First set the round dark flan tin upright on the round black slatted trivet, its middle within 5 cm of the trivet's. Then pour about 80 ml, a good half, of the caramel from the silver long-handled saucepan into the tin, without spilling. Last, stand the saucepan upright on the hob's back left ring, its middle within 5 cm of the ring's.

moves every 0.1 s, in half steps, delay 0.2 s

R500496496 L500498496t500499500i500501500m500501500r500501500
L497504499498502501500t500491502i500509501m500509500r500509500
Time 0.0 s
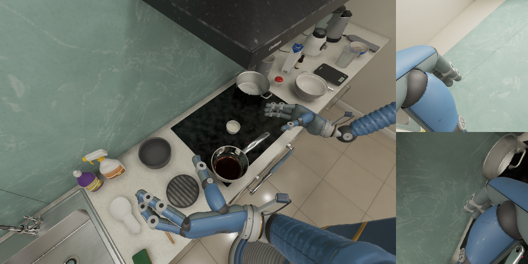C558 R600687385401499488488531594154t526483696i537667699m507668700r478668694e740603360 L484627287436505576576516563153t526517696i537333699m507332700r478331694e553538217

L494516505495506503500t500489502i500513501m500512500r500512500
L488534515489512505500t500484501i500514501m500512500r500512500
L480552528484518508500t500488500i500512500m500512500r500512500
L474570538478522509500t500490499i500511500m500512500r500512500
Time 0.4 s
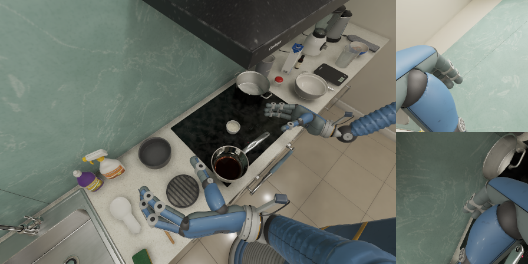C558 R600687385401499488488531594154t526483696i537667699m507668700r478668694e740603360 L483630288438506578578519560134t527505699i537346700m507344700r478343694e552540220

L469584545474526511500t500489500i500511500m500512500r500512500
L468592547471528513500t500488500i500512500m500512500r500512500
L466594548471530513500t500488500i500511500m500512500r500512500
L467596550469528513500t500490500i500511500m500512500r500512500
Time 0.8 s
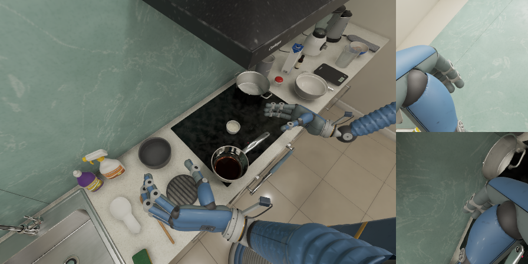C558 R600688385401499488488531594154t526483696i537667699m507668700r478668694e740603360 L479644297451514586584532543105t527491698i537361700m507359700r478358694e547549231

L467594550469528513500t500490500i500512500m500512500r500512500e475574566
L468596552469528513500t500490500i500512500m500512500r500512500e478576563
L466596553469528513500t500491500i500512500m500512500r500512500e469574549
L466598553468528512500t500491500i500512500m500512500r500512500e444570526
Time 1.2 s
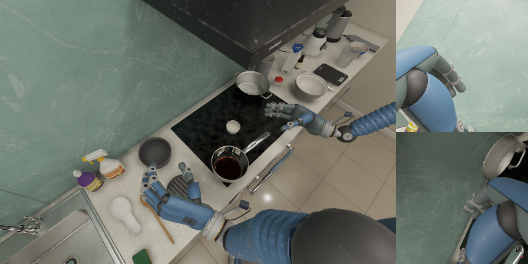C558 R600688385401499488489531594154t526483696i537667699m507668700r478668694e740603360 L474661307466526590587546520077t527478698i537376700m507374700r478373694e542562242

L463598552469528513500t500491500i500506500m500510500r500510500e443568520
L463600552469528513500t500491500i500505500m500505500r500505500e455570527
L464602554469528513500t500499500i500503500m500501500r500503500e471578537
L468604556469528513500t500492498i500508498m500503499e479578539
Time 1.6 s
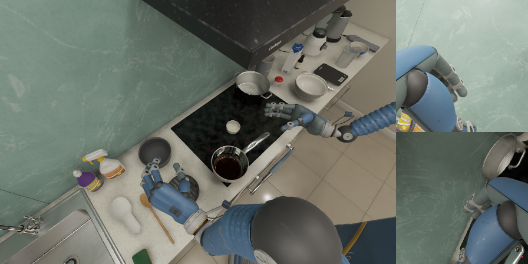C558 R600688385401499488489531594154t526483696i537667699m507668700r478668694e741603360 L469680317480541589584554494054t527467698i537386700m507387700r478386694e533574247

L468606556469528513500t499500500i500501500m500501500e481584538
L468606556469528513500t500492499i500504499m500503499e482586536
L467608555470526515500t500499501i500496501m500500501e484590535
L469608554471526514500t500495500i500501500m500502500e485592532
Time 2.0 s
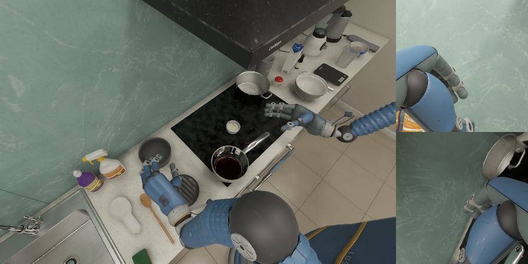C558 R600688385401499488489531594154t526483696i537667699m507668700r478668694e741603359 L464700328493555583576557469048t526463698i537391699m507388699r478387694e528588253

L471608553471524514500t500502501i500497501m500499501
L473600549473522513500
L475590544478518513500t500502500i500498500m500499500
L481572534483514511500
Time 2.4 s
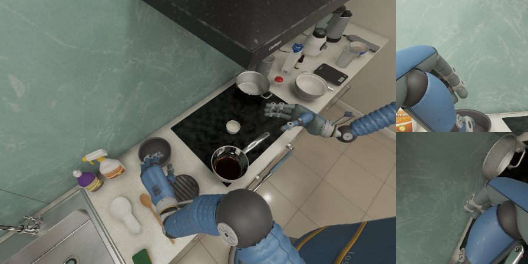C558 R600688385401499488489531594154t526483696i537667699m507668700r478668694e741603359 L459720337502568573564555447046t527461698i537389700m507389700r478387694e525603257

L487552522487508509500
L491528513492504506500
L496510504
hold
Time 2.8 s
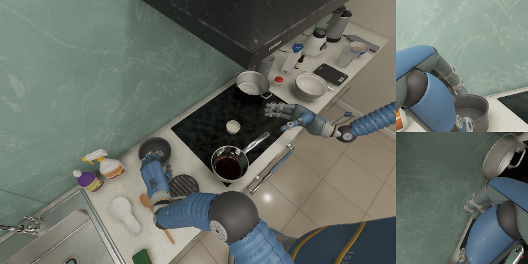C558 R600688385401499488488531594154t526483696i537667699m507668700r478668694e741603359 L457731342505575566557553437048t527462698i537388700m507388700r478387694e523612258

hold
hold
L501498497
hold
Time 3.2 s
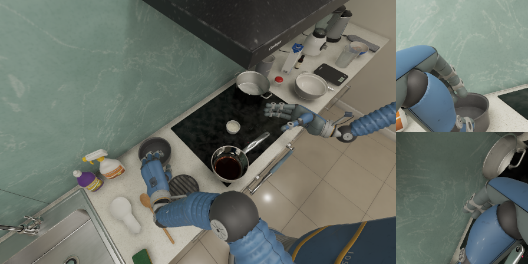C558 R600688385401499488488531594154t526483696i537667699m507668700r478668694e741603359 L456732343504575566556553437048t527462698i537388700m507388700r478387694e523612258

L502496495
hold
hold
L500496496
hold
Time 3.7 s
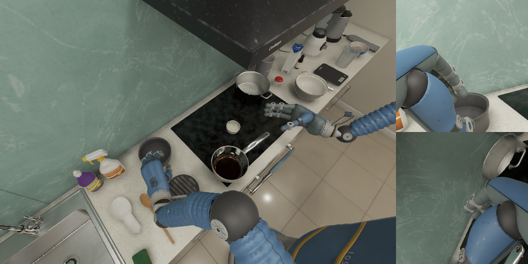C558 R600688385401499488488531594154t526483696i537667699m507668700r478668694e741603359 L457731342504575566557553437048t527462698i537388700m507388700r478387694e523612258

hold
L498508501t500499500r500501500
L498522505t500496500i500502500m500501500
L496544511t499500500i500499500m499500500
L494558514t500496500i500502500m500502500r500506500e492574506
L494562514t500498500i500503500m500503500r500503500
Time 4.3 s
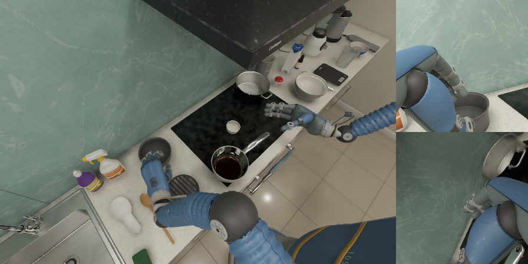C558 R600688385401499488488531594154t526483696i537667699m507668700r478668694e741603359 L456734343504575566556553436045t527460698i537389700m507389700r478388694e522616258

L495560512t500496500i500505500m500505500r500505500
L496546506t500496500i500504500m500505500r500505500
L499534503i500504500m500505500
L500516500t500497500i500505500m500505500r500505500
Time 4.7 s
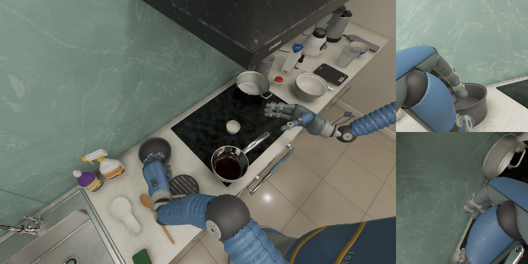C558 R600688385401499488488531594154t526483696i537667699m507668700r478668694e741603359 L455745346505575566556552436038t527457698i537393700m507392700r478393694e521626259

Lt500497500m500505500r500505500
Lt500496500i500505500m500505500r500505500
Lt500496500i500505500m500505500r500505500
Lt500496500i500505500m500505500r500505500
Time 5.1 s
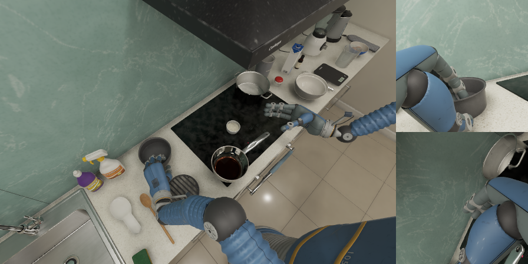C558 R600688385401499488488531594154t526483696i537667699m507668700r478668694e741603359 L455749347504575566557553437029t527453698i537398700m507399700r478400694e520629259

L500498496t499496500i501500500m500505500r499500500
Lt499496500i500498500m500505500r500498500
Lt500496500i500498500m500505500
Lt500496500m500505500
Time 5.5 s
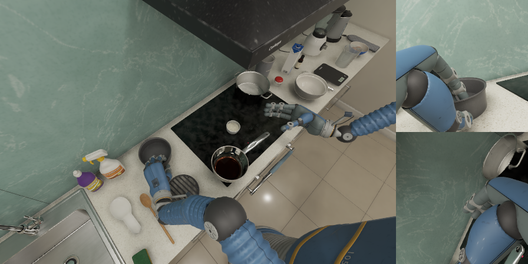C558 R600688385401499488488531594154t526483696i537667699m507668700r478668694e741603359 L455749347504575566556553437019t527448698i537401700m507405700r478403694e520629259

L500496496t500496500m500505500
Lt500496500m500505500
Lt500496500m500502500
Lt500496500m500500499
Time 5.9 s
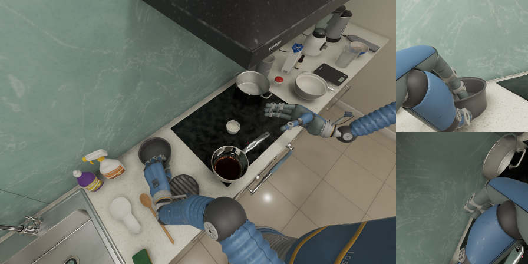C558 R600688385401499488488531594154t526483696i537667699m507668700r478668694e741603359 L455749347504575566556553437012t527443698i537400700m507411700r478401694e520629259

Lt500496500
Lt500496500
Rt508504502i500504498m500501500 Lt500499500i500502500m500501500r500501500
Rt554537502i502520491m500513498r500505499 Lt501491497i500506499m500504499r500502499
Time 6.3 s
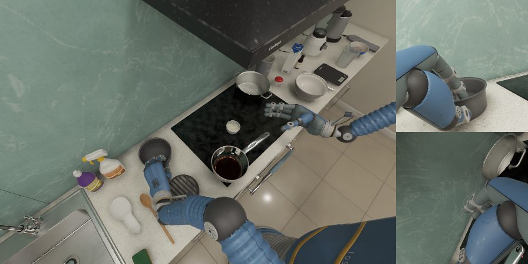C558 R600688385401499488488531594154t526483696i537667699m507668700r478668694e741603359 L455749346504575566556553437008t527439698i537400700m507411699r478401694e520629259

Rt591585483i506543476m500535492r498521493 Lt502483494i500511497m500506498r500503499
Rt586626450i509557461m501559477r495540481 Lt502480492i500511496m501507497r500503499
Rt526639426i508545464m501553473r493550469 Lt501481493i500511496m501508497
Rt480602439i505525475m501538474r494533478
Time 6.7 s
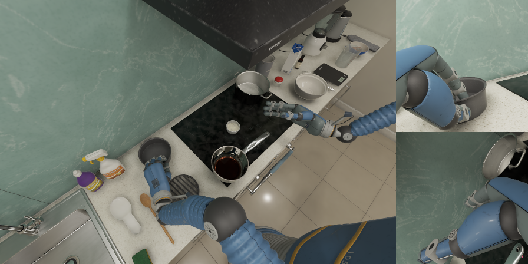C558 R600687385401499488489531594119t618560681i542705678m507704691r476690686e741603359 L455749346504575566557553437001t528435697i537403699m507412699r478403693e520629259

Rt466554468i502508491m500518484r497516487
Rt482516492i500502498m500508493
Rt495502501i498473518m500487510r500495503
Rt504496503i496435522m500447526r502468517
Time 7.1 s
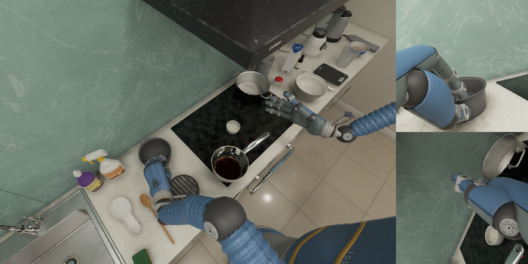C558 R600688385401499488488531594048t599661621i547727658m508743665r470724663e741603359 L455749347504575566557553436001t528435697i537404699m507413700r478404693e520629259

Rt507493504i495417511m501418517r505432517
Ri497437494m501424501r505423502
Rt505495503i499469491m500447488r503439488
Rm500474492r501469488
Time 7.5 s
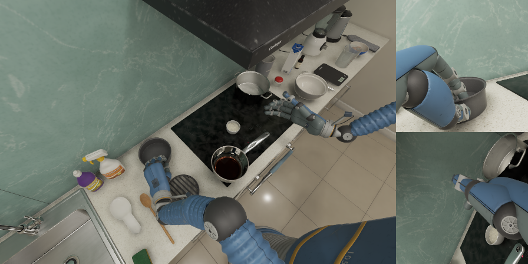C558 R600688385401499488488531594000t604655626i541643675m509662686r475657681e741603359 L455749346504575566557553436001t528435697i537404699m507413700r478404693e520629259

Rt501498501i500494496
Rm500496499
Lt501480492i499512496m500508496r500502500
hold
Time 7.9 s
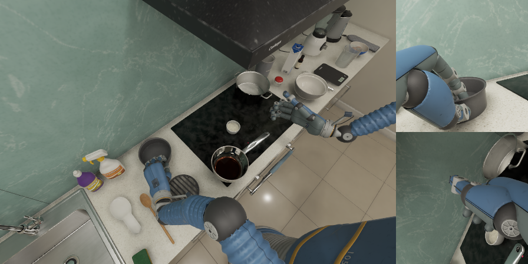C558 R600688385401499488488531594000t606652627i541630668m508636678r476627669e741603359 L455749346504575566557553436001t528435697i537404699m507413700r478404693e520629259

hold
Lr500502499
L500490496
L502478495
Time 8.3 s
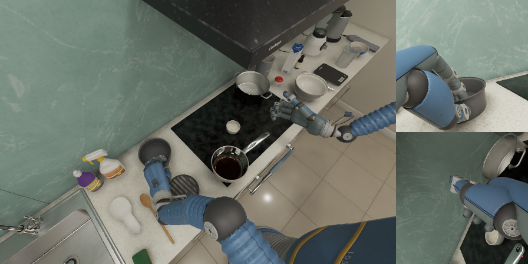C558 R600688385401499488488531594000t606652627i541630668m508636677r476627669e741603359 L455749347504575566557553436001t528435697i536404699m507413699r478405693e520629259

L504460491
L509440487
L513428482
L517424480t500481493m501508496
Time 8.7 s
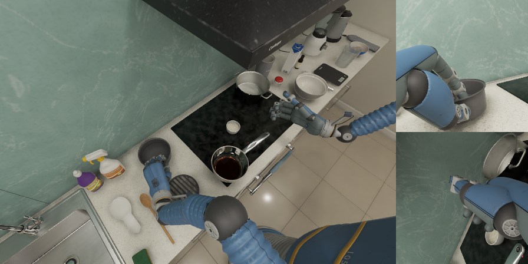C558 R600688385401499488488531594000t606652627i541630668m508636677r476627669e741603359 L456744346504575566557553437001t528435696i536403699m507413699r478405693e521624259

L517434480
L512448485
L507466487
Lt498482494i500513496e504502503
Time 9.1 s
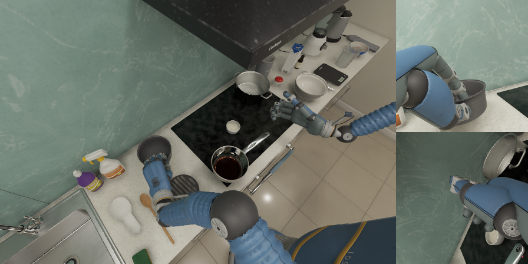C558 R600687385401499488488531594000t606652627i541630668m508636677r476627669e741603359 L458733343503575566557553437000t529434696i536403699m507413699r478406693e524612259

hold
hold
hold
Lt497483493m501509495
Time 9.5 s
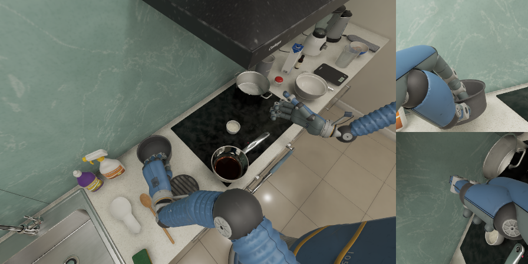C558 R600688385401499488488531594000t606652627i541630668m508636677r476627669e741603359 L459731342504575566557552436000t529434697i536403699m507413699r478406693e525611259

hold
L501494497504500503500
L502494499
hold
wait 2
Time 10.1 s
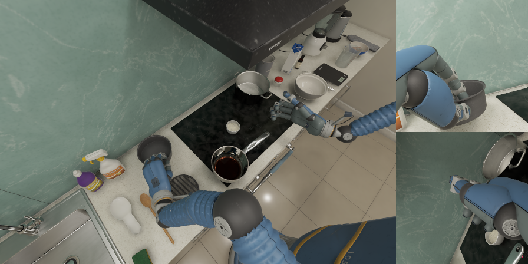C558 R600688385401499488488531594000t606652627i541630668m508636677r476627669e741603359 L459731342504575566557553437000t529434696i536403699m507413699r478406693e525611259

L510494484t496483494
L522494469
L542496445
L557496427504500503500e493482490
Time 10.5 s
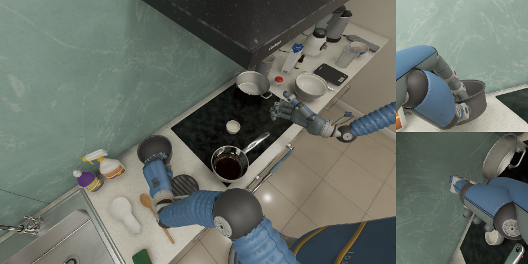C558 R600688385401499488488531594000t606652627i541630668m508636677r476627669e741603359 L460731341504575566557553437000t528434697i536403699m507413699r478406693e526610259

L572498408e479476479
L582498396505502502500
L587498392t495483493
L589502388506504499500
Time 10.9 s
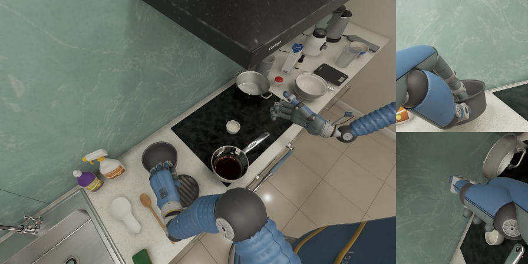C558 R600687385401499488488531594000t606652627i541630668m508636677r476627669e741603359 L473731324501574567556555439000t528434697i536403699m507413699r478406693e525605257

L588502391e492508497
R501496497 L588504391e490518498
L586510394504504498500e487532500
L579522402504504500500e480548501
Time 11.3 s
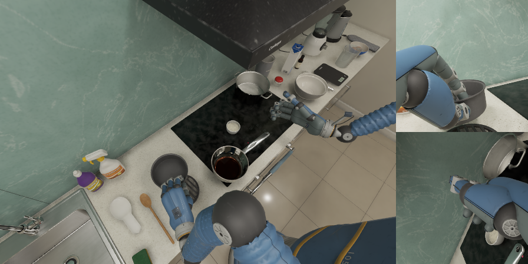C558 R600688385401499488488531594000t606652627i541630668m508636677r476627669e741603359 L486731308500573569556557440000t528434696i536403699m507413699r478406693e524604257

L559542426e476568501
L538562452t494484493e477580503
L519560475
L507548487501504497500t495488496i500510497m500507497
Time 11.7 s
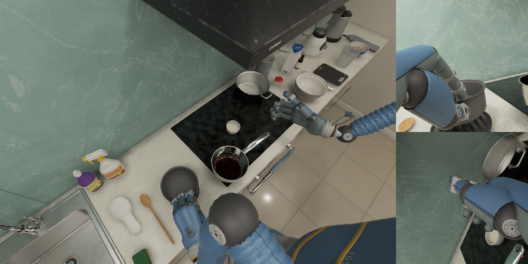C558 R600688385401499488488531594000t606652627i541630668m508636677r476627669e741603359 L498739294501572570555558440000t528434696i536403699m507413699r478406692e521613257

L502526495t499496499i500503499m500502499
L502508495t500501500i500499500m500499500r500499500
L502498495500500500500t500502500i500498500m500498500r500497500
Lt500503500i500497500m500497500r500496500
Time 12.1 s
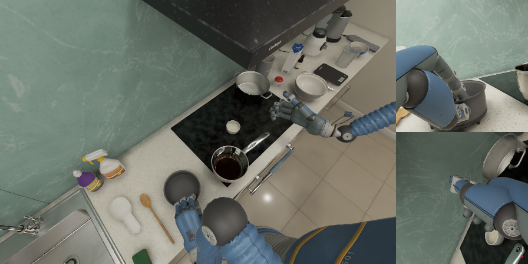C558 R600688385401499488488531594000t606652627i541630668m508636677r476627669e741603359 L498744294503572570555557439002t529435697i536402700m507412700r478405693e519620257

Lt500504500i500496500m500496500r500495500
Lt499518501i500487500m500484500r500488501
Lt498517501i501490500r500491501
Li501495500m500489500r500495501
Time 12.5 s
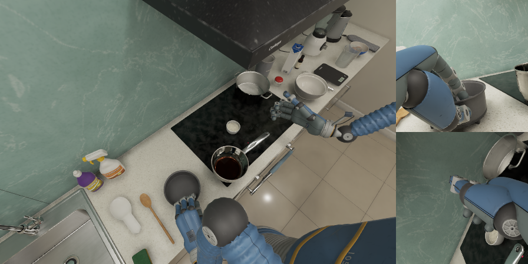C558 R600687385401499488488531594000t606652627i541630668m508636677r476627669e741603360 L498744293502572570555557440023t528446697i536393700m507402699r478396693e519620257

L501498497i501503500r500501500
Li500506500
hold
hold
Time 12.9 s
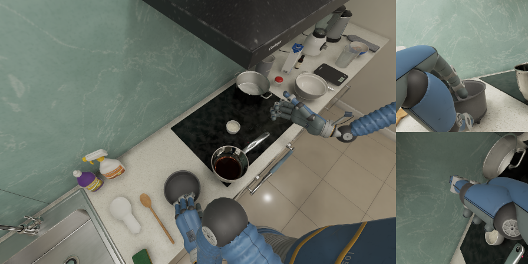C558 R600688385401499488488531594000t606652627i541630668m508636677r476627669e741603360 L498744293502572570555557439034t527454698i537393700m507395700r478394693e519620257

hold
Lt500501500
hold
L498500496
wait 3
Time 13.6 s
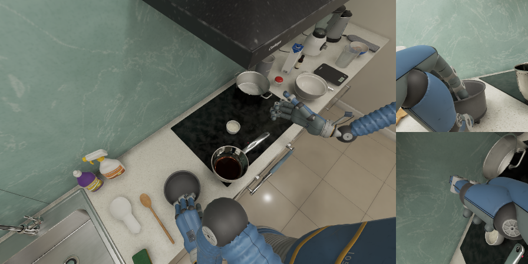C558 R600688385401499488488531594000t606652627i541630668m508636677r476627669e741603360 L498744293502572570555557439034t527455698i537395700m507395700r478394693e518621257

L501496497
hold
R500496496504500498500 L501490497t500506500i500494500m500494500r500494500
R497500495507500496500 L502478495
R496504493513500491500 L500458491
R493508490521500485500 L501438488
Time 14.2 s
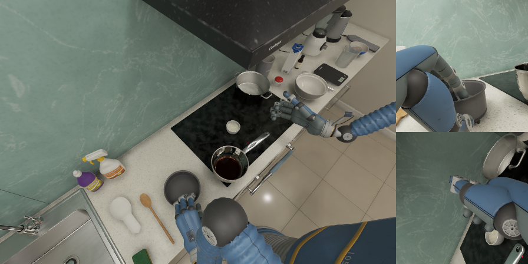C558 R600688385401500488488530595000t606652627i541630668m508636677r476627669e740603360 L498743293502572570555557440040t526458698i537393700m507392699r478392693e519619257

R489510487529498481500 L496416484500502500500
R485512488533498477500 L487398479499504498500e521406489
R484514486537498475500 L463398471498512496500e512408480
R483516484538498474500 L435414463496522491500e494426470
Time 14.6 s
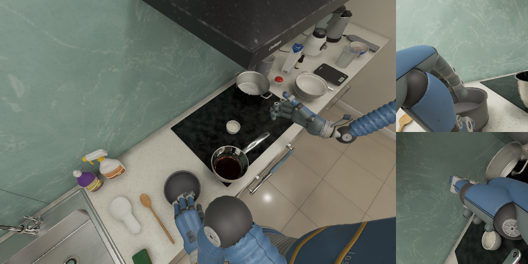C558 R599690384401510488490518598000t606652627i541630668m508636677r476627669e733599362 L498733292502572570555557439046t526461698i537389700m507389700r478388693e521607255

R480518483538498474500 L406436455494532487500e468456458
R479518484538498474500 L390454450492538484500e453480454
R480520483537498475500 L385466448490538485500
R482520482537498475500 L387468449491538487500
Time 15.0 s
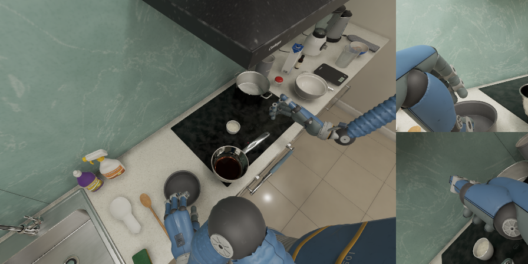C558 R596695382404528492491497600000t606652627i541630668m508636677r476627669e719593364 L488719286515574566549552430046t526461698i537389700m507389700r478388693e517597249

R484522481537498475500 L390470450489536487500
R482522482538498474500 L390470450490536489500
R482524482538498474500 L391472452490534489500e432552445
R480524483537498475500 L394474455490532489500e426556432
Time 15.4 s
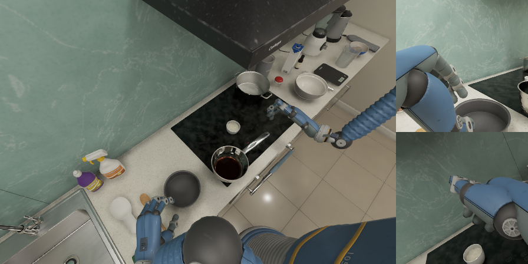C558 R593700380410544499488476596000t606652627i541630668m508636677r476627669e706591366 L469714277539575554534543416046t526461698i537389700m507389700r478388693e505601239

R483524484533498477500 L402476457492530488500e423556418
R486522485529498478500 L411476462493526490500e426558414
R486520485529498481500 L419476464496524493500e430564410
R488522486529498481500 L429478471497520495500e438568412
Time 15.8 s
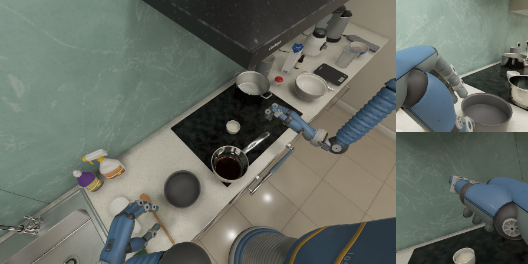C558 R591705379418556510482458589000t606652627i541630668m508636677r476627669e691590367 L452710269556574538517535408046t526461698i537389700m507389700r478388693e492610226

R489524487529500481500 L436480476497518495500e447580417
R488526486529500481500 L443482480497514495500
R486530485532498479500 L453486483498512496500
R483534484535498476500 L469488487499508498500
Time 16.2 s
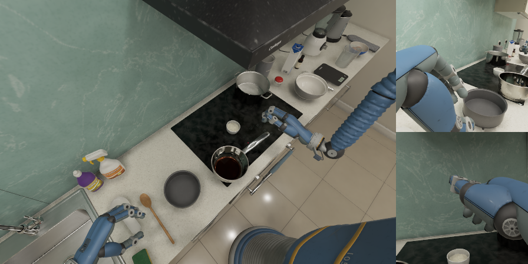C558 R589710377425563520476446580000t606652627i541630668m508636677r476627669e678593367 L439707263565572525504530405046t526461698i537389700m507389700r478388693e482623212

R483538484537498475500 L485490492502504499500
R483540484537498475500
R485544483537498475500
R485546483537498475500
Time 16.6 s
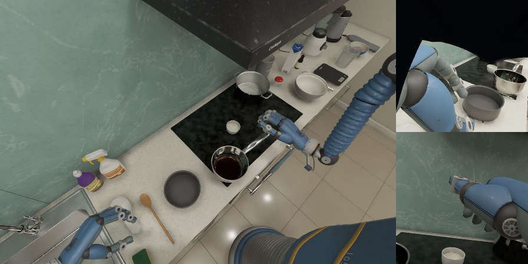C558 R586716375434568533466434568000t606652627i541630668m508636677r476627669e662599365 L433706260567571520498528404046t526461698i537389700m507389700r478388693e479632205

R486544485533500477500
R487540487530500480500
R491530487523500484500
R496522491516498487500
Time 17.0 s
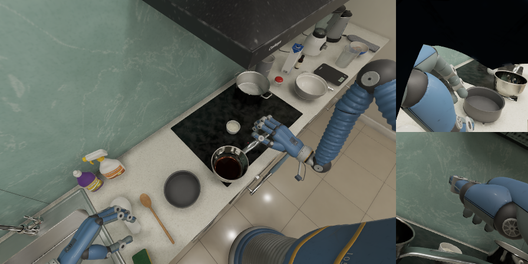C558 R583724373444568547456427552000t606652627i541630668m508636677r476627669e647607362 L433706261567571521499529404046t526461698i537389700m507389700r478388693e479631205

R500512496510498493500
hold
hold
hold
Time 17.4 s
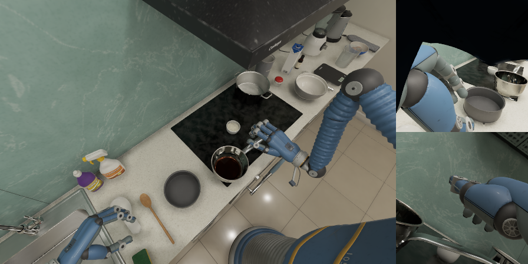C558 R582728372448567554450426545000t606652627i541630668m508636677r476627669e641611360 L433706261567571521499529404046t526461698i537389700m507389700r478388693e479631206

R502498499
hold
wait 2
R506496499
hold
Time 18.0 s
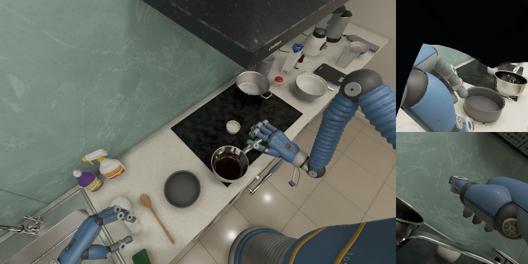C558 R582728372448567554450426544000t606652627i541630668m508636677r476627669e641611360 L433706261567571521499529404046t526461698i537389700m507389700r478388693e479631205

hold
hold
R502510504
R498524510500502500500
R493544517
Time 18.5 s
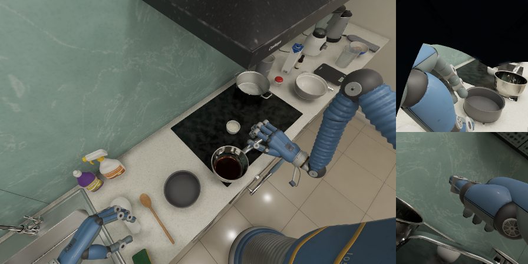C558 R582728372448567554450426545000t606652627i541630668m508636677r476627669e641611360 L433706261567571521499529404046t526461698i537389700m507389700r478388693e479631205

R487558522
R487568522
R488568521
R494564514
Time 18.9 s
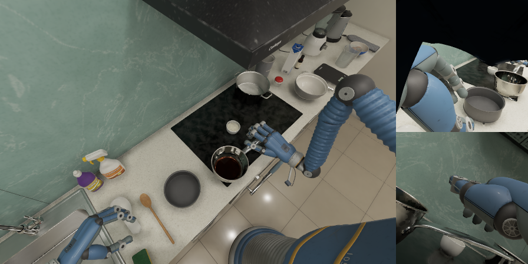C558 R580738376449567554451426545000t606652627i541630668m508636677r476627669e640620361 L433706261567571521499529404046t526461698i537389700m507389700r478388693e479631206

R497556508
R499546503
R501536502
hold
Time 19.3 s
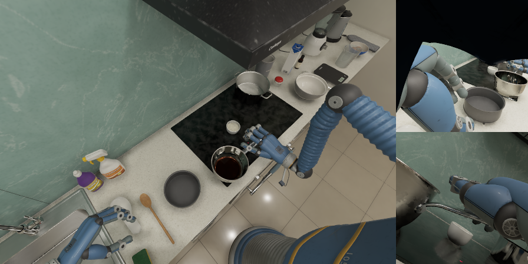C558 R578749378448567554451425545000t606652627i541630668m508636677r476627669e638630361 L433706261567571521499529404046t526461698i537389700m507389700r478388693e479631206

hold
hold
R504498498
hold
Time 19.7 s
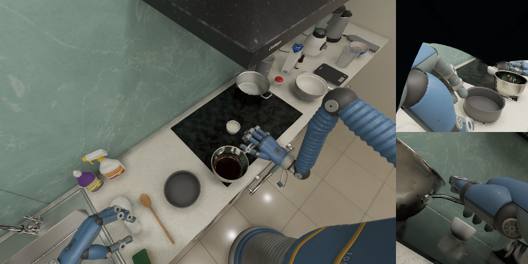C558 R578751378449567554451425545000t606652627i541630668m508636677r476627669e638633361 L433706261567571521499529404046t526461698i537389700m507389700r478388693e479631206

hold
R503498501i499479489m500477488r502478488
hold
Ri499481488m500478487r501479487
Ri499484486m500482485r500483485
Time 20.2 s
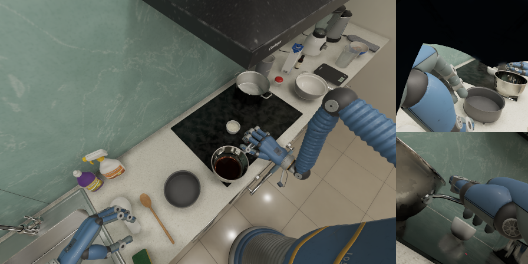C558 R578752378449567554450426545000t606652627i541613659m508617668r478609659e638632361 L433706261567571521499529404046t526461698i537389700m507389700r478388693e479631205

Ri499486485m500484484r500485484
Ri500487485m500486483r501487483
Ri500490484m501489482r501490483
Ri500490484m501489482r500490482
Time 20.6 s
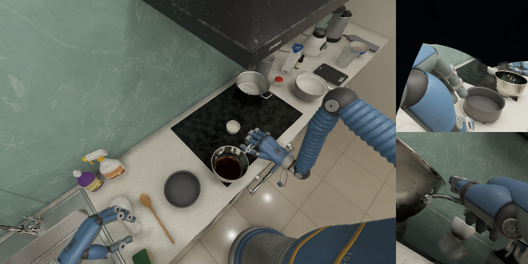C558 R578752378449567554451426545000t606652627i540595642m508597649r478590641e638632361 L433706261567571521499529404046t526461698i537389700m507389700r478388693e479631205

Ri499490483m501489481r500490482
Ri500501503m500489481r500491481
Rm499490480r500494488
Rt499501500i501500500m500500501r500500501
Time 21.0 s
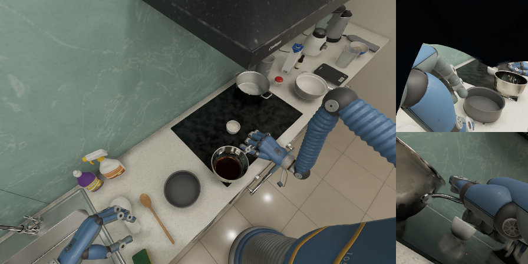C558 R578751378449567554450426545000t606652627i540585628m509581622r478576614e638632361 L433706261567571521499529404046t526461698i537389700m507389700r478388693e479631205

Rt496502499i500500499m500500501r500500501
Rt494503499i500499498m500501500
Rt493503499i500499498m500500499r500500499
Rt492503499i500499498m500500499r500500499
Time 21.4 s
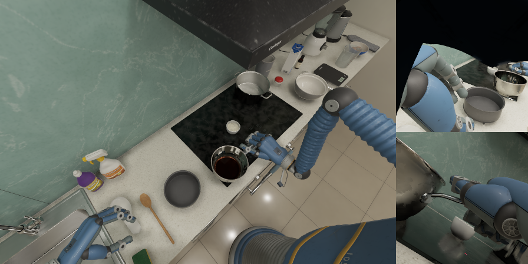C558 R578752378449567554450426545000t603654626i540587629m509580620r478576614e638632361 L433706261567571521499529404046t526461698i537389700m507389700r478388693e479631205

Rt493503499i500499498m500500499
Rt494503499i500499498m500499496r500499498
Rt495502499r500500498
Ri500499498r500500498
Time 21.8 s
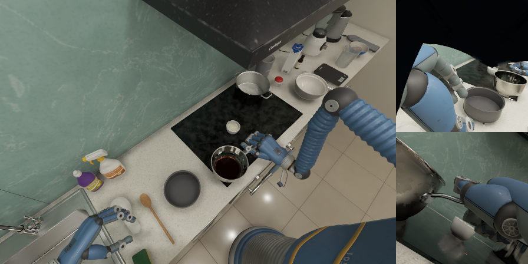C558 R578752378449567554450426545000t594657625i540585626m509580617r478576613e638632361 L433706261567571521499529404046t526461698i537389700m507389700r478388693e479631205

Ri500499498m500500498r500500498
Rt499500499i500499498m500500498r500500498
Ri500499498m500500498r500500498
Ri500499498m500500498r500500498
Ri500499498m500500498r500500498
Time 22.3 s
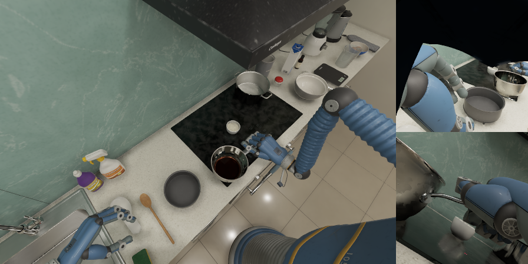C558 R578752378449567554450426545000t590659624i540584623m509579613r478576610e638632361 L433706261567571521499529404046t526461698i537389700m507389700r478388693e479631205

Ri500499498m500500498r500500498
Ri500499498m500500498r500500498
Ri500499498m500500498r500500498
Ri500499498m500500498r500500498
Ri500499498m500500498r500500498
R502496499i500499498m500500498r500500498
R499488503500502504500i500499498m500500498
R495478507498502510500i500499498m500500498r500500498
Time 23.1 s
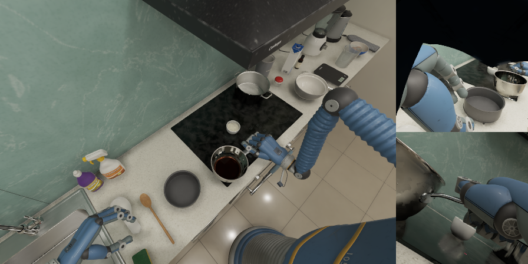C558 R578752378449567554450426545000t590659624i540581618m509579609r478576605e638632361 L433706261567571521499529404046t526461698i537389700m507389700r478388693e479631206

R490466512499502516500t499501500m500500498
R485458514498502519500m500500501r500500501
R485454514497502521500m500500501r500500501
R485448514497502521500i500500499
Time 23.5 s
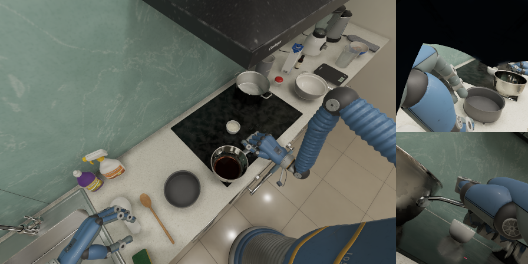C558 R576748380446564554455423546000t590659624i540580617m509579607r478576603e639632362 L433706261567571521499529404046t526461698i537389700m507389700r478388693e479631205

R487444511496502518500i500501497m500500497r500500498
R489440510493502517500i500501496
R494434505i501502495
R498428501i501503494m500500498r500500498
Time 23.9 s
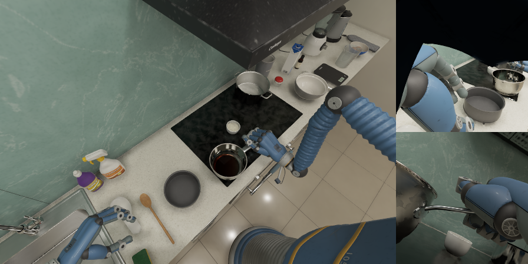C558 R573740382441558556463419545000t589660624i539575618m509579607r478577604e640629362 L433706261567571521499529404046t526461698i537389700m507389700r478388693e479631206

R503426496491500509500i501503494m500500498
R505426497
R505428497i501503494m500500498r500500498
R504428498i501503494m500500498
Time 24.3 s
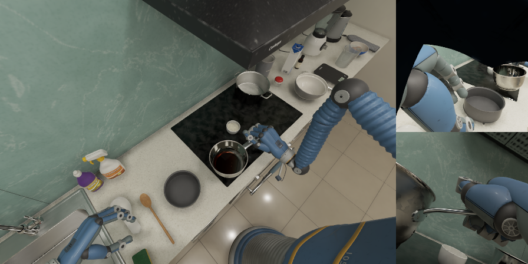C558 R572729383440557556464418545000t589660624i539572616m509578605r478577602e642619362 L433706261567571521499529404046t526461698i537389700m507389700r478388693e479631206

R504430498
R504432498i500503494m500500498r500500498
R504440498i500503494m500500498
R504452498
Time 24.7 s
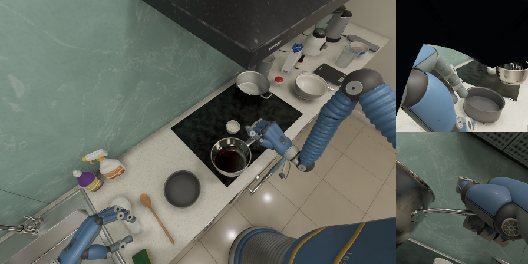C558 R572718383440557556464418545000t589660624i540570614m509577604r478577601e645608361 L433706261567571521499529404046t526461698i537389700m507389700r478388693e479631206

R504468498i501503494m500500498r500500498
Ri501503494m500500498
hold
Ri501503494m500501498
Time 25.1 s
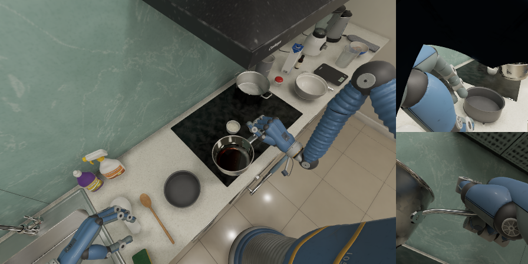C558 R572712383440557556464418545000t589660624i539568612m509575602r478577600e646603360 L433706261567571521499529404046t526461698i537389700m507389700r478388693e479631205

Rm500501498
R504492496485500510500i501503494
R504492496483500511500m500501498r500500498
R505492497481500512500i501504494m500501498
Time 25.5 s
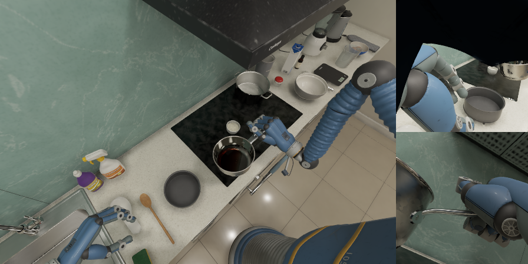C558 R572711383440556557465418544000t589660624i539567610m509575601r478577600e646603361 L433706261567571521499529404046t526461698i537389700m507389700r478388693e479631206

Ri501504494m500501498
R504494500484500508500m500501498
R504494498i500504494m500501498
R504494498486500507500m500501498
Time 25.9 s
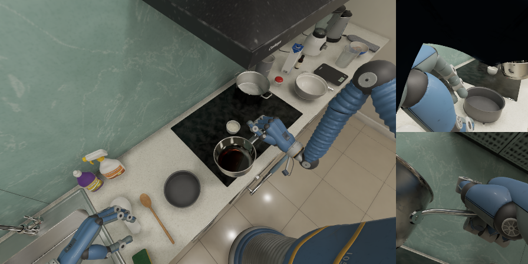C558 R572711383438556555467418547000t589660624i539566609m509574600r478577599e648603361 L433706261567571521499529404046t526461698i537389700m507389700r478388693e479631206

Ri501504494m500501498
R505492497i501504494
R500492491486500507500m500501498
R493492481482500504500i501504494
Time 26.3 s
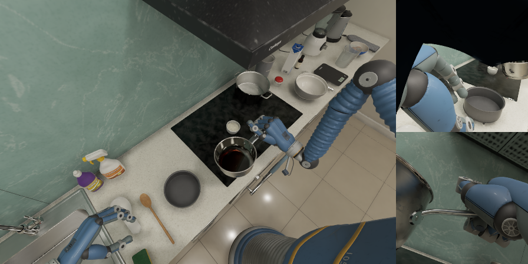C558 R572712383438557554467418547000t589660624i539565608m509574599r478577599e648603361 L433706261567571521499529404046t526461698i537389700m507389700r478388693e479631206

R478490464481498503500m500501498
R464490446478498500500i501504494r500500498
R452490430474498497500m500501498 L508496498
R444490420471496496500m500501498e471478474
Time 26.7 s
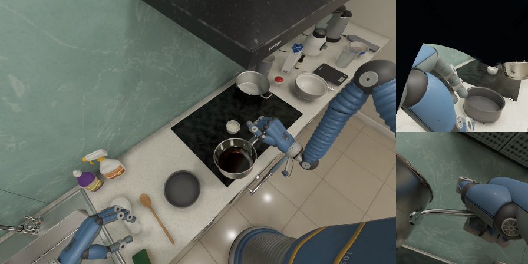C558 R569711378439559552465421550000t589660624i539564606m509573598r478577599e646601360 L433706261567571521499529404046t526461698i537389700m507389700r478388693e479631205

R442490415470496495500i501504494e470476472
R443490417470496495500m500501498e478476473
R441492418468494494500e486476476
R444492419465494493500m500501498r500500498e491474478
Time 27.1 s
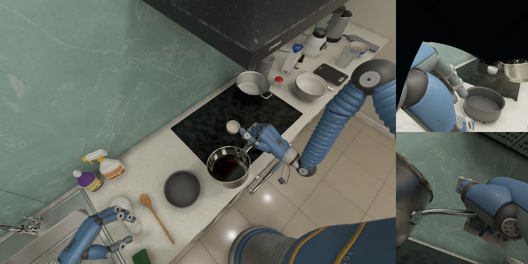C558 R559712366441566547461427556000t589660624i539564606m509573598r478576599e638597354 L433706261567571521499529404046t526461698i537389700m507389700r478388693e479631206

R442490420465492493500e495474480
R444492419465492493500e497478481
R443494421464492491500m500501498e500480482
R443496421464492491500e501484484
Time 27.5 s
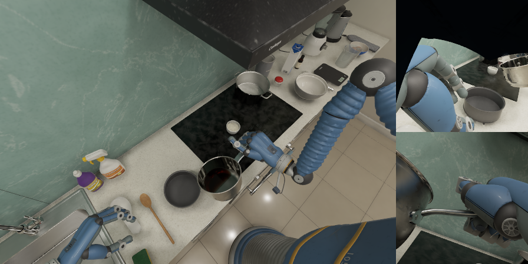C558 R549713352446575538455437563000t589660624i539564606m509573598r478576598e632592349 L433706261567571521499529404046t526461698i537389700m507389700r478388693e479630206

R444494425462494492500e502486486
R443496426462494490500m500501498e503490487
R446496429462492490500e504494491
R447498430462492492500m500501498e504500494
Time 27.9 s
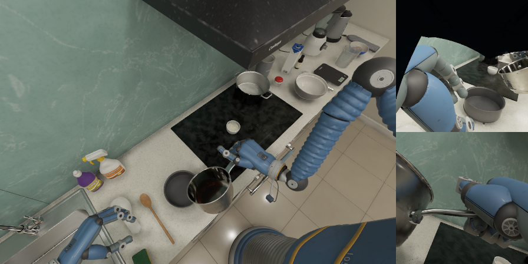C558 R538714338452584526449450570000t589660624i539564606m509572597r478576598e628587343 L433706261567571521499529404046t526461698i537389700m507389700r478388693e479630206

R457496441466492495500m500501498r500500498e504506500
R467494456470494497500e507514505
R482492473476496501500m500501498e513520516
R494490487e513524522
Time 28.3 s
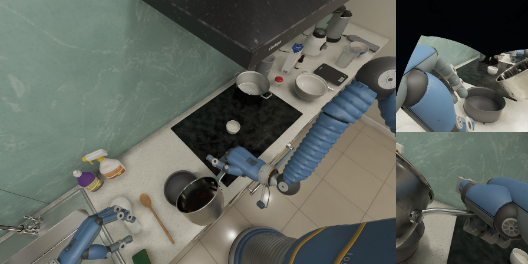C558 R529716326460591513443464574000t589660624i540565606m509572596r478576598e626583339 L433706261567571521499529404046t526461698i537389700m507389700r478388693e479630206

Rm500501498e514526524
R504488500486498507500e516528523
Rm500501498e515524521
Re511524521 L510496497
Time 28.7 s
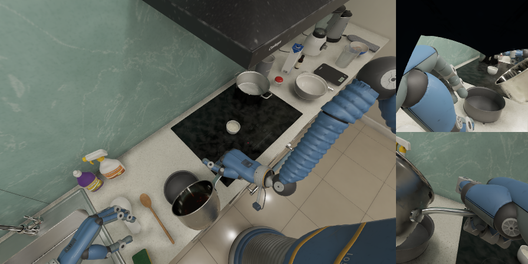C558 R527717323461592509442468575000t589660624i540565606m509572595r478575598e626583339 L433706261567571521499529404046t526461698i537389700m507389700r478388693e479630206

Rm500501498e510524520
Re510526520
Rm500501498e510526520
Re510526520
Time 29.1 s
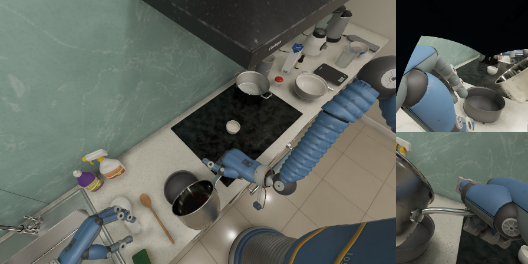C558 R527717323461592509442468575000t589660624i540565606m509572594r478575598e626583339 L433706261567571521499529404046t526461698i537389700m507389700r478388693e479630206

Rm500501498e510524520
R504492500484502504500e513524518
R503494501480502501500m500501498e513522516
R500494504476506496500e514516515
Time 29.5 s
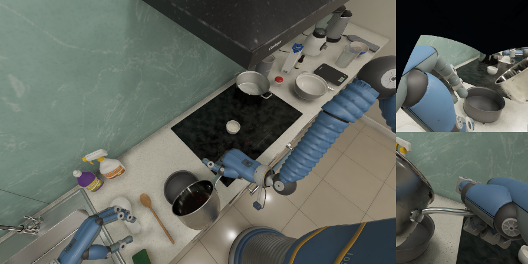C558 R527717323461592508442469575000t589660624i540565606m509572593r478575598e626583339 L433706261567571521499529404046t526461698i537389700m507389700r478388693e480630206

R498496505474508493500e515512512
R497496508470510490500m500501498e514512511
R498498505470510488500e512512510
R496496506470510490500e509512509
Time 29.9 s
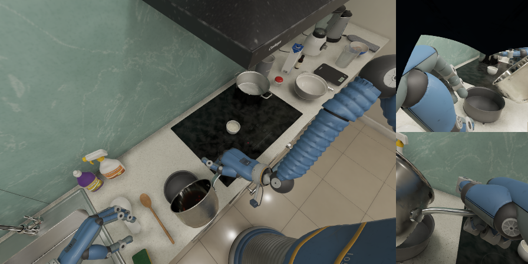C558 R527718324467594504444477579000t589660624i540566606m509572593r478575598e627581338 L433706261567571521499529404046t526461698i537389700m507389700r478388693e480630206

R498496505471508492500e507516510
R500494504476506496500e506522513
R502492504479504499500r500500498e506526517
Rm500501498e503526519
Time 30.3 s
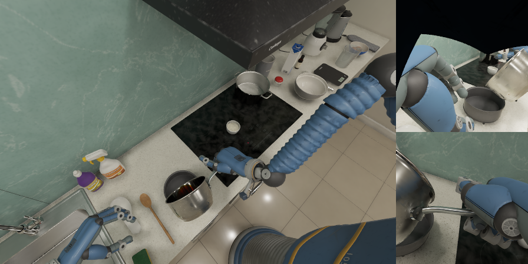C558 R526720325478597494448493585000t589660624i540566606m509572592r478575597e627579336 L433706261567571521499529404046t526461698i537389700m507389700r478388693e480629206

Re504528521
Rr500500498e505528520
Re504530521
Re504530521
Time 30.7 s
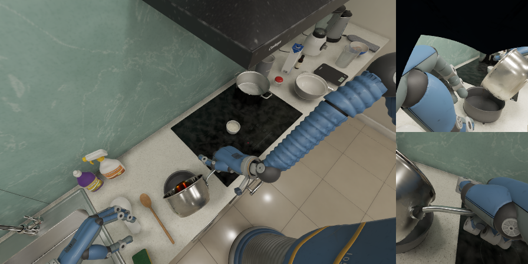C558 R526721325481598492449497586000t589660624i540567606m509572592r478575596e627578336 L433706261567571521499529404046t526461698i537389700m507389700r478388693e480629206

R503488501490500512500m500501498r500500498e504532521
Re501530520
Re501530520
Rr500500498e504530521
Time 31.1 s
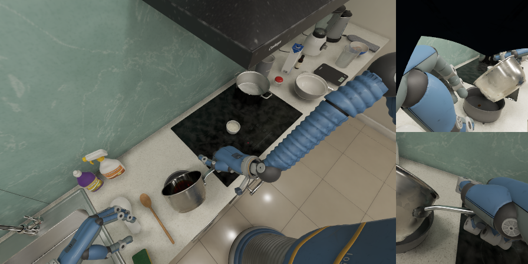C558 R526721325481598492449497586000t589660624i540567605m509569592r478574595e627578336 L433706261567571521499529404046t526461698i537389700m507389700r478388693e480630206

Rm500503497e507532523
Re502532521
Rr500500498e501532520
R504488498e505532520
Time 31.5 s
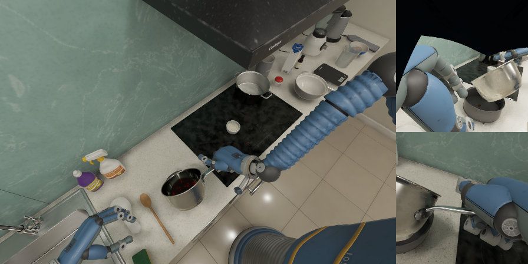C558 R526721325481598491449497586000t589660624i540567605m509569592r478573594e628578336 L433706261567571521499529404046t526461698i537389700m507389700r478388693e480629206

R505486497487498509500e511530526
R508486494481494507500r499500498e521528532
R509482491474492506500e531526540
R512482487468490507500e540528545
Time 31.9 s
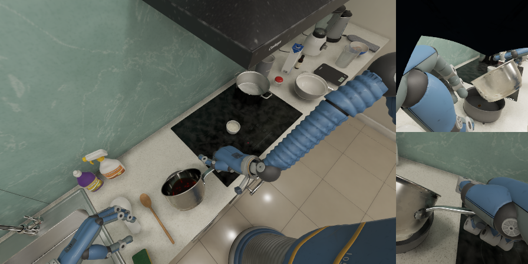C558 R526721324481598490449499586000t589660624i540567605m509569592r478572593e629578337 L433706261567571521499529404046t526461698i537389700m507389700r478388693e480629206

R512480485465490506500r500500498e544528547
R512478483463490507500e544528547
R512476483463490507500e541530546
R510476484463490507500r500501498e536534545
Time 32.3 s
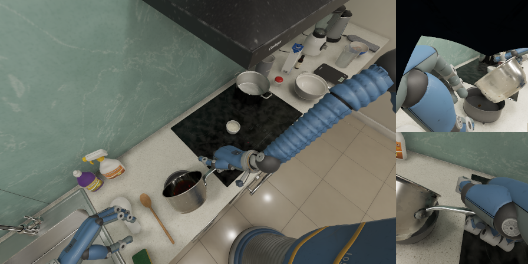C558 R528720321486596475444513582000t589660624i540567605m509569592r478571591e635577341 L433706261567571521499529404046t526461698i537389700m507389700r478388693e480630206

R508478485465490506500e532540546
R507480487468490507500e526544543
R504482491473494509500r500501498e522544540
R504484494480496510500e517542534
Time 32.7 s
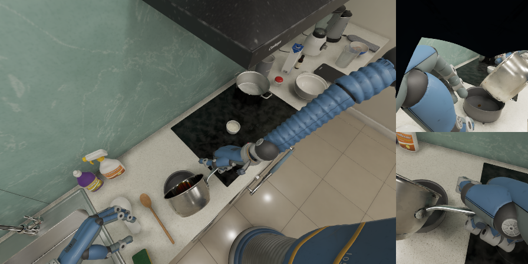C558 R530718317491590458441529575000t589660624i540567605m509569592r478571590e640578346 L433706261567571521499529404046t526461698i537389700m507389700r478388693e480630206

Re509538527
Rr500501498e504532521
R504490498493500513500e499530516
R504490498496500513500e499530516
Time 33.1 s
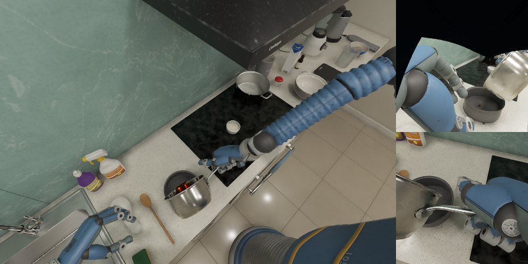C558 R530717316492587451439535571000t589660624i540568605m509569592r478571589e642580348 L433706261567571521499529404046t526461698i537389700m507389700r478388693e480630206

Rr500501498e500530518
R504490500496500513500e502530517
Re500530518
Rr500501498e500530518
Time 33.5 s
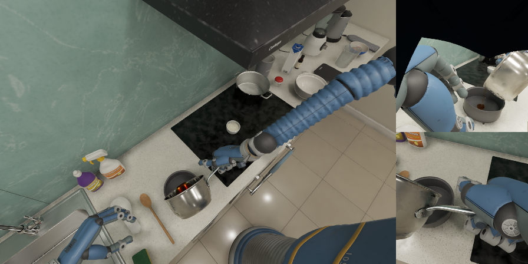C558 R530717316491588453439533572000t589660624i540568605m509569592r478570588e642579348 L433706261567571521499529404046t526461698i537389700m507389700r478388693e480630206

Re498532519
R504490500494500510500e498532519
Rr500501498e498532519
Re498530519
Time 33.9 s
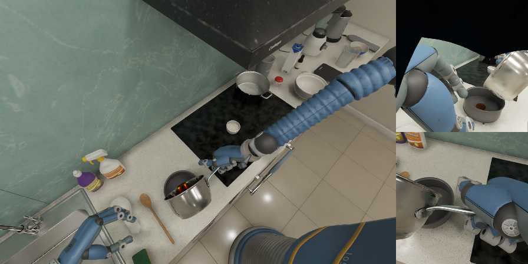C558 R530717316491588453438532572000t589660624i540568605m509569592r478570587e642579348 L433706261567571521499529404046t526461698i537389700m507389700r478388693e480630206

Re498530519
Rr500501498e498530519
Re498530519
Re498530519
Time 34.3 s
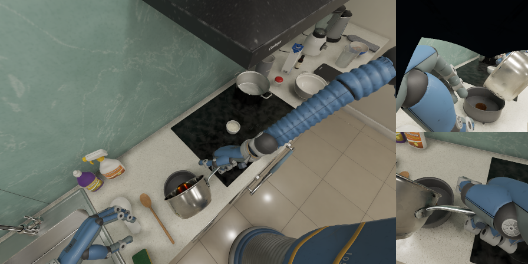C558 R530717316491588453439532572000t589660624i540568605m509569592r478569586e642580348 L433706261567571521499529404046t526461698i537389700m507389700r478388693e480630206

Rr500501498e498530519
Re498530519
Re498530519
R503492501491500509500e503538523
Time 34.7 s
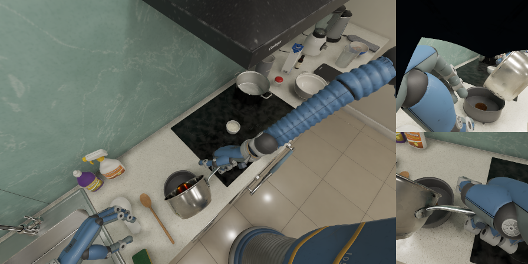C558 R530717316491588453439532572000t589660624i540568605m509569592r478569585e642580348 L433706261567571521499529404046t526461698i537389700m507389700r478388693e480630206

R504494503486498507500r499501498e504550530
R503498505480498505500e509564540
R501500506479496506500e512574546
R501498506479498506500r500501498e515578548
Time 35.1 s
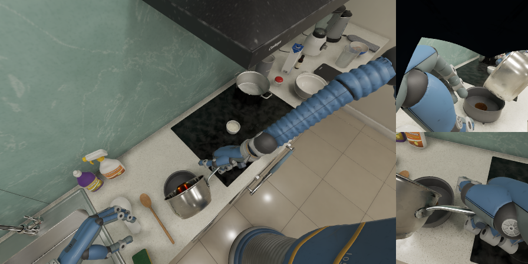C558 R530718316492587451439535571000t589660624i540568605m509569592r478569584e643582350 L433706261567571521499529404046t526461698i537389700m507389700r478388693e480630206

R502498504479498508500e513576545
R503494501484498508500e509566536
R504492498487498511500r500501498e506552526
Re503542519
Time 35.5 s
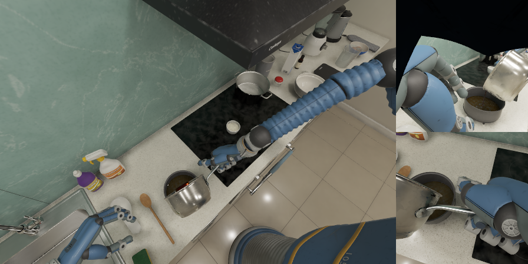C558 R530719316496582443439543567000t589660624i540568605m509569592r478568583e645589355 L433706261567571521499529404046t526461698i537389700m507389700r478388693e480630206

Rm500503497e502538517
Rr500501498e502536517
Re500536518 L509494500
R504490500e500538518
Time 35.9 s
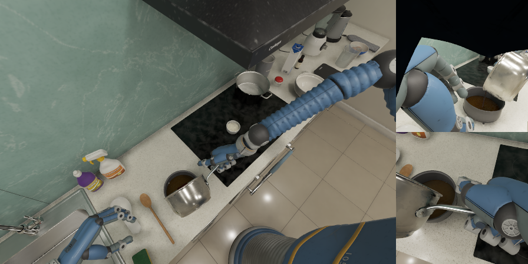C558 R530719316496581442438544565000t589660624i540568605m509569592r478568582e645589355 L433706261567571521499529404046t526461698i537389700m507389700r478388693e480630206

Rm500503497r500501498e499538516
Re499536516
Re499536516
Rr500501498e499536516
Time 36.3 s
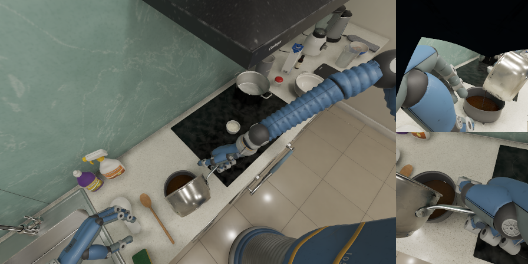C558 R530719316496581442438544565000t589660624i540568605m509569592r478567581e646590355 L433705261567571521499529404046t526461698i537389700m507389700r478388693e480629206

Re499536516
Re498536514
Rr500501498e498536514
Re498536514
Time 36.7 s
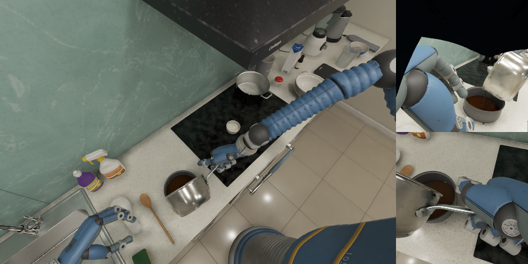C558 R530719316496581442438544565000t589660624i540568605m509569592r478567580e646590355 L433706261567571521499529404046t526461698i537389700m507389700r478388693e480630206

Re498536514
R504490500496500509500e498536514
Re498536514
Re498536514
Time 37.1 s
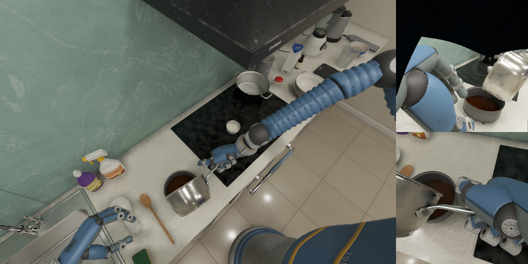C558 R530719316496581442438544565000t589660624i540568605m509569592r478567579e646590355 L433706261567571521499529404046t526461698i537389700m507389700r478388693e480630206

R504490498e499536516
Re499536516
Re499536516
Re499536516
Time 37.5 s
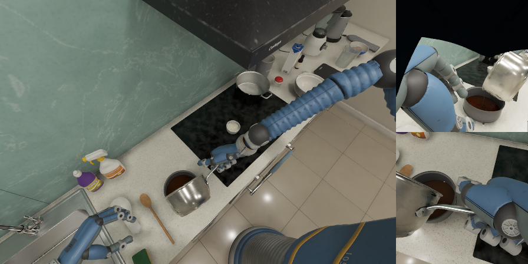C558 R530719316496582442439544566000t589660624i540568605m509569592r478567579e645590355 L433706261567571521499529404046t526461698i537389700m507389700r478388693e480630206

Re499536516
Re499536516
Re499536516
Re499536516
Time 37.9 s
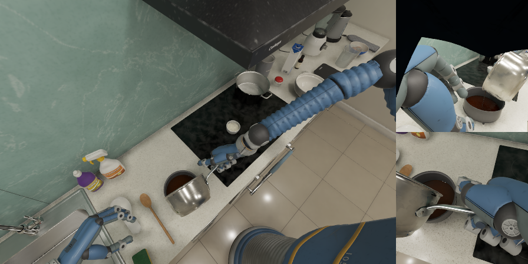C558 R530719316496582442439544566000t589660624i540568605m509569592r478567579e645590355 L433706261567571521499529404046t526461698i537389700m507389700r478388693e480630206

Re499536516
Re499536516
Re499536516
Re499536516
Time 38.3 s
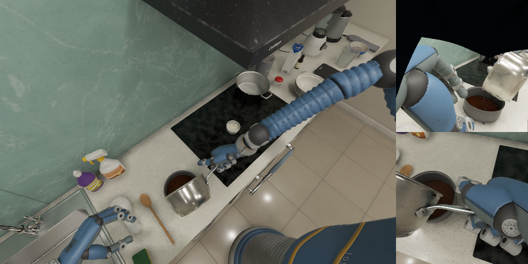C558 R530719316496582442439544566000t589660624i540568605m509569592r478567579e645590355 L433706261567571521499529404046t526461698i537389700m507389700r478388693e480630206

Re499536516
Re499536516
Re499536516
Re499536516
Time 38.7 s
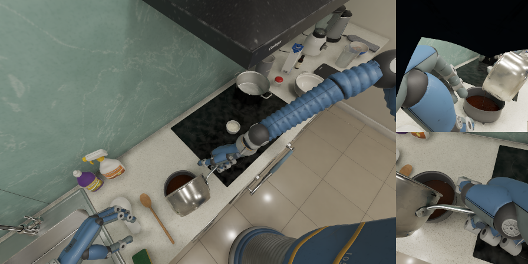C558 R530719316496582442439544566000t589660624i540568605m509569592r478567579e645590355 L433706261567571521499529404046t526461698i537389700m507389700r478388693e480630206

Re499536516
Re499536516
Re499536516
Re499536516
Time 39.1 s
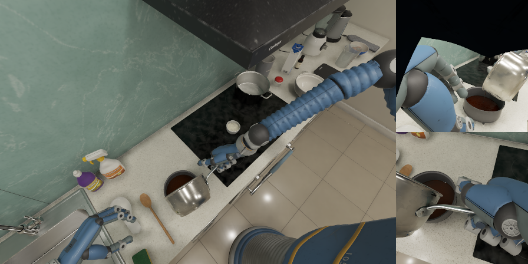C558 R530719316496582442439544566000t589660624i540568605m509569592r478567579e645590355 L433706261567571521499529404046t526461698i537389700m507389700r478388693e480630206

Re499536516
Re499536516
Re499536516
Re499536516
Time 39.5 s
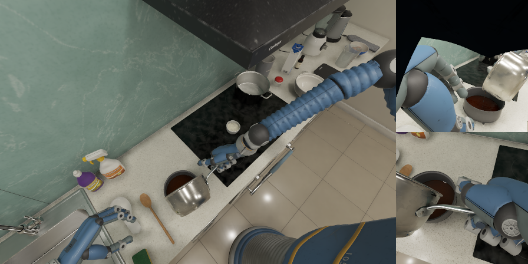C558 R530719316496582442439544566000t589660624i540568605m509569592r478567579e645590355 L433706261567571521499529404046t526461698i537389700m507389700r478388693e480630206

Re499536516
Re498532514
R504490498497500513500e495522507
R504490496504500516500e489504496
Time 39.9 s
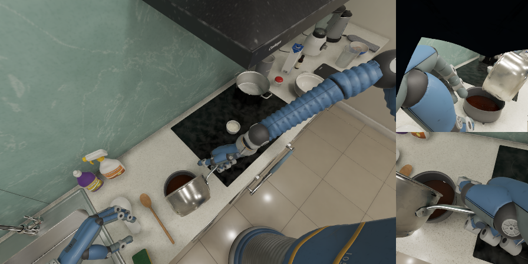C558 R530719316496582442439544566000t589660624i540568605m509569592r478567579e645590355 L433706261567571521499529404046t526461698i537389700m507389700r478388693e480630206

R505490493511500521500e484482481
R509490491516500523500e478468469
R512490487518500527500e477470467
R514490488520500526500e491498491
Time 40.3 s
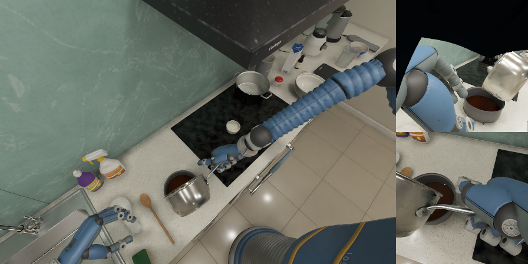C558 R529719317492585447437537568000t589660624i540568605m509569592r478567579e643583350 L433706261567571521499529404046t526461698i537389700m507389700r478388693e480630206

R513490487521498528500e505534520
R513490489523498529500e513560540
R509490491522498529500e513572545
R506488490519498529500e512572541 L509496500
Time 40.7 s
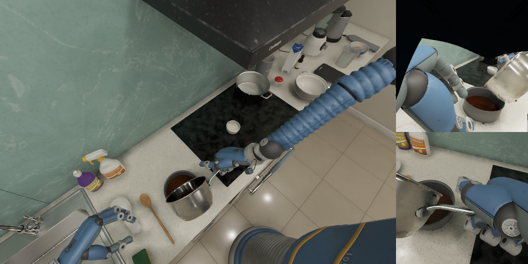C558 R531719315483591462433518572000t589660624i540568605m509569592r478567579e643581349 L433706260567571521499529404046t526461698i537389700m507389700r478388693e480630206

R504490491513498525500e508566534
R503490492505498520500m500504497e505558529
R503490496500500513500e507548523
Re508538521
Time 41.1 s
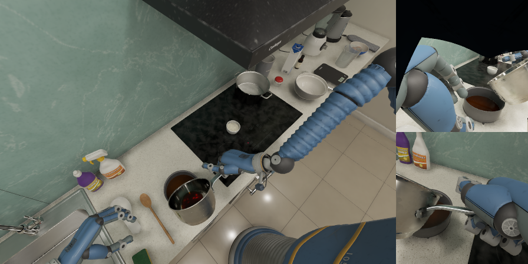C558 R531719315473593477432498573000t589660624i540567605m509568591r478567579e643587353 L433706261567571521499529404046t526461698i537389700m507389700r478388693e480630206

Re509534518
Re511530517
Re509530518
Re509530518
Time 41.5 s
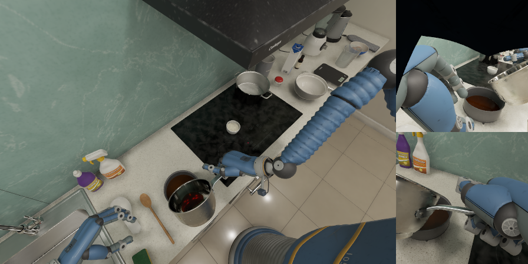C558 R531719315471593479432496573000t589660624i540567605m509568591r478567579e643588353 L433706261567571521499529404046t526461698i537389700m507389700r478388693e480630206

R504490498490498507500e509530513
Re508530516
R504488503491500509500e510530515
R505488515494500510500e514534520
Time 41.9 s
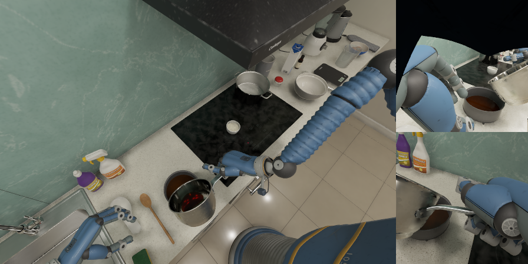C558 R531719315472593478431496573000t589660624i540567605m509568591r478567579e643588353 L433706261567571521499529404046t526461698i537389700m507389700r478388693e480630206

R505486533497500513500e524536526
R506488562500500513500e537542533
R507486586504502516500e548546538
R509484607507502519500e558550545
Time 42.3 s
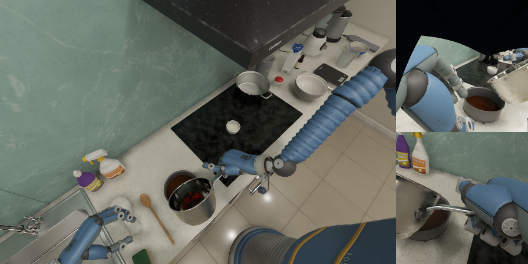C558 R531719318470593480432494573000t589660624i540567605m509568591r478567579e646588355 L433706261567571521499529404046t526461698i537389700m507389700r478388693e480630206

R509484621510504520500e564556546
R509484625511504521500e566560547
R509486630513504521500e565564546
R511488629513502522500m500504497e562568543
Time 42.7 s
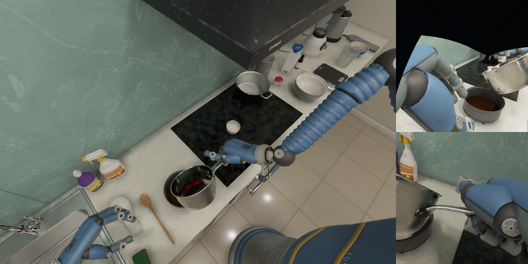C558 R531718337465593489433483572000t589660624i540567605m509568591r478567579e655592360 L433706261567571521499529404046t526461698i537389700m507389700r478388693e480630206

R509488630513504522500e559574542
R510494627513504521500e558576540
R508498628513504521500e553586538
R509500630512504523500e551586535
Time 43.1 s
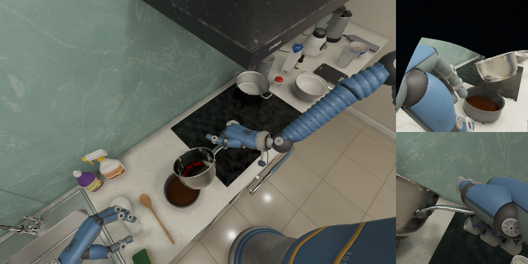C558 R532718363457590501436468570000t589660624i540567605m509568591r478567579e665599366 L433706261567571521499529404046t526461698i537389700m507389700r478388693e480630206

R509504630512504523500r500501498e547590532
R511506629512504523500e541594529
R510508627513504522500m500504497e535596525
R510508627513504522500e531602522
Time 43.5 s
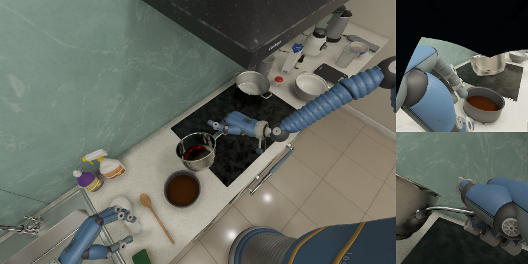C558 R532720384451587511439457566000t589660624i540566604m509568591r478567579e673609371 L433706261567571521499529404046t526461698i537389700m507389700r478388693e480630206

R507510626513506522500e525608519
R509512625512506523500e521602514
R507516622512504523500m500504497e512604510
R509520616512504523500e503610505 Le494534487
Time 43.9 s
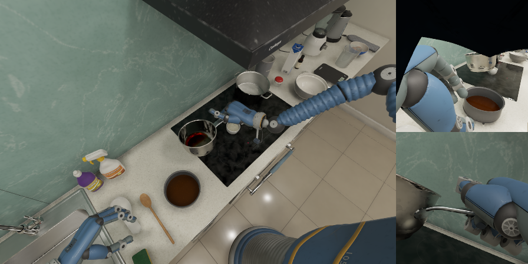C558 R533723407446581521443445561000t589660624i540566604m509568591r478567578e678622374 L433706261567571521499529404046t526461698i537389700m507389700r478388693e479630206

R507528608509504522500e494612501
R506534597508504521500e487606496
R506536589508504521500i500502496m500504496e478606491
R505540578505504520500e469602487
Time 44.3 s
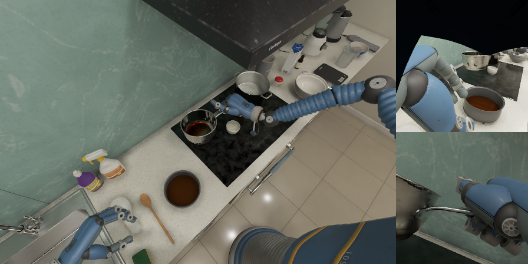C558 R534729430440574531448434554000t589660624i540566604m509568591r478567578e679636374 L433705261567571521499529404046t526461698i537389700m507389700r478388693e479630206

R505540567504504518500e462596483
R504528552502504517500i500502496e462578481
R503516537e467560483
R502502517496504513500e473540487
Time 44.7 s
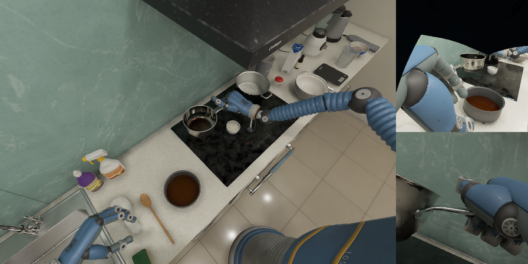C558 R534737443436569535451429550000t589660624i540565603m509567590r478567578e675649373 L433706261567571521499529404046t526461698i537389700m507389700r478388693e479630206

Ri500502496e479526490
Re482518491
Re485512492
Ri500502496e486512494
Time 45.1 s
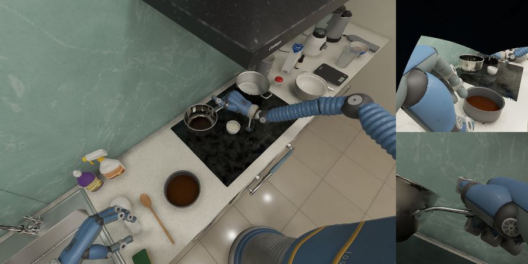C558 R535740447435566538454426549000t589660624i540564602m509567590r478567578e674653372 L433706261567571521499529404046t526461698i537389700m507389700r478388693e479630206

Re487512493
R503492496489502505500e486512494
R503490496m500504496e488512495
Re488514495
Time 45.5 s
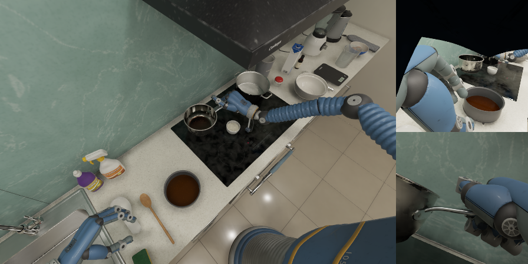C558 R534739447435566538454426549000t589660624i540564601m509567589r478567578e673653372 L433706261567571521499529404046t526461698i537389700m507389700r478388693e479630206

R503492496
R503502501493504508500i500502496
R502516504491508509500
R500532504492512511500
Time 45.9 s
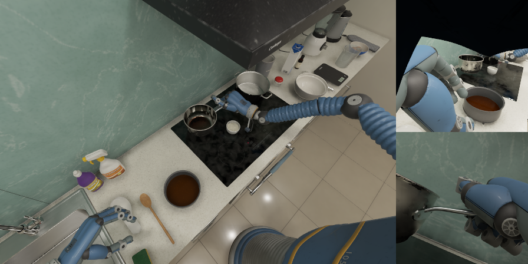C558 R534740447436566538454427550000t589660624i540564601m508567589r478567578e673653372 L433706261567571521499529404046t526461698i537389700m507389700r478388693e479630206

R499542503502514504500t501499500i500502498m501503498r499500500
R500534500503510501500t505498501i500505517m501502523r501496522e462554479
R506524495502506499500t512495502i500531551m500522563r501510560e474538484
R513512494496502497500t515494503i501562563m500560583r499554585
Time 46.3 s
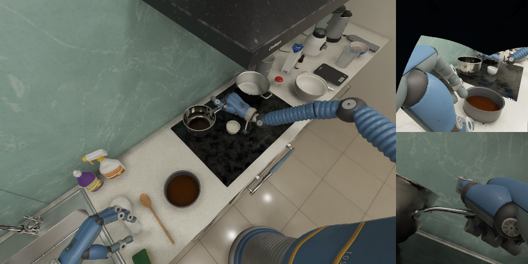C558 R533746448438565544457425551000t590659624i539563601m509566589r478566579e668660369 L433706261567571521499529404046t526461698i537389700m507389700r478388693e479630206

R518512491498500492500i502565547r497562566
R518510491501500488500t506497501i502540518
R516510492501498488500i501514503m500517506r499518506
R514508493502498490500i500501500m500512503r500506501
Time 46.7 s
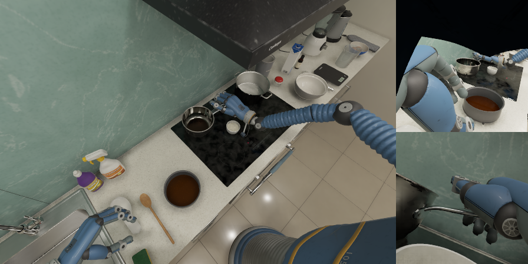C558 R535749448441567545456426551000t605653627i541628668m509624675r477620667e669660369 L433705261567571521499529404046t526461698i537389700m507389700r478388693e479630206

R513506494503498492500
R509500496502500495500m500505500
hold
hold
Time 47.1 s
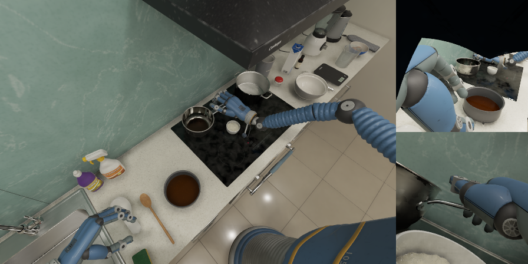C558 R537751447444569546452428550000t606652627i541630668m509635678r477625669e670658370 L433706261567571521499529404046t526461698i537389700m507389700r478388693e479630206

hold
hold
R504496498
hold
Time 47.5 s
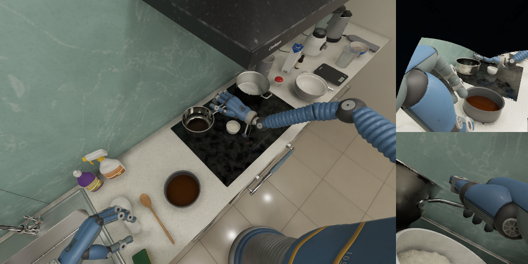C558 R537751447444569546451428550000t606652627i541630668m509635677r477626669e670658370 L433706261567571521499529404046t526461698i537389700m507389700r478388693e479630206

hold
R504496498
hold
hold
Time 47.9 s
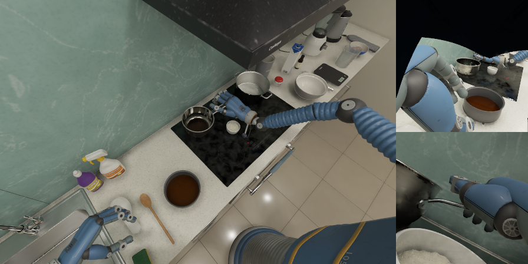C558 R537751447444569546451428550000t606652627i541630668m509635677r477626669e670658370 L433706261567571521499529404046t526461698i537389700m507389700r478388693e479630206

hold
hold
hold
hold
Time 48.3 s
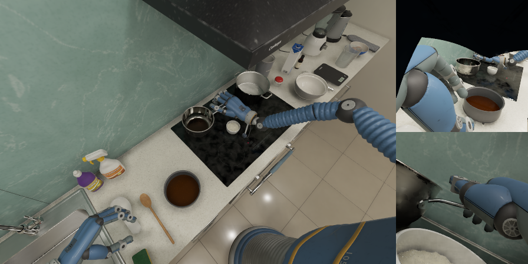C558 R537751447444569546451428550000t606652627i541630668m509635677r477626669e670658370 L433706261567571521499529404046t526461698i537389700m507389700r478388693e479630206

hold
R504494498
hold
hold
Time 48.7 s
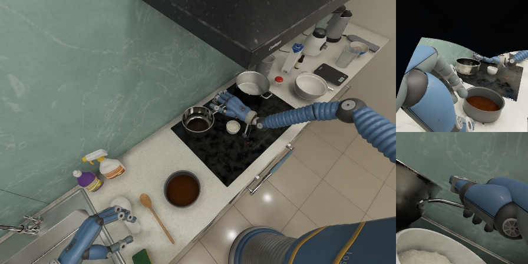C558 R537751447444569546451428550000t606652627i541630668m509635677r477626669e670658370 L433706261567571521499529404046t526461698i537389700m507389700r478388693e479630206

hold
R504494498
R504482498
R504466498
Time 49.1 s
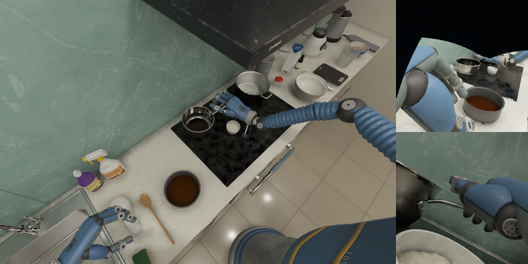C558 R537751446444569546451428550000t606652627i541630668m509635677r477626669e670657370 L433706261567571521499529404046t526461698i537389700m507389700r478388693e479630206

R502444499
R504426498
R502402499e519448511
R504386498
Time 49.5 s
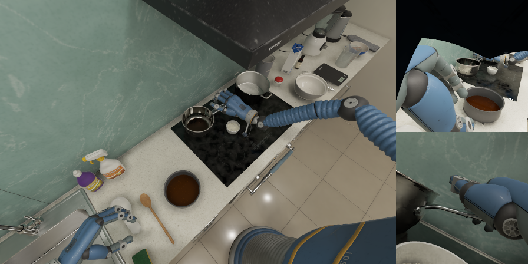C558 R537743446444569546452428550000t606652627i541630668m509635677r477626669e672652372 L433706261567571521499529404046t526461698i537389700m507389700r478388693e479630206

R507372496
R514370488
R533384468
R555406445
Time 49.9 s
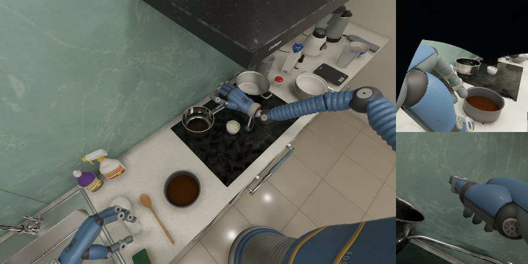C558 R538726446445569547452428550000t606652627i541630668m509635677r477626669e680638374 L433706261567571521499529404046t526461698i537389700m507389700r478388693e479630206

R575434427e578454503
R587456418e583474501
R583472420
R571482428
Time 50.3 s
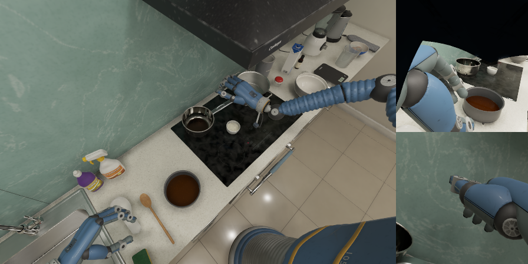C558 R547710437445569547452428550000t606652627i541630668m509635677r477626669e694627375 L433706261568571521499529404046t526461698i537389700m507389700r478388693e479630206

R554488446
R538492463
R521494479
hold
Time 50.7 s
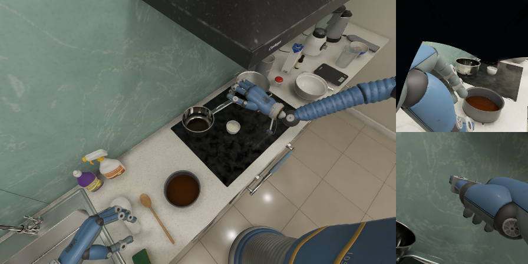C558 R558707425444568547452427549000t606652627i541630668m509635677r477626669e705625374 L433705261567571521499529404046t526461698i537389700m507389700r478388693e479631205

R505498497
hold
hold
hold
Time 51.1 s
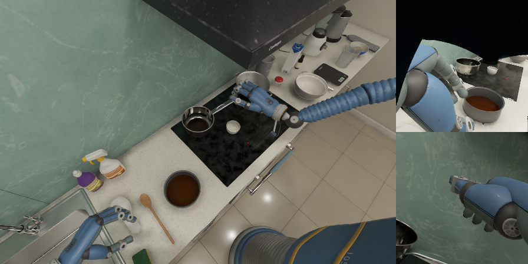C558 R560707423444569546452428550000t606652627i541630668m509635677r477626669e707624374 L433706261567571521499529404046t526461698i537389700m507389700r478388693e479631206

hold
hold
hold
hold
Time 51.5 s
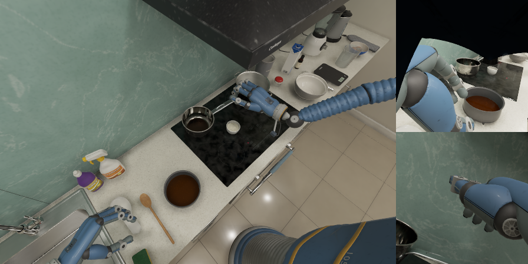C558 R560707423444569546451428550000t606652627i541630668m509635677r477626669e707624374 L433706261567571521499529404046t526461698i537389700m507389700r478388693e479630206

hold
hold
hold
hold
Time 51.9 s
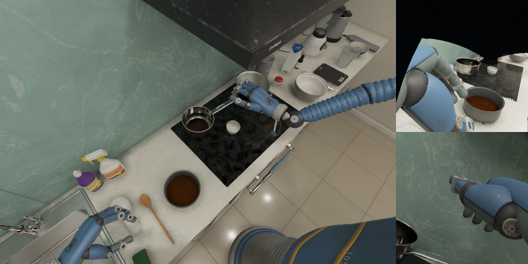C558 R560707423444569546451428550000t606652627i541630668m509635677r477626669e707624374 L433706261567571521499529404046t526461698i537389700m507389700r478388693e479630206

hold
hold
hold
hold
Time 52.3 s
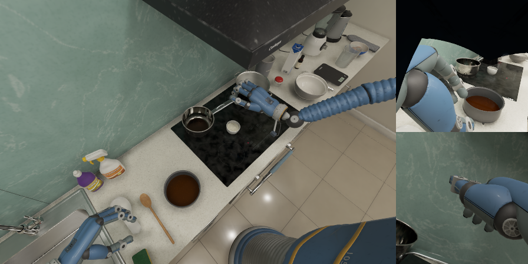C558 R560707423444569546451428550000t606652627i541630668m509635677r477626669e707624374 L433706261567571521499529404046t526461698i537389700m507389700r478388693e479630206

hold
hold
hold
hold
hold
hold
L505496497
done
